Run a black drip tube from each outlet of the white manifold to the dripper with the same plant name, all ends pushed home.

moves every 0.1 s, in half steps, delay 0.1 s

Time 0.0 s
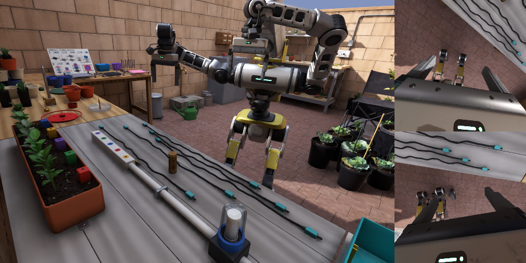C524 R467549494500600500409500541110e471519562 L547531444500600500409500541110e617489451

hold
B500500497
B500500491
B500500481
B500500471
R499500502 B500500462
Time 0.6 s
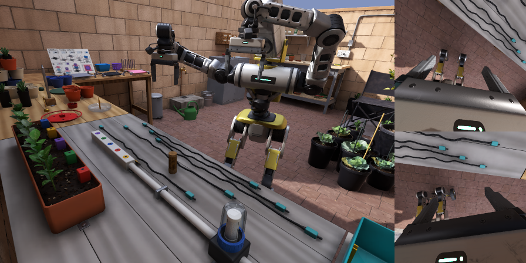C524 R465549499500600500411500545110e472519565 L543531446500600500411500545110e615489450

L498500500 B500500454
B500500447
B500500440
R500500502 L500500502 B500500433
B500500428
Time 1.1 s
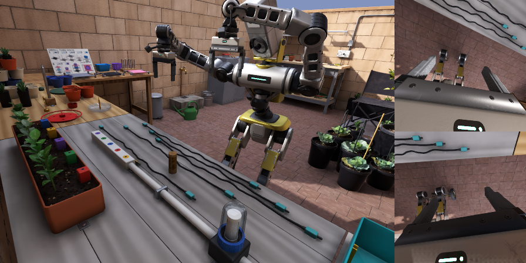C524 R461549526500600500421500561110e480519587 L527531458500600500421500561110e600489448

B500500424
L498500500 B500500422
B500500420
B500500419
B500500419
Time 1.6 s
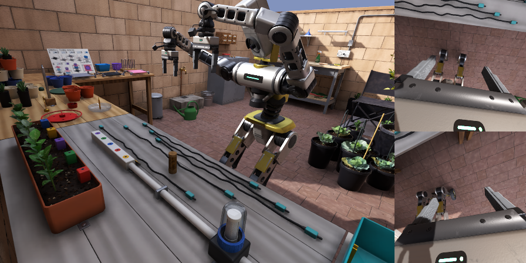C524 R465549565500600500442500582110e500520618 L508531481500600500442500582110e575489451

B500500421
B500500424
B500500428
B500500433
B500500439
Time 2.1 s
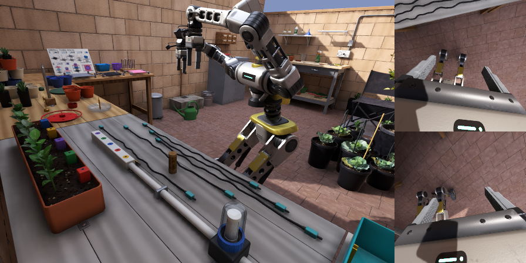C524 R480549601500600500468500595110e530520642 L497531508500600500468500595110e552489460

B500500446
L501500498 B500500454
R500500498 B500500462
B500500471
B500500480
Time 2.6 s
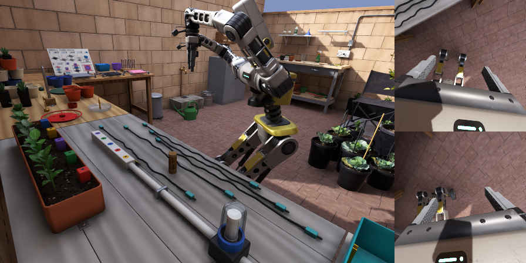C524 R494549621500600500486500599110e552520653 L495531526500600500486500599110e539489470

R498500499 B500500489
L500500498 B503500497
B512500500
B525500501
B538500500
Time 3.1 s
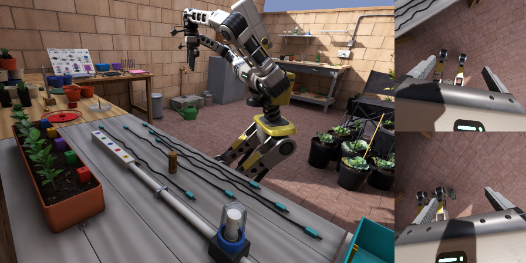C524 R494549623500600500488500599110e555519654 L492530528500600500488500599110e535489471

B549500500
B556500500
B561500500
B563500500
B561500500
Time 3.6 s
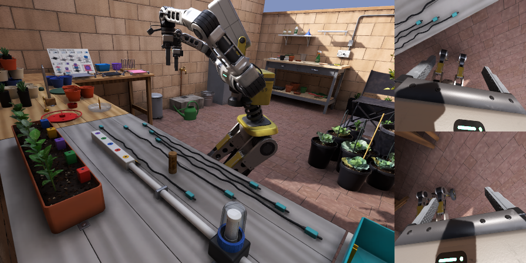C524 R465549619500600500488500599110e528519651 L463531525500600500488500599110e509489468

B556500500
B549500500
B539500500
B528500500
B515500500
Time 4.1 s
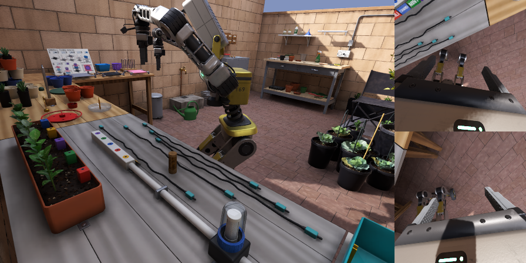C524 R438550616500600500488500599110e500519648 L436531522500600500488500599110e480489465

B504500503
B499500511
B500500521
R498500499 B503500533
L497500497 B505500543
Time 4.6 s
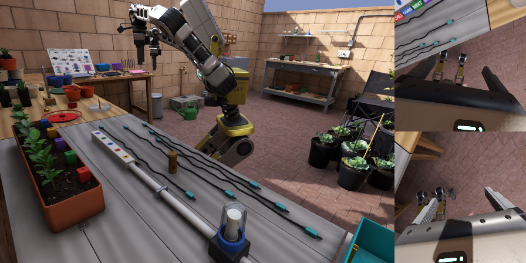C524 R432549612500600500484500599110e492519646 L434531517500600500484500599110e478489463

R499500496 B506500553
B506500561
R500500498 B507501567
L502500500 B507501572
B507500576
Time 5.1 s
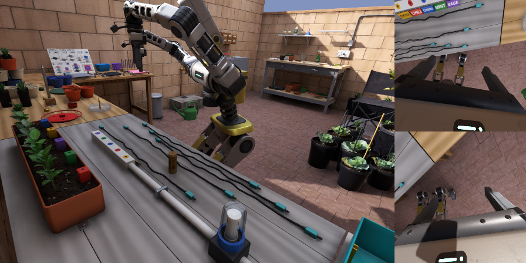C524 R412549586500600500463500593110e465519634 L435531494500600500463500593110e489489451

B507500578
R500500500 L500500500 B508501578
B508501577
B507500574
B506500569
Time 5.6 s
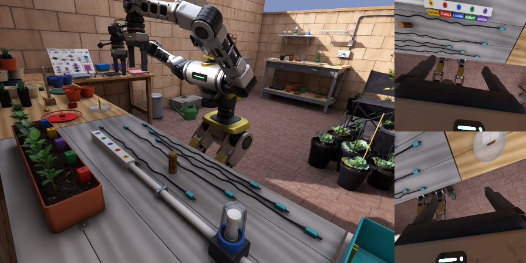C524 R396549546500600500437500578110e433519608 L445531465500600500437500578110e509489440

B505500563
B505501555
R500500502 B505501546
B504500535
L499500502 B502500525
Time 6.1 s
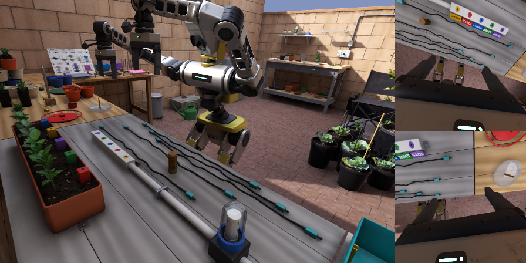C524 R392549516500600500422500563110e414519582 L457531447500600500422500563110e526489436

R499500502 B501500514
R499500504 L499500502
R499500502
hold
hold
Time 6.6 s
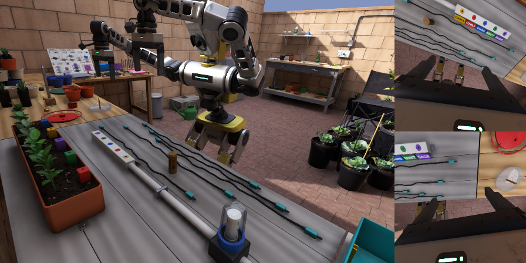C524 R392549511500600500420500560110e411519576 L459531445500600500420500560110e529489435

hold
hold
R500506494497504495500 L509506496500502500500
R503512481491510488500e492514494 L520512489500504498500
R520514456485516481500e488516487 L527516485501508496500
R537512428479518474500e486510477 L531516484500514494500
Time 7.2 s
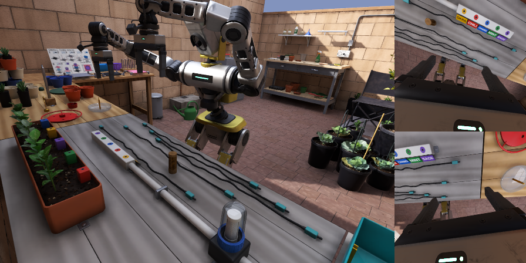C524 R392551508506600495424508564110e410520576 L462532443501600500421501562110e531489434

R556506403475524467500e486502471 L537518482500520492500
R570502387473530459500e490492468 L541520481500522492500
R579494382473534453500 L540522479502522491500
R583486381477536450500 L540522479501524489500
R582482384484540444500 L542524479499524490500
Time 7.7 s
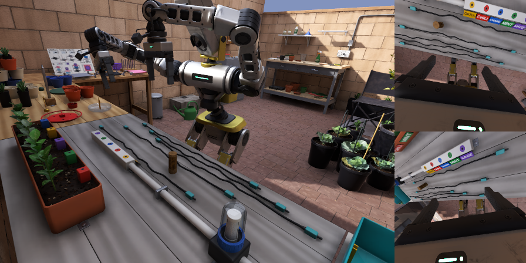C524 R410551480535588468452546575110e407520567 L472538438508600500435506576110e537491428

R582478386488542439500e491490457 L542524479499524490500
R580474386493546434500e492490454 L543522476501524489500
R577472389499546430500e493494450 L543522476501524489500
R570476393505546431500e495498448 L542524477499524490500
R565480399511546429500e495500448 L542524479499524490500
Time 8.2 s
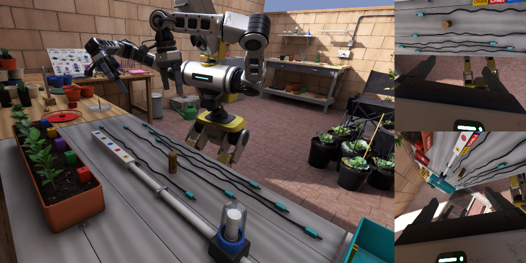C524 R430545449560557443518560578110e404518554 L483544432517598497455511589110e544494421

R561486408517546430500 L542522479499524490500
R556494413521544430495 L540522477499524490495
R552506421526544433500 L538522478502522491500e524510490
R551518427532542434489 L538522480502522491492
R551530435537540435500 L538520480499522490500
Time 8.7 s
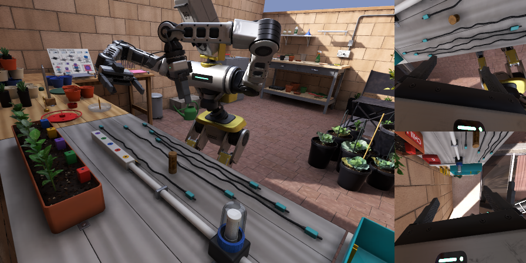C524 R446544426559531426575514565097e403518539 L494551426525597493477513596097e551498417

R553542443540540438491 L538522480499522490491
R552556454545542441500 L538522478500522492500e526502495
R546562463548542444491 L538520480500522492491e527492501
R511554472543548450500 L536520480500522492500e525496500
R476544477539556453491 L534522481500520492491
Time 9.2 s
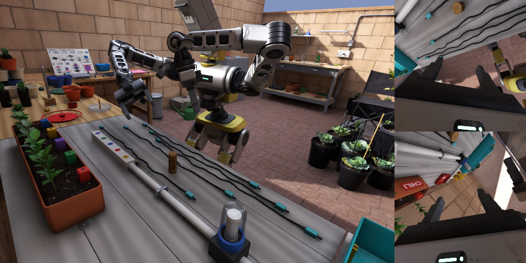C524 R458557412545532417582448524079e406518522 L505556420531594486499515599079e558499415

R453538487538560455500 L534520481499520490500
R448536497537562458492e512478491 L534520481499520490491
R447542510538564461500e513478493 L534520481502522491500
R452548521540564463491e516474490 L536522478502522491491
R464552536542564464500 L538524478500522492500
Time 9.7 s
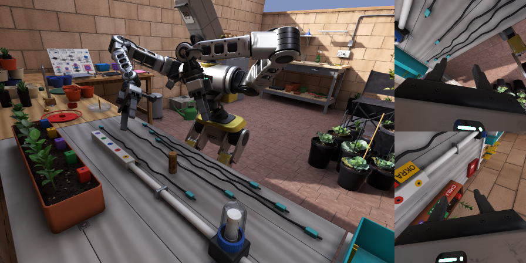C524 R446569411511551415549423460053e410513518 L514562415535592480520513597052e564502413

R472556551543564466491 L536524480499522490491
R481564569544564470500 L536524480499522490500
R489568585547564473491 L538524478499522490491
R501568601551564481500e520482480 L539526475500524492500
R509568615554562486492e523482476 L538528478501526489491
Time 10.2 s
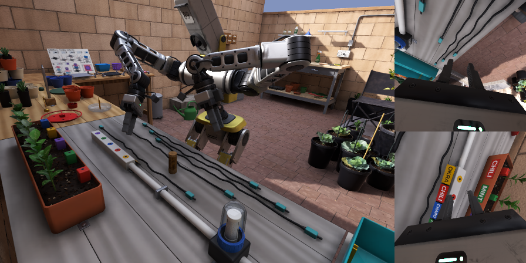C524 R440585429486582444489443419035e414508515 L524569409538588472541511591034e572507411

R514560627554558492500e524486473 L538528478501524489500
R516550634555554498495e522490474 L536526478499524490496
R518536640556550508500e525492469 L536528478500524492500
R516522642555546515500e527492468 L534528479500522492500
R510504644557540522500e534490464 L532528481499522490500
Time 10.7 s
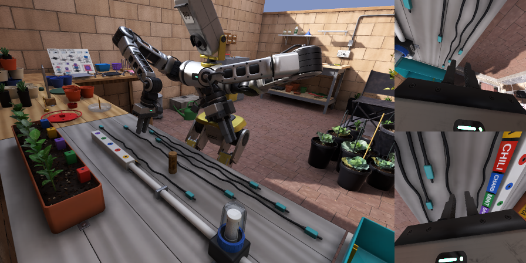C524 R444599465472596502444485419022e420504508 L534577402539585464561505579021e581513410

R506490643557534529500e523502467 L532530481499522490500
R500478628551524536500e520514464 L540542477500520492500
R496476604545512538500 L543554474500516494500
R497488561527504524500 L536558478501510496500
R499502521510500508500 L524552488
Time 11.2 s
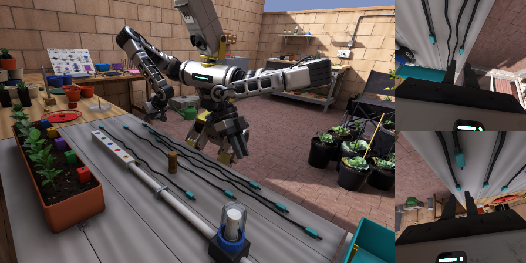C524 R445595498452572550427500431022e427504499 L545588396538582457575500567021e591520411

R499508502 L511532495
L504514499e506518499
hold
hold
hold
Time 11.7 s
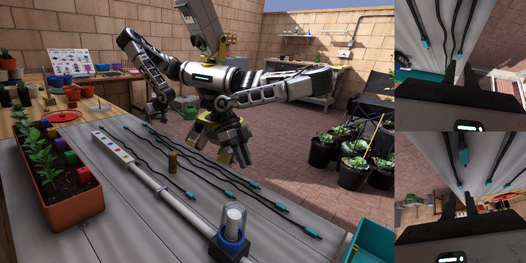C524 R445596499451571551427500431022e428506497 L547594395538582457575500566021e594526411

hold
hold
R492510508e483516504 L506514490500498500500
R482522519e466532511 L514528482500494500500e511522501
R474534527e460542514 L521540476500492500500e517534502
R473538530e456550520 L525544475500492500500e517538504
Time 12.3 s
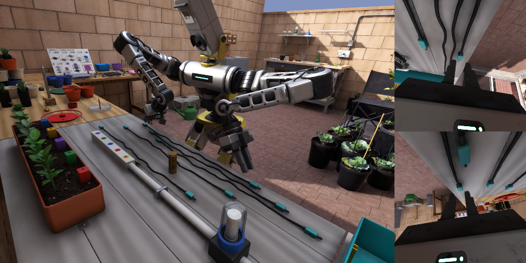C524 R442599502452571551427500431022e424509498 L549598393539582458573500568021e594528410

R475534525e456552522 L521540478e514532507
R482528519e466546521 L514532484e513522501
R488520511e482530511 L510522489
R493512506 L507512494
R497506503 L503506497
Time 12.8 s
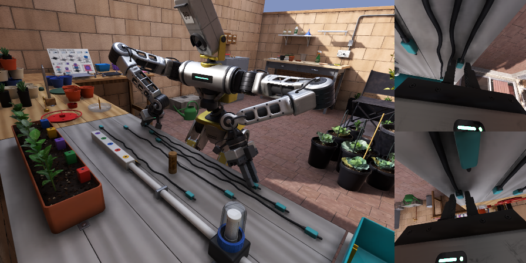C524 R437606507451571551427500431022e415521503 L553607388540582459571500570021e598535411

L500502500
hold
R500498500500500500478 L498500500500500500479
hold
R500500500
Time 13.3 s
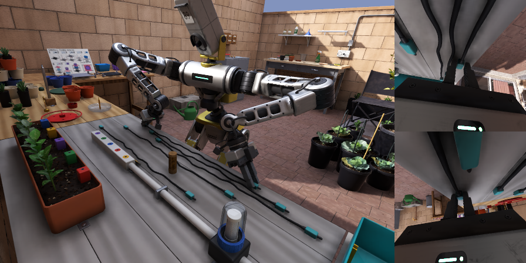C524 R437607507451571551427500431014e414521504 L553607388540582459571500570014e598535411

hold
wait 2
R500494500 L500488500
R500484500 L498472500
R501472498 L493448504
R501462498498500499500 L485428506500500502500
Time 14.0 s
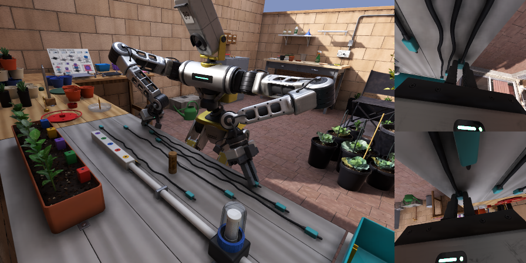C524 R437605507452571551427500431014e414520504 L553604388540582459571500570014e598534411

R501450496494500493500 L468412510506500507500
R500442494489500488500 L446404514511500512500
R499438490480500480500 L422410518520500520500e465454491
R497438486473502474500 L406422520528498528500
R493438481467504469500 L394434521533496533500
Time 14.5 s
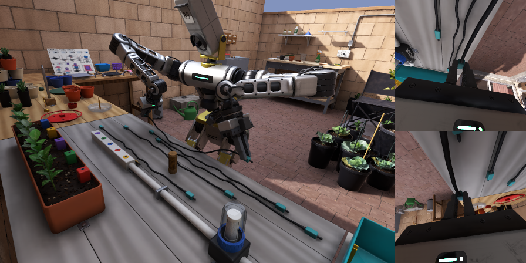C524 R437591506458579544427500431014e411510518 L541582391532588467571500570014e595526411

R489442474465506468500 L388444521534494535500
R484446469463514468500 L383452520532486537500
R477452467463524470500 L383458520532478537500e443482488
R470460462464530472500 L383464520528472538500e448486491
R467466461463532477500 L385468517526468539500e454496491
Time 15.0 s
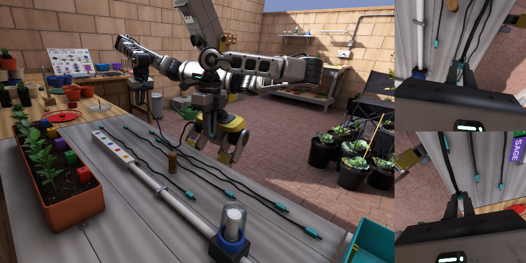C524 R433576499488598516420500440014e406512552 L511566397503600498563500577014e580519408

R465472460462532479500 L387474517525466539500e461504492
R460478459460534479500 L386474515521466540500e465508493
R458484459458534482500 L384476515517466543500e469508493
R458486459457534486500 L382478516515466544500e474510494
R456492458456532491500 L384482513511466545500e472512495
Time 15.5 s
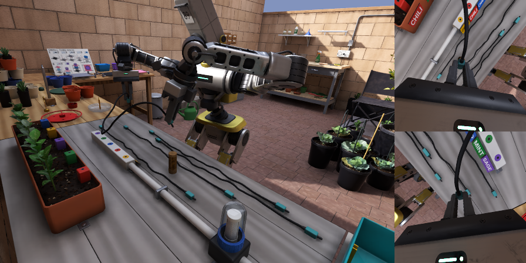C524 R423569488508598480406501467014e406524569 L479558402465593514537500593014e569519406

R454496458454532491500 L381486512510466545500e470512495
R454502458455534493500 L379488513508466546500e464508497
R456508456458534496500 L379492513503466545500e452504500
R456516456463534501500 L379496511500466539500e438490508
R458522457472534503500 L377500511499466529500
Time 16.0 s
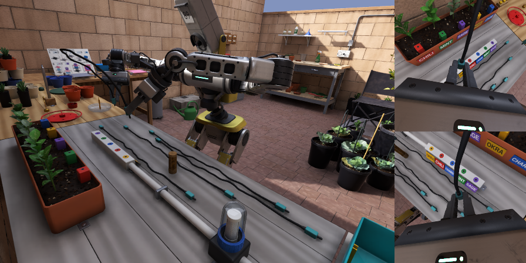C524 R411568476501581441400500498014e409535580 L447554406428570504506500600014e558521405

R463528460482532503500 L377504511499468519500
R466536463492528500500 L378512509496472509500
R470542464496520501500 L382524506497478505500
R475546467498514500500 L385532503499486502500e383526553
R483550473 L396544498498492500500
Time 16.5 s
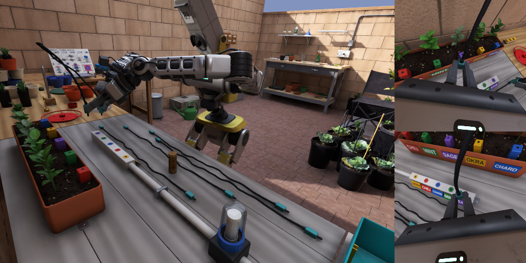C524 R401577465482571431403500525014e407534575 L414556409420558483479499598014e529519413

R486550479 L406552495
R490544484 L426554492
R495532489 L450548492
R499518494 L475534492
R500508498 L490518494
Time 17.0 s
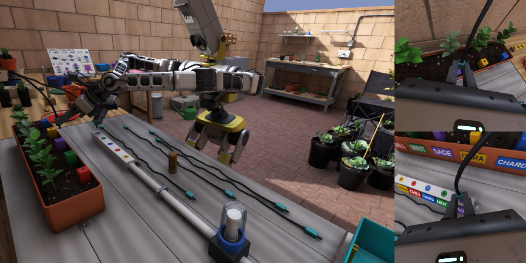C524 R397589460481570432404501528014e404534568 L391568408420557481476499597014e506533428

Re500510498 L497508497
R500500500 L500502500
hold
hold
hold
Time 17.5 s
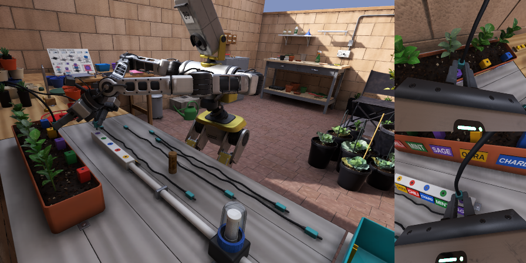C524 R397590460481570432404500528014e404535567 L390571407420557480476500597014e505536430

hold
hold
hold
hold
hold
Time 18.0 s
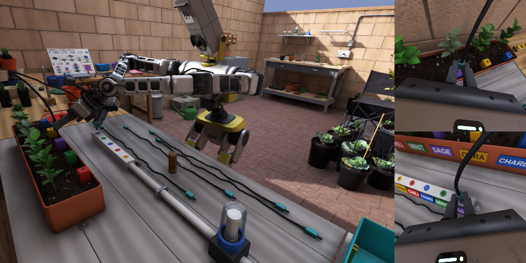C524 R397590460481570432404500528014e404535567 L390571407420557480476500597014e505536430

hold
R500510500 L500516500
R500518500 L500530500
R500520500 L498530500
R500516500 L498520500
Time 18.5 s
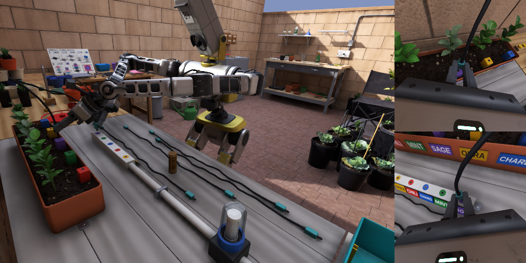C524 R397592460481570432404500528014e403535567 L390574407420557480476500597014e505537430

R500516500502500501500 L500516500
R500516500 L502516500501500498500
R500514500502500500500 L500518498
R500518500 L500522500501500496500
L500522500
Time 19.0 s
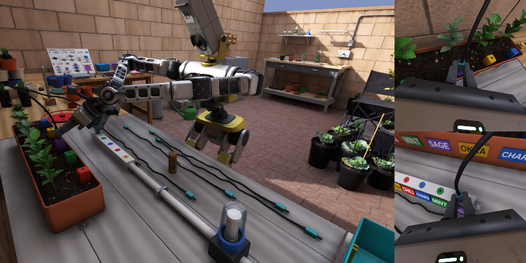C524 R397595460480571432404500528014e403536566 L390577407420557480476500597014e504540431

R500514500
hold
hold
R500514500 L500520498
R500526500505500497500 L500532498502500493500
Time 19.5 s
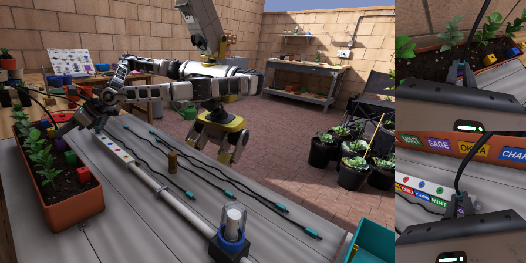C524 R397596460480571432404500528014e403536566 L390578407420557480476500597014e504540431

R500538500509500496500 L500548500503500489500
R500548502 L502562500503500487500
R500556502511500495500 L502572500505500486500
R500550502 L502574500
R500548502 L502562500
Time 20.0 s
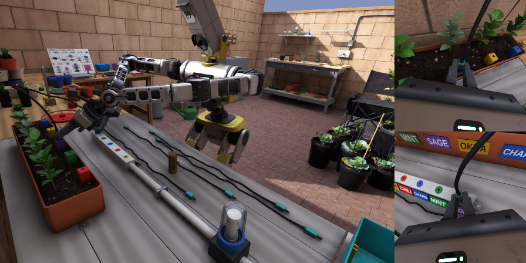C524 R397597460479571432404499528014e403537565 L390579407421558480476500597014e502543433

R500534502507500494500 L500542500503500489500
R500516500503500495500 L500520498503500495500e506490492
R500502498501500498500 L500504498502500500500
R500492498500500498500 L500490498500498502500
R500490498 L500486498
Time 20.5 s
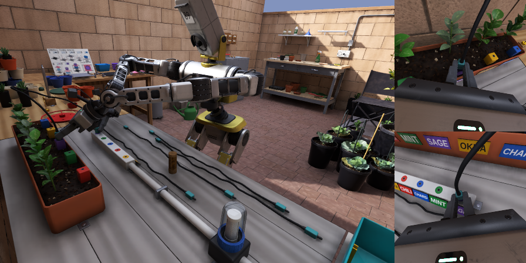C524 R397597460480570432404500528014e403537566 L390579407420557481477500597014e504541430

hold
L500486498499500504500
hold
R500490498497500503500
hold
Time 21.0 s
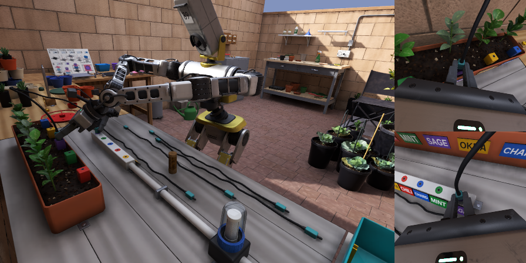C524 R397597460481571432404501528014e403537566 L390579407421558481476500597014e504540430

hold
R500496500498500500510 L500494500499500502510
R500500500500500500508 L500500500500500500508
L502510501
hold
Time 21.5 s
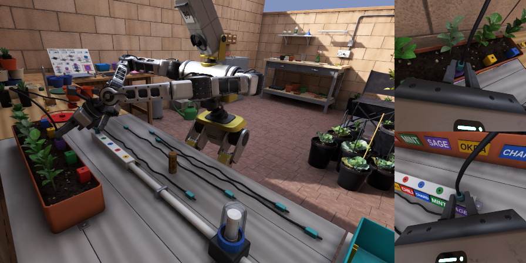C524 R397597460481571432404501528022e403537566 L390578407420557481476500597022e504539431

R500502502 L504506501
R501498504 L511500501
R501494506 L524492504
R502488510 L541484506
R504482517500498500500 L567472503500502500500
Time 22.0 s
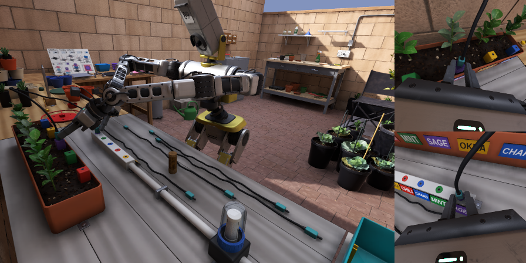C524 R397596461481571432404501528022e403537567 L393578408421558481476500597022e507538427

R504476524504494499500 L588466498500506500500e589436438
R505472526516486498500 L607460489501514496500
R503470528530476494500 L613460481501524489500
R503472526538470494500 L607464474502530477500
R505474526542468495500 L596470473503532464500
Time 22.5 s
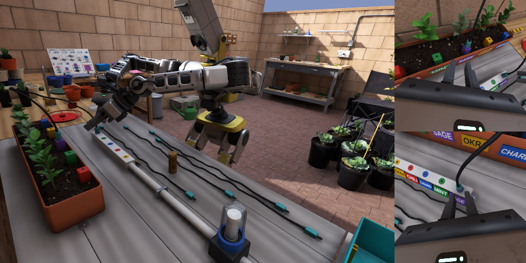C524 R398589467491581442401500515022e405536571 L419568405422562490488500599022e531525411

R505474526547466498500 L592474474501534454500
R502474524548466500500 L594478472499536449500
R498476525547468504500 L596482471496536445500e488472511
R497478528547468506500 L596486471492536444500e480466518
R495482530546468509500 L595488469488534445500
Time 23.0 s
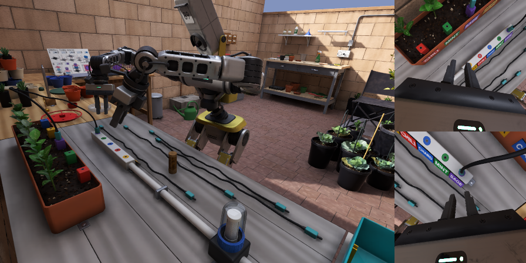C524 R398582474503598480401500484022e402527559 L445562397456590508519501598022e539521409

R492488531545468513500 L597496469486534446500
R489498530543468516500 L597504469482534447500
R486508526544468518500 L596514471478534448500
R487520522543468522500e505480441 L592524472476534448500e506482507
R489526515541468524500 L588536473473534451500
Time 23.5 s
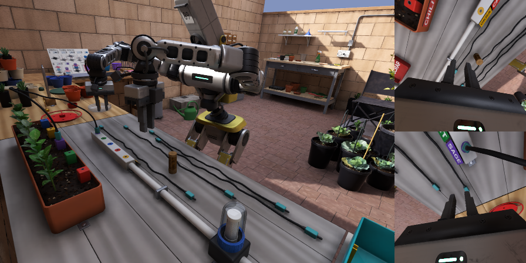C524 R396581482490597521411500455022e403520544 L471563388504600496548501588022e537515412

R492530510539468525500 L582550475469532452500
R492532508536470528500 L575564477468530455500
R491536506529474525500 L563584480470524462500
R495540505523482519500 L552602485474516472500e498528490
R497536503513492511500 L536594489483508484500e492528492
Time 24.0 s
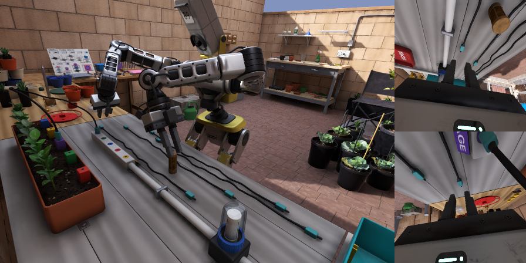C524 R394590485460580544426500433022e405519528 L491581382537586464570500572022e540516410

R497526503503498505500 L519570493494504493500
R499514502 L505540497
R500506500500500500500 L501520498
R500502500
hold
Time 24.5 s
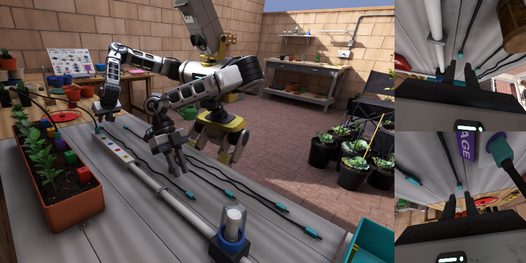C524 R393595485455576547428500431022e405521523 L494594380540582459572500570022e539522409

hold
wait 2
R492512508 L508514492
R482524519 L516528483
R475536525500502500500 L521540478
R474540527 L523544478
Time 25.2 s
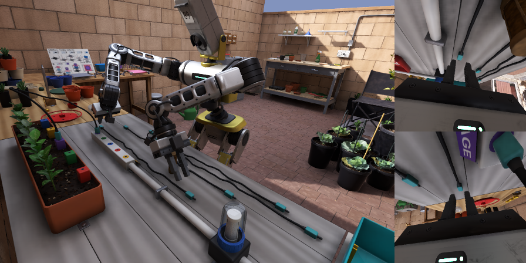C524 R391597487456577547428500431022e404523525 L496597378540582459572500570022e540523408

R477538522500502500500e489530519 L522540480e518532489
R484530517e492528517 L516532483e518530489
R490522511 L510522489
R494512508 L505514495
R497506505
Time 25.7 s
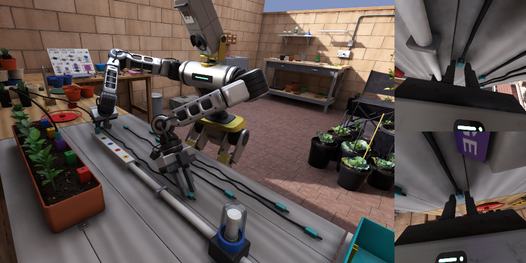C524 R386606492456577547427500432022e402529529 L501606373540582459572500570022e543530405

hold
hold
R500500500500500500478 L500500500500500500478
hold
hold
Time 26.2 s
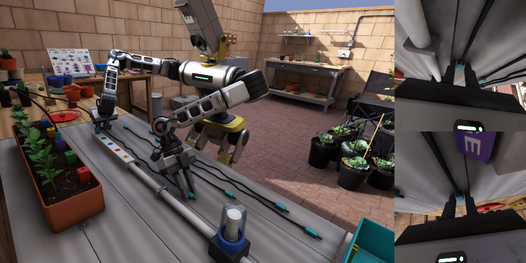C524 R386607493456577547427500432014e402529529 L501607373540582459572500570020e543531405

hold
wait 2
R497490497 L497488497
R497480495 L493472496
R496464491498500499500 L486452493502500501500
R495452487494500493500 L482434492506500507500
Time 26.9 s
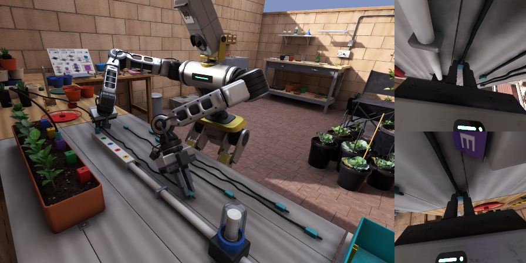C524 R385605492456577547427500432014e402528529 L500604372540582459572500570014e543530405

R496438483483500484500 L474414496517500516500
R497430480473500474500 L469404500527500526500e528460503
R501430481465502468500 L466406505533498533500
R505436480462506466500 L463414509537496538500
R511442479460512467500 L462424512535490539500
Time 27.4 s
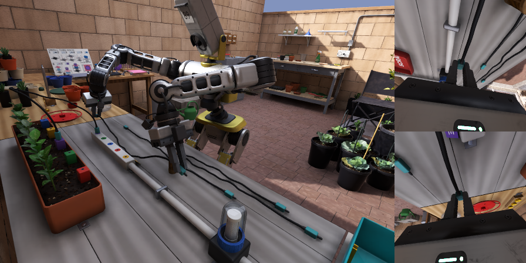C524 R385589488472591531426500432014e402523541 L493582372524594475571500570014e548521406

R517446479461520469500e504496547 L462428512532482537500
R522450480464528472500 L457434511530478536500
R526456479464530474500 L453442510527476534500
R529462478463532477500 L445454512525474535500e490498502
R535466476462532479500 L437464512524472537500e494502500
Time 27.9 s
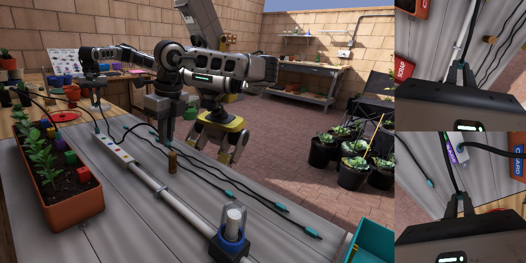C524 R389574482501600499414500448014e402523554 L482563375491599506559500581014e549520406

R541470475461532483500 L433476511520472538500
R542476473459532486500 L429490512518474539500
R544484470458530488500 L425504515517474541500
R543492468456530489500 L426510517515472542500
R540502465457532493500 L428514517513472542500e528534489
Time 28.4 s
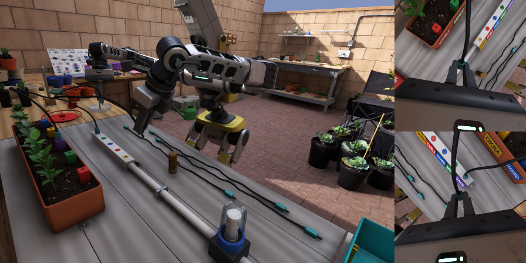C524 R400567475509591460403499477014e405529568 L463558379454587518537500593014e549524405

R535512460457532495500 L426518517511474543500e525536492
R529526453460534498500 L422522518509472541500e513536493
R522536449463538501500 L414528518505468536500
R515546445473538501500 L401530517500466525500
R507554440485536500500 L391532518499470513500
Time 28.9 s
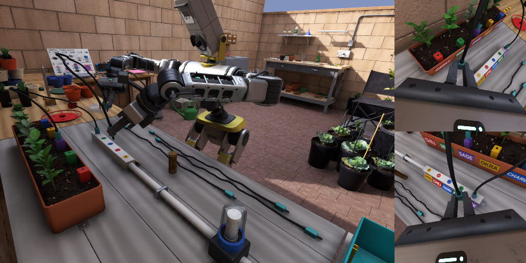C524 R409572463493569428400499509014e407535575 L442563384422562508510500600014e553533403

R497562441494526500500 L386530513500480506500e397498526
R492564446498512500500 L388526508499490502500
R490554461e488502445 L410518505
R492538475 L438512501498498499500
R495518489 L467506498
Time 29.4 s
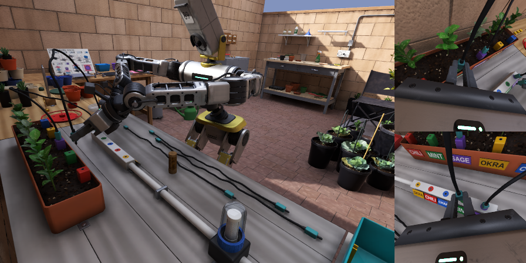C524 R409587449479564426404500527014e401535557 L414570387418557495494499600014e528536411

R497508497500502500500 L485504500
hold
R500500500 L500500500
hold
hold
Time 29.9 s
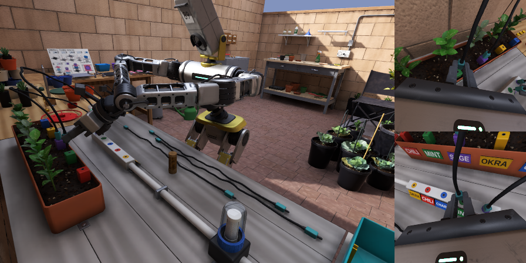C524 R408590448479564426404500528014e401536555 L409571387418557494493500600014e522538414

hold
hold
hold
R500510500 L500516500
R500518500 L500530502
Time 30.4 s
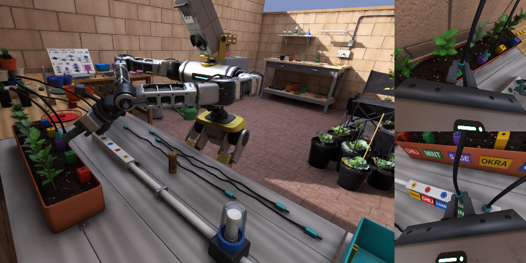C524 R408590448479564426404500528014e401536555 L409571387418557494493500600014e522538414

R500520500 L500530502
R500516502 L502520500
R500516502 L501518498
R500520500502500500500 L500522500501500498500
R500530500506500499500 L502536500502500491500
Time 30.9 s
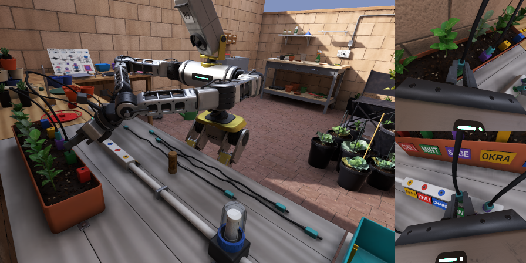C524 R408594448479564426404500528014e400538555 L409577387418557494493500600014e522541414

R500546502510500498500 L502554501501500489500
R500554502512500497500 L502564501501500487500
R501562504513500495500 L502574501502502485500
R499562504 L502572501504502483500
R499556502 L502564501
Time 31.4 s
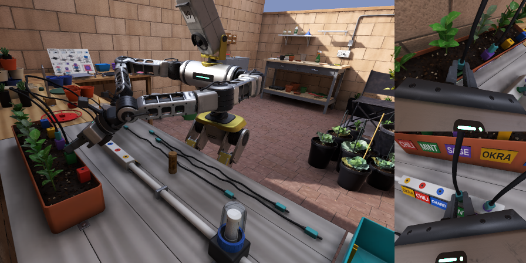C524 R408596448477564426404498528014e400539553 L409579387418557493493501600014e521544415

R500536502509500494500 L502544500503502489500
R500518500505500495500 L502522500502502493500
R500504500503500497500e500492500 L500506500501500498500e505486495
R500494498500502500500e500488500 L500492500500500500500e506484499
R500490498 L500488500
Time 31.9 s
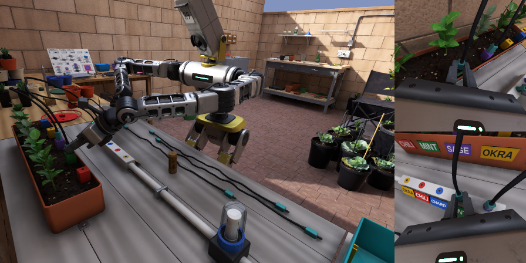C524 R408597448479564426404500527014e400539554 L409579387418557494493500600014e522543414

R500490498498500500500
hold
hold
hold
hold
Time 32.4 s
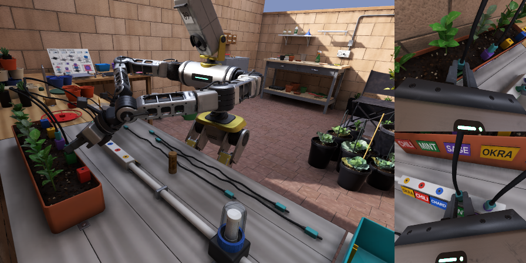C524 R408597448479564427404500528014e400538554 L409579387418558495494500600014e522542414

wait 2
R500496500498500500510 L500494500499500502510
R500500500500500500508 L500500500500500502508
L502504501500500500500
hold
L504506501
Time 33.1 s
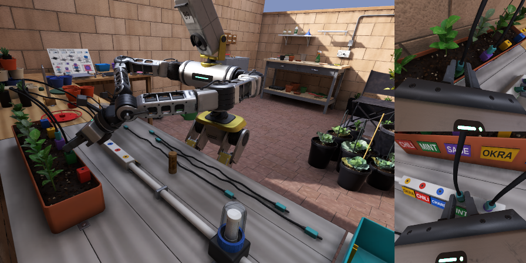C524 R408597448479564427404500528022e400538554 L409578387418557495493500600022e522542414

R501498504 L511500501
R502494510 L525492500
R504486515 L543484499
R508478523500498500500 L570474499500502500500
R509472529504496499500 L592466495500504500500e598466462
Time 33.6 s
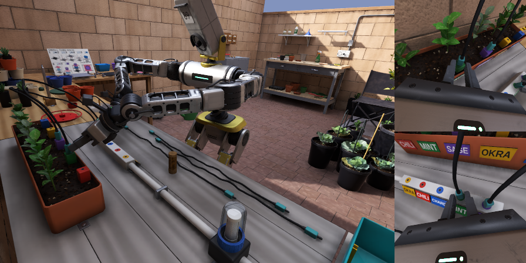C524 R409595450479564427404500528022e401538556 L415577387418557494493500600022e529539410

R513470534516486498500 L607460489501512496500e604474469
R514468538530478494500 L612460488502520491500e595486477
R514470538542472493500e504470507 L612462486498524478500
R516474537550466495500e499474482 L608468485497528464500
R518476539555464496500 L604472488496530452500
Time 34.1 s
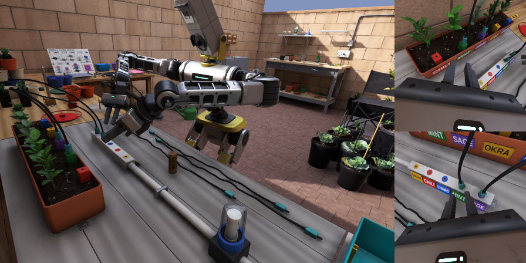C524 R412587459491578438401499514022e402532563 L442567384423564504505501600022e554532403

R520478538555466498500 L604478488492530444500
R518480539555466504500 L607482491487530441500
R518482539554466509500 L608488493485528440500
R518488539552466511500 L609496497481528441500e495456512
R519492541551466514500 L608502501479528443500e505458511
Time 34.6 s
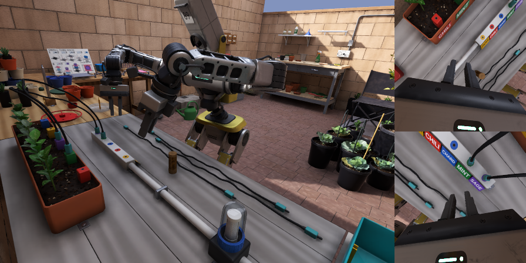C524 R417581469503599483402500481022e402523549 L471561380464593511532501595022e555522405

R519498541550468518500 L606510504477528444500
R516504539549468522500 L605518506473528445500
R516512537548466525500e524464426 L601530509470528446500
R515518535546466527500e529466422 L598538512468528448500
R512526530545468530500e530484416 L592550511465528451500
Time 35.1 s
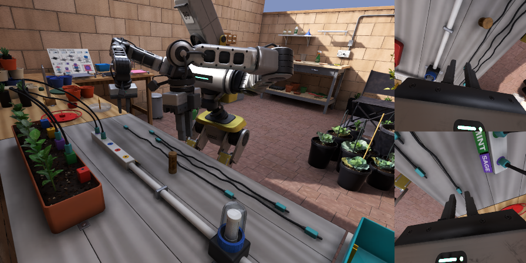C524 R422581480484595528413500451022e406514531 L499565381514598490555501583022e561514407

R509534527541470531500e531502413 L585564509463526454500
R505542521534478526500e528514423 L574584508467518461500
R502548516524484521500 L564600506476512471500
R501542510513492511500 L542590502485508483500
R500530506 L522568498e492524492
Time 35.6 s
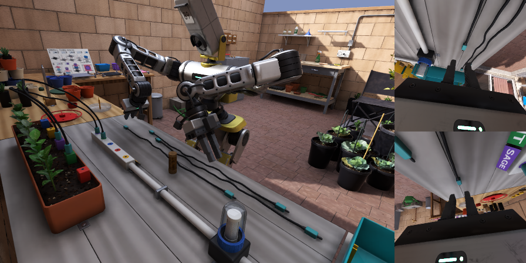C524 R424591487453573550428500431022e413515510 L521585383543579456571500571022e565517406

R499518502 L508538500
R498510500498500500500 L502518500
hold
R500500500500500500500
hold
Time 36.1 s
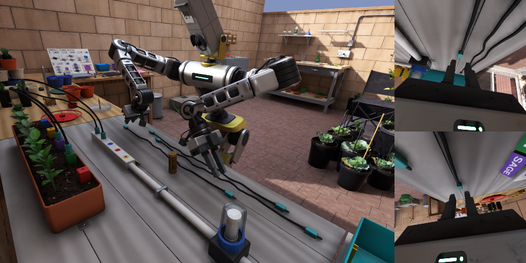C524 R423596488451571551428500430022e413517507 L524595383545576454572500569022e564521405

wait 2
R492510508 L508512492
R482522519500502500500 L516526483
R476534527 L523538478
R473538530500502500500 L526540475500498500500e525538494
R475534525 L523538478e523538494
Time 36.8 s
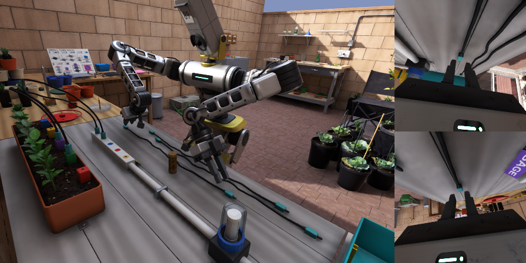C524 R420600491451571551428500431022e411520510 L527600380545577454572500569022e566524404

R482526519 L518530483
R488520511 L512520489
R493512506 L506512492e506514499
R497504503 L503506497e504510499
Le502506500
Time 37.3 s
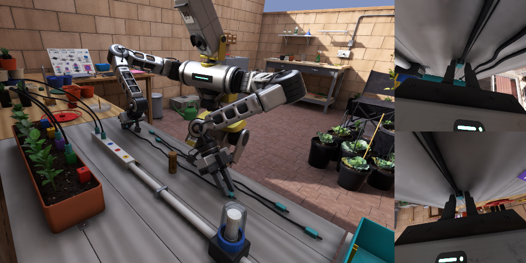C524 R416607496451571551427500431022e409523513 L531607376545577454571500570022e570530403

hold
R500500500500500500478 L498500500500500500478
hold
hold
hold
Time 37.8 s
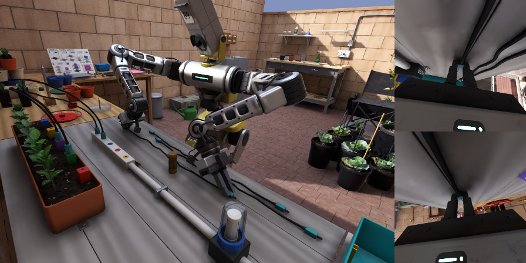C524 R416607496451571551427500431014e408523513 L531607376545576454571500570014e570531403

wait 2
R500490500 L500486500
R500476500 L500472500
R502458500 L498450500500500502500
R501442498497500497500e503460526 L497430503503500503500
R503422495489500490500 L495408503511500510500
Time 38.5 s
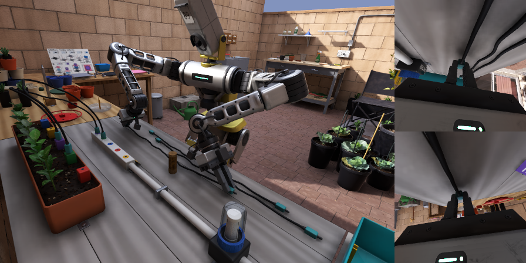C524 R416602496452571551427500431014e408520515 L531601376545577454571500570014e572528404

R504408493481502482500 L493394504519500518500
R506404490473502474500 L486390503527500526500e544464520
R507408488467502467500 L480390503533498533500e534468518
R509412485462506466500 L474394503536494536500e520474513
R511414479462514466500 L467400500534488537500e502480508
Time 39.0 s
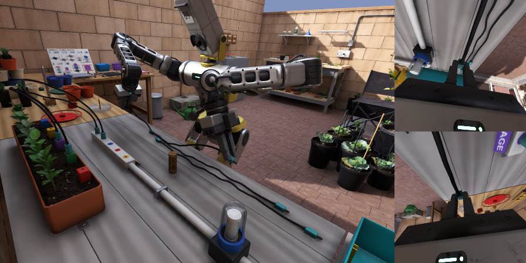C524 R417578494467588535427500432014e407509537 L528573377528592471571500570014e583519408

R514422474463522470500 L458412496532482535500e484482502
R516430467464528472500 L450424492530476536500e473482499
R520440458464532474500 L440442483525474535500
R522450451463532478500 L429458475524474535500
R526466440462532481500 L422480469522474538500
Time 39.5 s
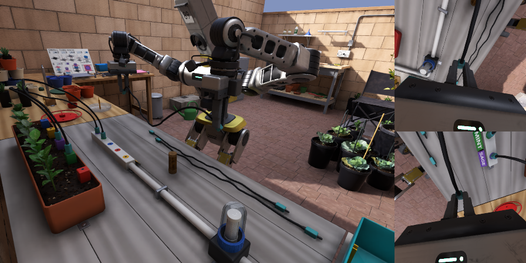C524 R421558486497600504414500449014e407510553 L516551375497600502557500582014e578514409

R528482433460532481500 L417496466520472538500
R529500427459532484500e498508509 L415510466518472539500
R525514428458532488500 L414520473515474542500
R523524428457532493500 L416528478513474542500
R521532429457532495500 L415532483513472542500e504534493
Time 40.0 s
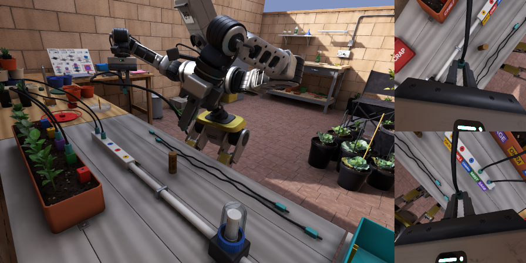C524 R428554467508594466403500478014e407511555 L493550367460590515536500593014e567520405

R517540430458532496500 L412536488510472541500e509538494
R515544430458532498500 L410540494506470540500e510544491
R512552427465536501500 L401542501503468534500e498540492
R511562423476536502500 L394544505502468524500e472524495
R507568424486532502500 L390544506499474513500
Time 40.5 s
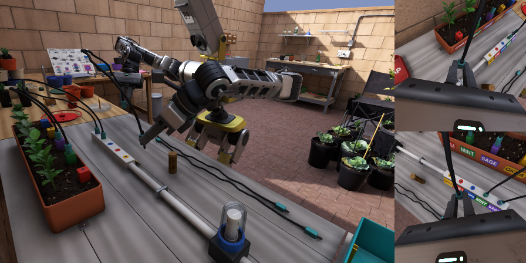C524 R432565448493575434400500510014e405513548 L468560365428569507509500600014e566530403

R500570428494524501500 L388542506499480504500
R493574432498514500500 L388538506498488500500
R488576439e508534426 L392536505
R490564455e507530447 L412526502
R493544471 L438514501
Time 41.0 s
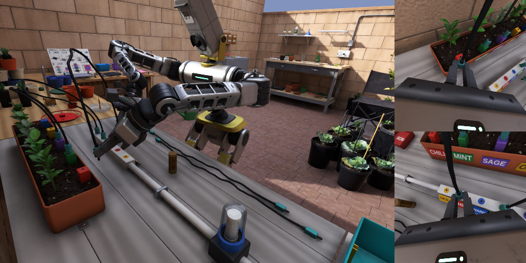C524 R432583429481571432404501528014e406519523 L439570366424565495494500600014e543535405

R495526487 L467506500
R499512494500500502500 L488504501500500500500
L498500499
R500500500
hold
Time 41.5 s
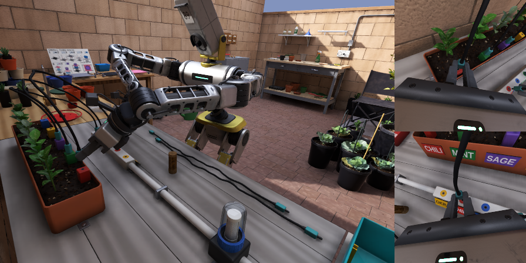C524 R431590424480571432404500528014e406522518 L430572366424565495493500600014e532537409

hold
hold
hold
hold
L500500500
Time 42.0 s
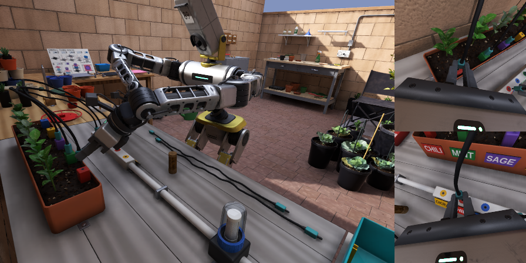C524 R431590425480571432404500528014e406522518 L430572366424565495494500600014e532537409

hold
R500502500 L500502500
R500510502 L500512502
R500518502 L500520502
R500520502 L500520500
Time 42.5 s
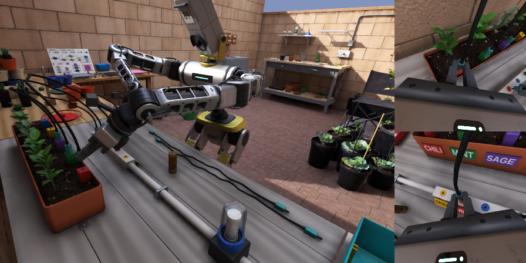C524 R431591425480571432404500528014e406523518 L430573366424565495494500600014e532538409

R500518500 L500518500
R500518500502500500500 L500520500
R500522500 L500524500500500498500
R500534502506500499500 L502536501502500491500
R500548502509500496500 L502554501503500487500
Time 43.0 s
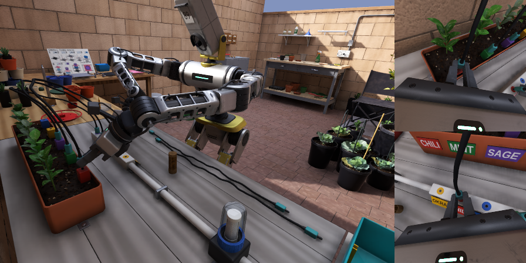C524 R431595425480571432404500528014e406526517 L430577366423564494493501600014e532540409

R500556502511500495500 L504564501503500487500
R501564504513500495500e506514482 L504574501504502484500
R501558504e506510484 L504570501504502484500e482516511
R501552504 L504562501e487508507
R500536502509500496500 L502542501503502489500e499504502
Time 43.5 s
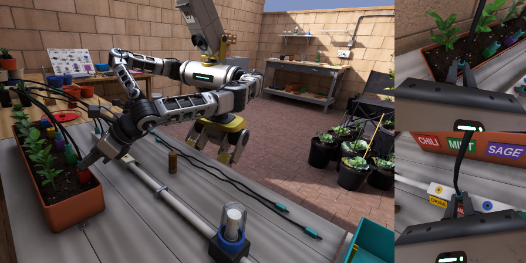C524 R431597425480570432404499528014e406528516 L430580366424564493492501600014e530542410

R500518502506500499500 L502520501503502495500e507498494
R500502500502498500500 L502502501504502499500
R500492500500498500500 L500490502502500501500
R500490500498500500500 L500486502
hold
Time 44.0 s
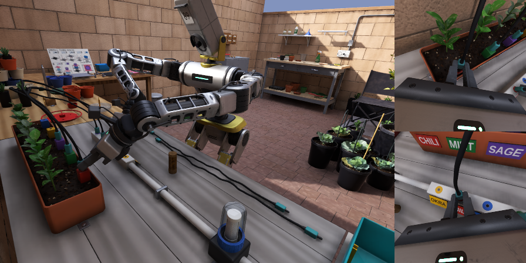C524 R431597425480571432404500527014e406527517 L430580366423564495493500600014e532541408

R500488500
hold
R500490500498500500510 L502488501500500502510
R500494500498500500508 L502492501500500502508
R501510506502500500500 L502508500500500498500
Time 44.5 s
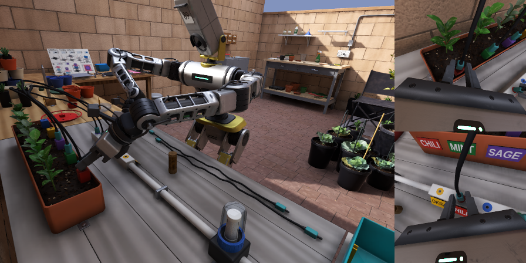C524 R431595424480570431404500528024e406527517 L430578366423564494493500600023e532540408

R500516502 L500518498
hold
R500502502 L504500501
R501498504 L510498499
R502494510 L523492500
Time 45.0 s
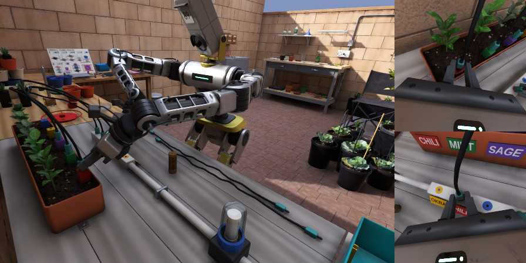C524 R431597425480571432404500528022e406527517 L430579366424565494493500600022e532541408

R506486515 L539484500
R508478523 L564474498
R510472530502498500500 L586466496500502500500e591472477
R518468539508492498500 L603460492500508500500e599476483
R520468544518484497500 L613460489501516498500e595484492
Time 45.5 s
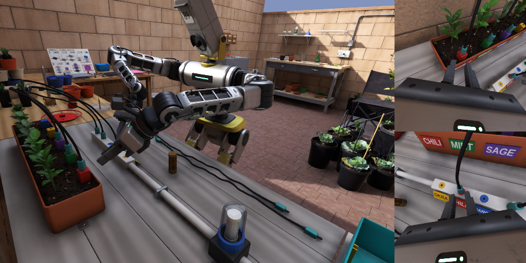C524 R433591431482571433404500526022e405525521 L446573365424565495494501600022e549536403

R522472546532476496500e506456530 L618462486500524485500
R522474546544470495500e509460518 L618464486499530473500
R524476545548468496500 L615470489496532460500
R528478544549468498500 L613476491493532450500
R530482544549468500500 L613482496490530447500
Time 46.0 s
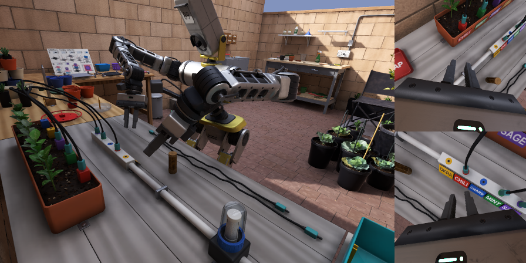C524 R439584443498591458400499502022e407514527 L478564362441580510517501598022e565529403

R528484544548468502500 L612488500486530446500
R528488544547470506500 L611494504482530445500e511460510
R527490542546470509500 L610500509480530445500e526464512
R527494542547470513500 L611506513478530448500e542474512
R528498544545470515500 L610512517476528448500e553482513
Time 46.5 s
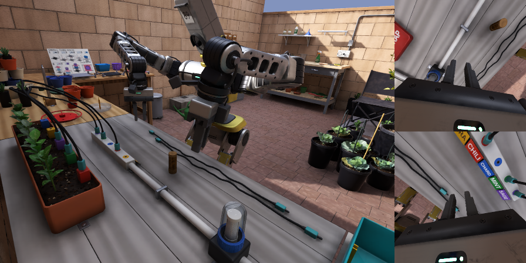C524 R447580455499600501404500473022e412508517 L508562363488599505544501590022e568519405

R528502544544470518500 L606518520473528451500
R526506543542470520500 L605522522470530454500
R525510541541470522500 L603530523468530455500
R525516541541470524500 L599538524464528456500
R522526538538472527500e563510432 L593552525462526458500
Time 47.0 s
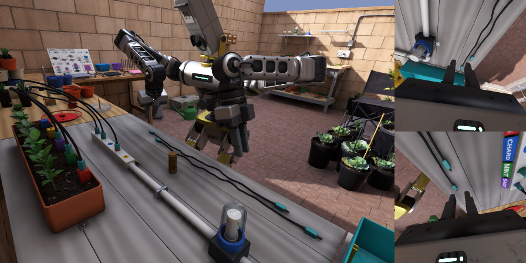C524 R454581467476589538416500446022e424506501 L536568368528592474567501575022e586518409

R521534534534476526500e564516436 L589564525463524462500
R516542529526482522500 L579580519470518471500
R510548524518490514500 L566592514479512481500
R504544515508496506500 L543584507e525548508
R500532508502498501500 L523564500497502497500e513538503
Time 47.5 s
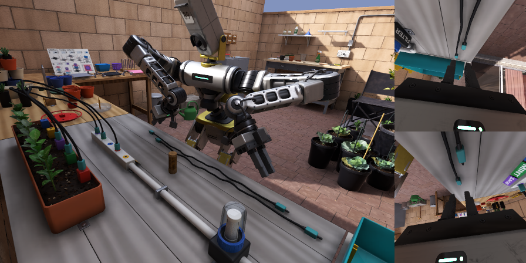C524 R459592475453571552426500433022e438512485 L558589373544571445578500562022e602530414

R499518504 L508536498
R498508500500500500500 L502516500
hold
hold
hold
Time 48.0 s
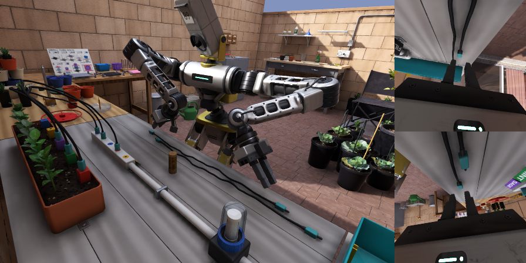C524 R458595476452570552427500432022e438515484 L560595373544571444579500562022e603535414

R500500500
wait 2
R492512508 L508512490500494500500
R482524519 L517524477500488500500
R476534527500498500500 L521534470500486500500
R475538529 L523538469500486500500e497518495
R476534527 L522534474
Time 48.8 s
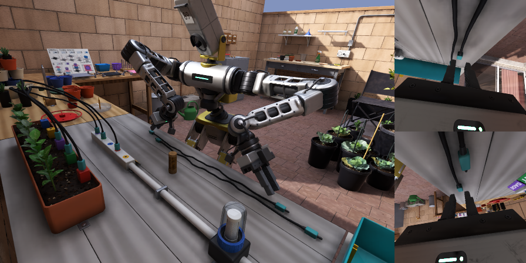C524 R455600479452570552427500432022e435517484 L562600369548571448574500567022e602535413

R482528519 L518528481
R488518511 L512518489
R494512508 L506512492
hold
L502504500
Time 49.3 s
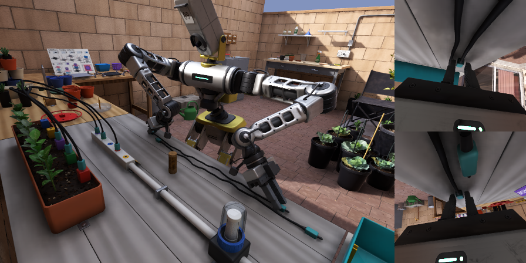C524 R451607484452571552427500432022e432520486 L566606364550571449572500570022e602538413

R500500498
R500500498500500500478 L502504500500500500478
hold
hold
hold
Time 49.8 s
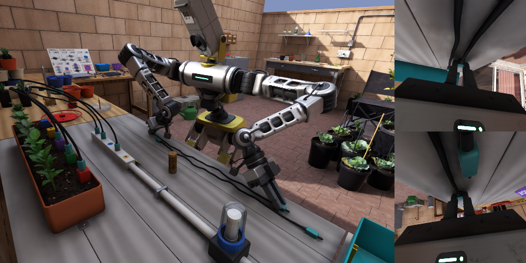C524 R451607484452571552427500432014e432521486 L567606364549570449572500570014e602539413

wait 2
R500486500e503484503 L500490500
R500472500 L500476500
R501450498 L497450503
R501430496498500499500 L493430506502500501500
R499408494492500494500 L487408507508498506500
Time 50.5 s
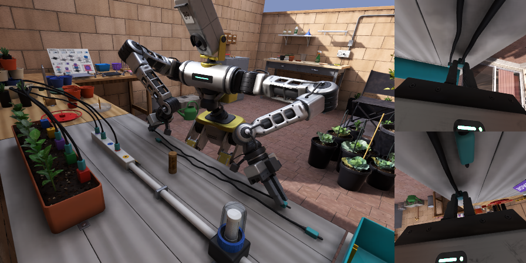C524 R451601484452571552427500431014e432516487 L566601364549571449572500570014e603538414

R498394490488500487500e476426568 L482396511514498513500
R495388487480500478500 L470396518520500522500
R488390485473500474500 L459402525527500526500
R477394481470502471500 L444412531530498529500
R465398478467506469500 L431426536533494533500e470460487
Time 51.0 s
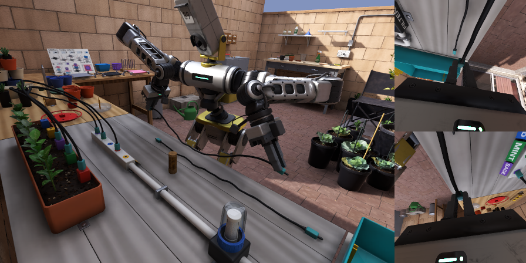C524 R449573481463584539427500431014e424499508 L560575368538584461571500570014e606532416

R449406478465510470500 L420444543532486535500
R433418480466514472500e460512601 L411456548530478536500
R421432483466518474500e466522591 L407472549529472534500
R415442485466520474500e469532580 L407482547528470536500
R409452484465522476500e473538571 L407492547524468537500
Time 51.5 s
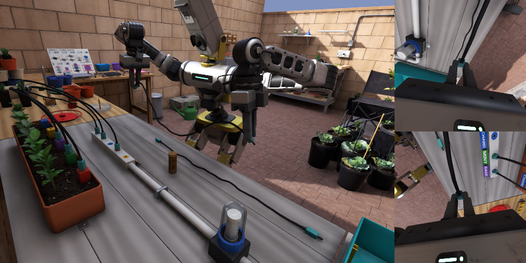C524 R434549476492599511420500439014e412500536 L538560380511599491559500580014e596523412

R405460483463522478500e478538559 L405496547521468540500
R402466482462522479500e482538550 L405500547519468541500
R402470480462520481500e486538541 L404504545517468541500
R402476474461520483500e488536532 L404510545513468542500
R401480470459522484500e490532523 L404512543511468545500
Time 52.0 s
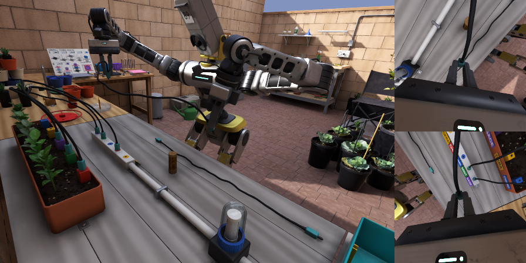C524 R409538471512596476410500456014e407510552 L512559393475596509533500595014e592524410

R402486463459522484500e491530515 L403514541508468546500
R406496454459522486500e491528504 L403520540505468544500
R409512443463524491500 L399524541502466539500
R415530435467524494500 L395528540498464533500
R431556431478522495500 L392534538498466523500
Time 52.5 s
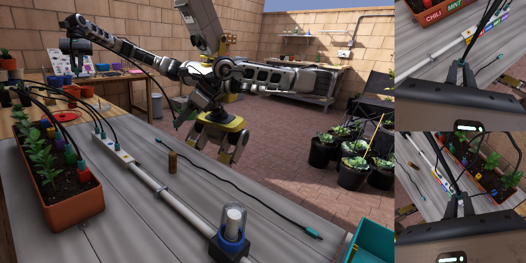C524 R382536460515578440403500476014e404518554 L485563404439579501502500600014e591527409

R450576428489522499500 L394540536498470515500e401486476
R471590429496516501500 L395546527498478507500e385492480
R487598433498510500500 L400554520499484502500e383506487
R497600431e495526448 L405568510e393528493
R502594429500502500500e499526438 L416576501e409536499
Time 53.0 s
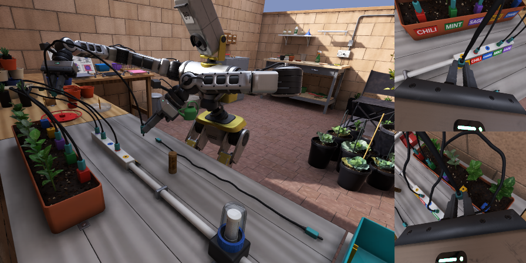C524 R369556442505571430400500492014e401526544 L457575413432572484477499597014e564526404

R505570439e502522444 L441566497
R505546455 L466550494
R506520474 L483528496
R503508489 L493514498498500500500
hold
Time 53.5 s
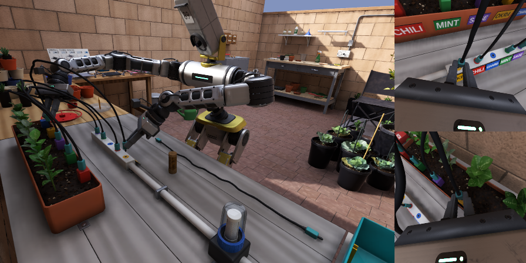C524 R370573429505571430400500493014e401531531 L443589413432571484476500597014e548534404

hold
hold
hold
hold
hold
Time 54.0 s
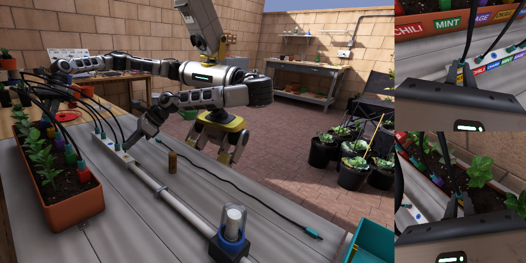C524 R370573428505571430400500493014e401531530 L443590413432571483476500597014e548534404

hold
hold
hold
R500510502 L500510500
R500518502 L500520500
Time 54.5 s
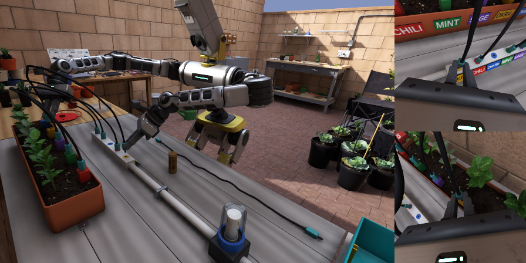C524 R370573428505571430400500493014e401531530 L443590413432571483476500597014e548534404

R500520500 L500522500
R500518500 L500518500
R500518500 L502518500
R500522502502500500500 L502522500501500498500
R500536502506500500500 L502534500502500493500
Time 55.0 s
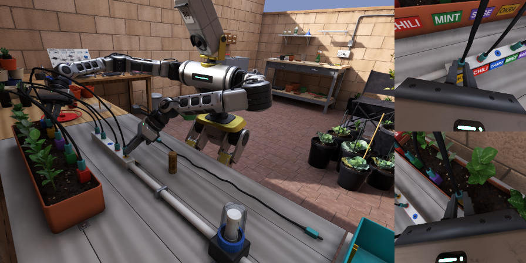C524 R370577429505571430400500493014e401534531 L443595413432571483476500597014e548538404

R499554502511500501500 L502550500501500489500
R499562502515500500500 L504558499503500489500
R499574502516500498500 L504568499505498486500
R499574502 L504562499
R499562502 L504558499
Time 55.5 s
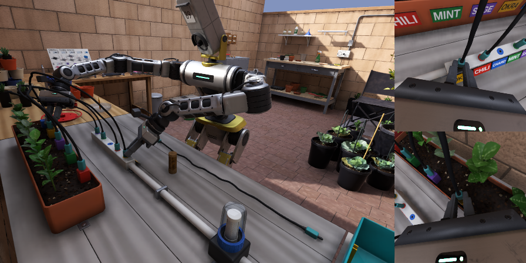C524 R370580429503572430400498494014e401535529 L443597413431571483476501597014e547540404

R500544502510498498500e500500494 L504540499505500488500e492500502
R500522502505498497500 L502520500502500493500e498494500
R500504500501498498500 L502504500501500498500e504496499
R500490500500498498500 L500492498500500500500e504496499
R500488500498500500500 L500490498e502494500
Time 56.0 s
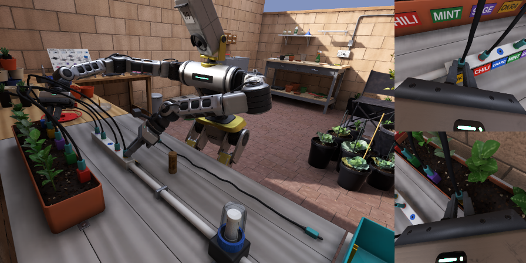C524 R370580429504571429400500494014e401534531 L443597413431570483477500597014e548539403

L500490498500498502500e500494500
R500486500
hold
hold
R500494500498500500510 L502496500499500502510
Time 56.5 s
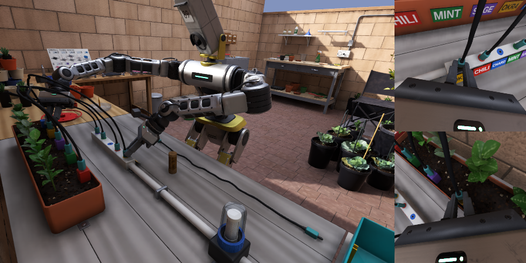C524 R370580429505571430400500493014e401533531 L443597413432571484476499597014e548539404

R500498500500500500508 L502500500500500500508
R501512504 L502508501
hold
R501504504 L502500501
R500494508 L509494502
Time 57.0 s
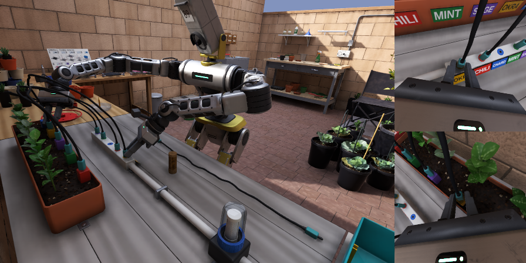C524 R369579428505571430400500493022e401533530 L443597413432571484476500597022e547539404

R498480517 L518486499
R500466525 L531478498
R499442537 L550470493
R499422546 L570466484500502500500
R502404555e503462553 L586466474501506496500
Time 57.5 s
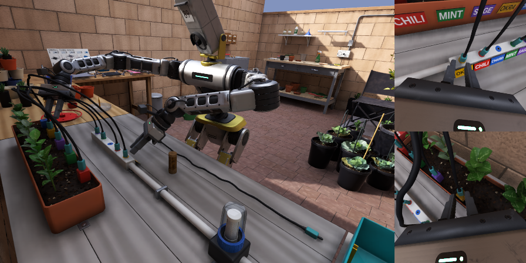C524 R369571434505571430400500493022e400530536 L450593412432571483476500597022e555536402

R509396558e508458556 L594470465501510489500
R519394559 L599476460502518477500
R534400559500498500500 L601480458504524466500
R559416559502494500500 L600480456504528460500
R582440555506490500500 L600484456504532453500e525478510
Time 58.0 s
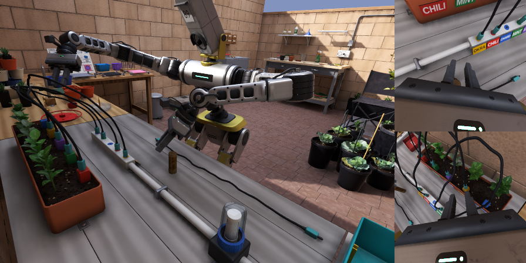C524 R374544450505571430400500493022e402521551 L475585402442581492488501599022e578528405

R606472543519484503500 L602486453502534450500e510476508
R620502531532476504500e511470501 L603488451497534449500e501478504
R625524519545474507500 L604490448495532450500e497482503
R622534510552474511500 L602492447491532451500e494486501
R620542502554472517500 L600496445488532452500e495482503
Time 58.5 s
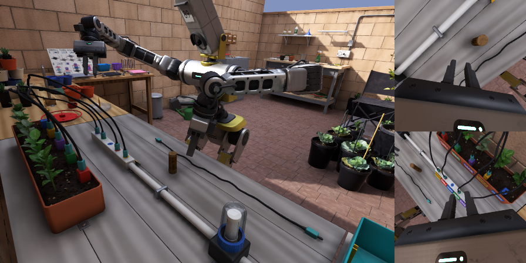C524 R402538460512585448403500477022e405514556 L503581390481598503518500598022e583523407

R617548497552472518500 L598498446486530452500
R612550494551474520500 L596498446482530455500
R607552491547474523500 L596500446480530456500
R605556490545474523500e553462379 L594504447479530458500
R601560491544476526500e566470373 L592506447477530460500
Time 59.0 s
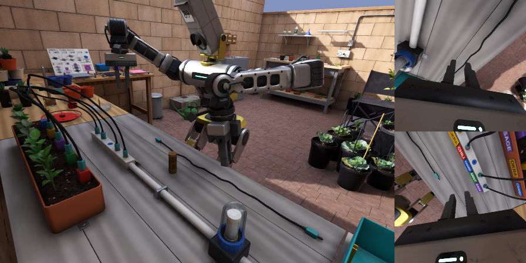C524 R433551459501600496411499454022e412501531 L529580375522597489546500589022e584521408

R596566490542476528500e578486368 L590508448474528461500
R592570489540476529500e588504370 L588512450472528464500
R584576491538478527500e596524376 L586518451476524469500
R576584491534482526500e597540388 L584524449479518474500e549544514
R564598494524488523500e584554408 L580534450483512482500e550554516
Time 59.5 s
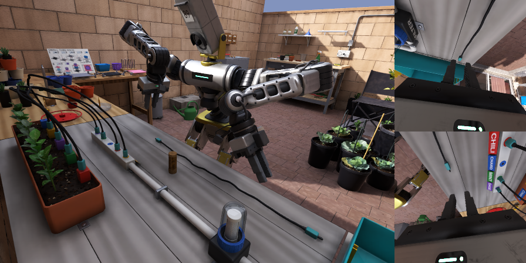C524 R458569457473591532424500435022e433499496 L553583361545579459567500574022e593524411

R551604497514492515500e563562430 L577546455489506488500e544550518
R529588501506496507500e535552458 L556544467
R511562501e513534478 L530540482
R500534502 L510524491498500500500
R500514500 L503512497
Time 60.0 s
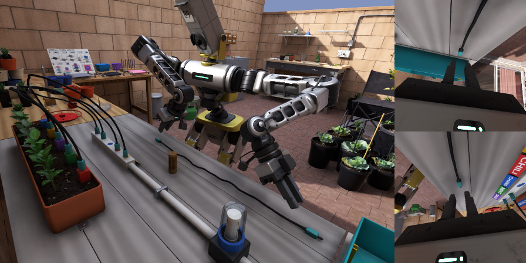C524 R469592456459581542428500430022e448513479 L570594351550571450571499570022e602534414

R500504500
hold
R500500500
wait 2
R492512508500502500500 L508512492
R484528517 L518524481
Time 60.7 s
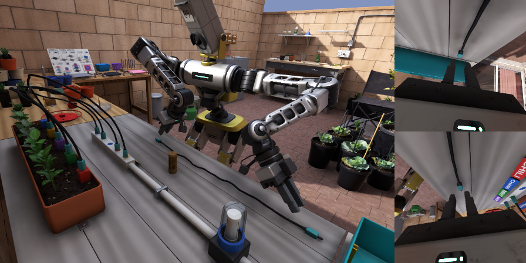C524 R469594456460582541428500430022e448514479 L570596351549571450571500570022e602534414

R477540522500504500500 L526534475e502518500
R475544523 L528536472e502520500
R480540520 L525534475
R486532516 L518528481
R490522511 L512518489
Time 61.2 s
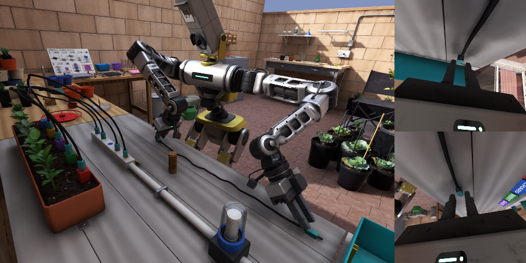C524 R464604461461582542427500432022e443518480 L577604345550571450571500570022e602538413

R493512506 L507512494
R497506503
hold
L500500500
R500500500500500500478 L500500500500500500478
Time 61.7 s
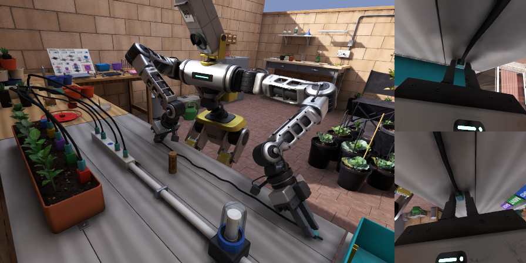C524 R462607463461582542427500432022e441520480 L578607343550571450571500570022e602539413

hold
hold
hold
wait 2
R502490500 L500488500
R501476498 L498470500
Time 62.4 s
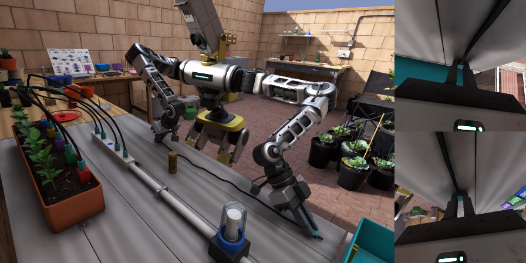C524 R462607463461582542427500432014e441520480 L578607343550571450571500570014e602539413

R500456498e499472511 L497448503
R500440498e498458517 L493428506
R500424498497500497500e491450527 L487406512503500503500
R497410497492500492500e479444540 L476392519508500508500
R491404496486502487500e465442557 L462394528516498512500
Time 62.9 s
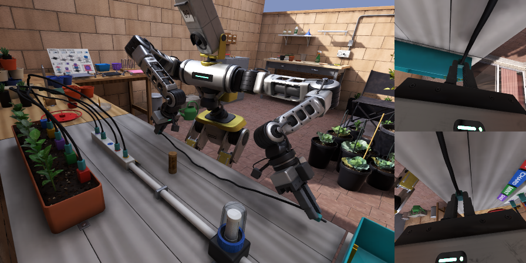C524 R462594462461583541427500432014e440511484 L576591344548572450572500570014e605536415

R484404496481500482500e454446570 L446402539519498518500
R473408499475500475500e440454586 L430418549524500523500
R459412502472500472500e429466601 L416432559528500528500
R442422507470504473500e424484613 L405448566528494530500
R427434513470508473500e424504621 L400460569529488532500
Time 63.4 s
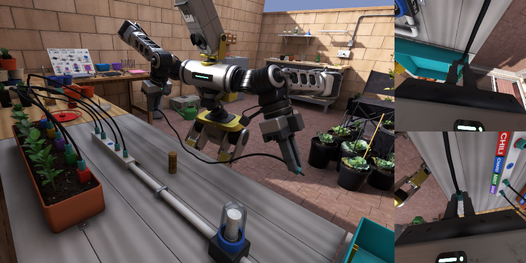C524 R456569462479595523427500432014e426498505 L560566356534588466571500570014e602528414

R414448518468512473500e428522628 L397472572529482532500
R407460524468516473500e436538630 L395482575529476534500
R402472527466518474500e449550629 L393490575527472534500
R400478528465520476500 L391494576524470537500
R400484528465522478500 L389498576522468538500
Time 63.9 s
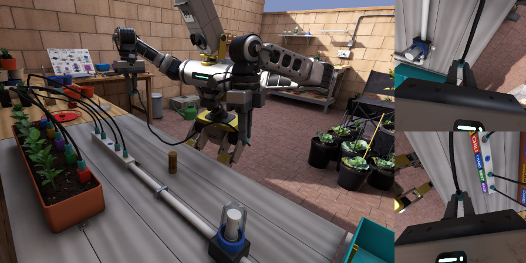C524 R433555467505600493419500441014e408505539 L533559376508599494557500582014e591522410

R400490528465522478500 L391500576521468540500e488502495
R399494526464520480500 L391504574519468541500e495504497
R399496526462520481500 L391506574515468542500e497508497
R401500524463520483500 L390510572513470542500e495512495
R400504522463520485500 L392512569509470543500e495512495
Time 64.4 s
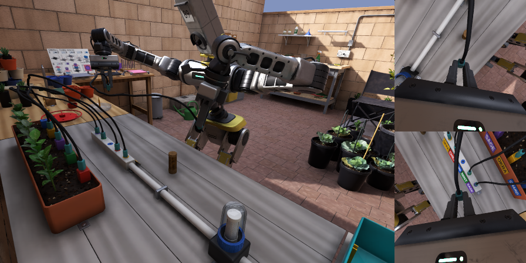C524 R406552475520589458409500458014e405523567 L503559396472596509530500595014e587523408

R402506519462520487500 L393514567507470544500e486512493
R403508515462520489500 L393516567505470542500e473508491
R404512510466520490500 L393518565501470537500e453500487
R404518504473520492500 L394518562500470531500e430494485
R406524495481520497500 L396522560500472523500e406488487
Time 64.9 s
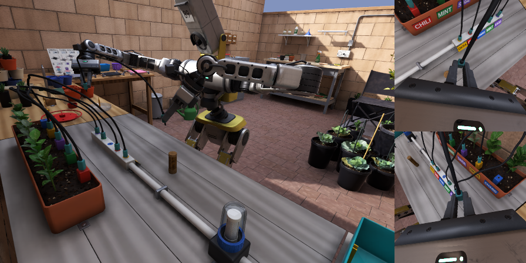C524 R379554480518566427403500475014e408534578 L474563415438579501502500600014e580525406

R411528484487520499500 L396524560500474515500
R419532467494516500500 L397530556498478509500
R430538452498512500500 L395534550499482504500
R444540436500508500500 L395542542499488502500e372516523
R460536424500506500500 L395550535499492502500e384524530
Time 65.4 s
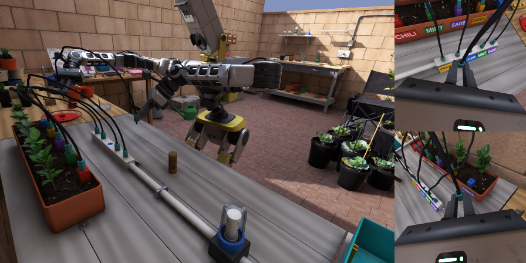C524 R356562474508557419400500491014e404533568 L447570430431571486479499598014e548524405

R476532413e482516414 L401564524e401540532
R489526410e486528415 L410572513e414548535
R498520426e492520430 L435564502
R502508450e499506455 L460548496
R503500472e500504477 L482528494
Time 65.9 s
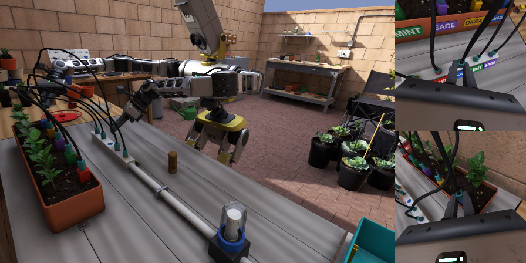C524 R349571452506558419400500493014e400536546 L422586437432571483476499597014e523533414

R501500487e499506488 L493514498
L498504499
R502500500
hold
hold
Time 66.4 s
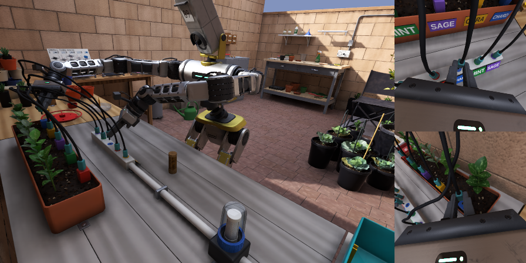C524 R350571449506557418400500493014e399537543 L420590436431571483476500597014e521535415

hold
hold
R500502500 L500502500
R500514502 L500512500
R499528502 L500520500
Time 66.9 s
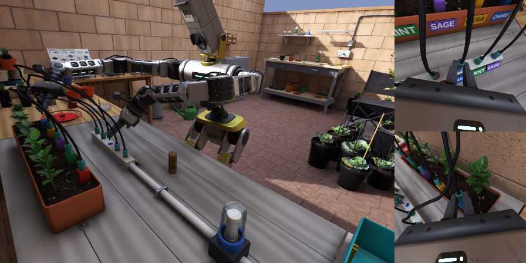C524 R350571449506558418400500493014e399537543 L420590436431571483476500597014e521536415

R499528502 L500520500
R500520500 L500516500
R502516500 L502518500500500498500
R500522500504500501500 L502522500501500496500
R500536502508500500500 L502536500502500493500
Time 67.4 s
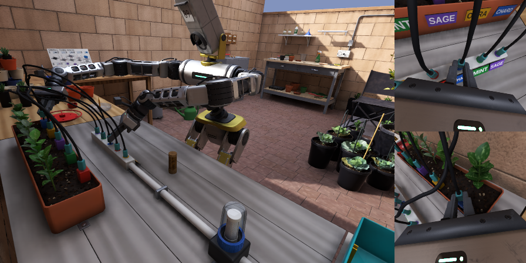C524 R350577449505557418400500493014e399540543 L420595436431571483476500597014e521539415

R499552502510500499500 L502550500502500491500
R499562502513498501500 L502560500503500489500
R499572504516498500500 L502566500505500486500
R499566504 L504566499504500484500
R499562502 L502564500504498484500
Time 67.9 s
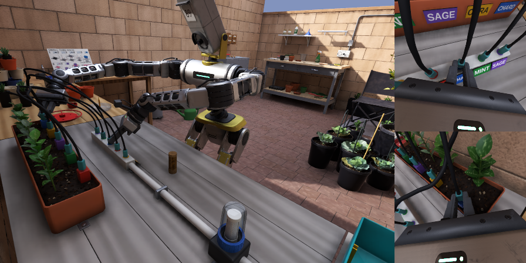C524 R350580449504558419400498494014e400542541 L420597436431570483477500597014e520541415

R499544502512498497500 L502544500503498489500e491504506
R500522502505498497500e500506506 L501524498502500493500
R500504500501498498500 L500506498501500498500
R500490500500498498500 L500492498500500500500
R500486500 L500490498
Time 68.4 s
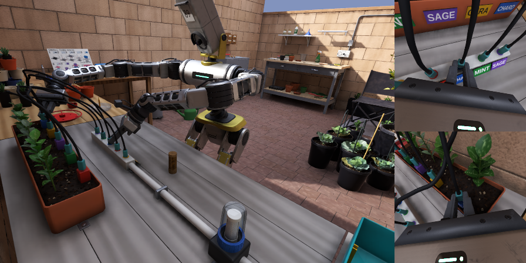C524 R350580449505557418400500494014e399543543 L420597436431570483477500597014e521541415

R500486500498500500500
hold
hold
R500494500498500500510 L500496500499500502510
R500498500500500500508 L500500500500500500508
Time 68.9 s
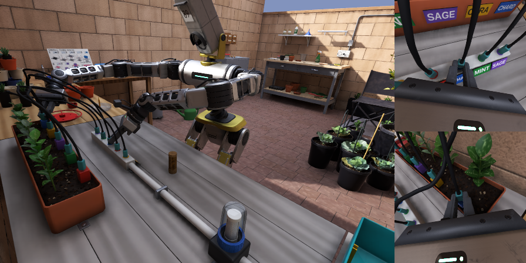C524 R350580449506558419400500493014e400542543 L420597436432571484477500597014e521540415

R501510504 L500502500
hold
R501504504 L502502501
R501496506 L507496502
R500488515 L511490501
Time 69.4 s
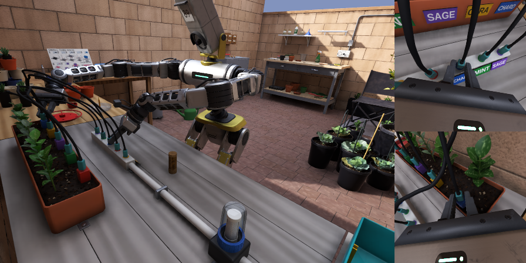C524 R350579449506558419400500493022e399542542 L420597436432571484477500597022e521540415

R498478525 L517482504
R496462540 L527470508
R497446550 L535460509
R497434559 L544452511
R495428561 L549448512
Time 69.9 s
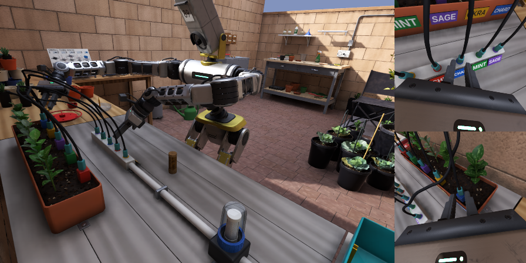C524 R349571457506558419400500493022e400539550 L426591437431571484477500597022e525537412

R495424561 L551446512
R495422561 L551448512
R497420559 L553450513e541462491
R496422555500500500511e506480517 L551452514500500500511
R495436545 L542460510
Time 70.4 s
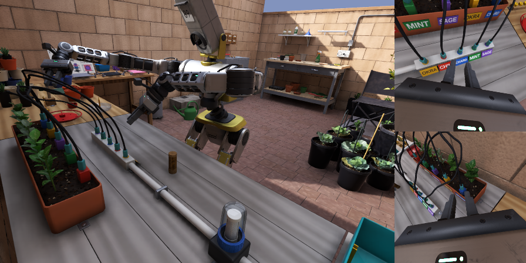C524 R348550474506558419400500493022e402534560 L440576441431571484477500597022e536527408

R498452532 L529470507
R498480515 L515488502
R499494504
hold
hold
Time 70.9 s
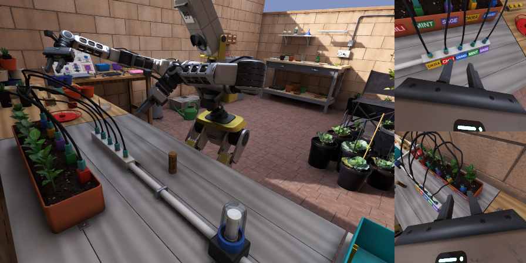C524 R347540481506558419400500493033e402531562 L447570442431571484476500597033e541523407

hold
hold
hold
hold
hold
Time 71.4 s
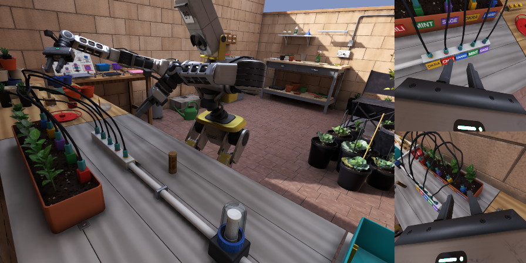C524 R347539481506558419400500493033e402531562 L446570442431571484477500597033e541523407

hold
hold
hold
hold
hold
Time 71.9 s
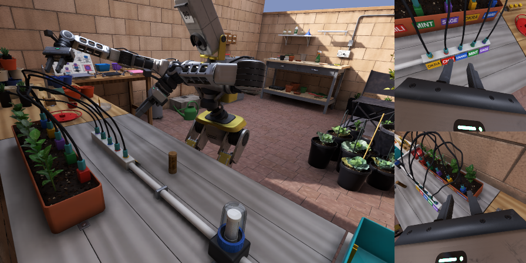C524 R347539481506558419400500493033e402531562 L446570442431571484477500597033e541523407

done
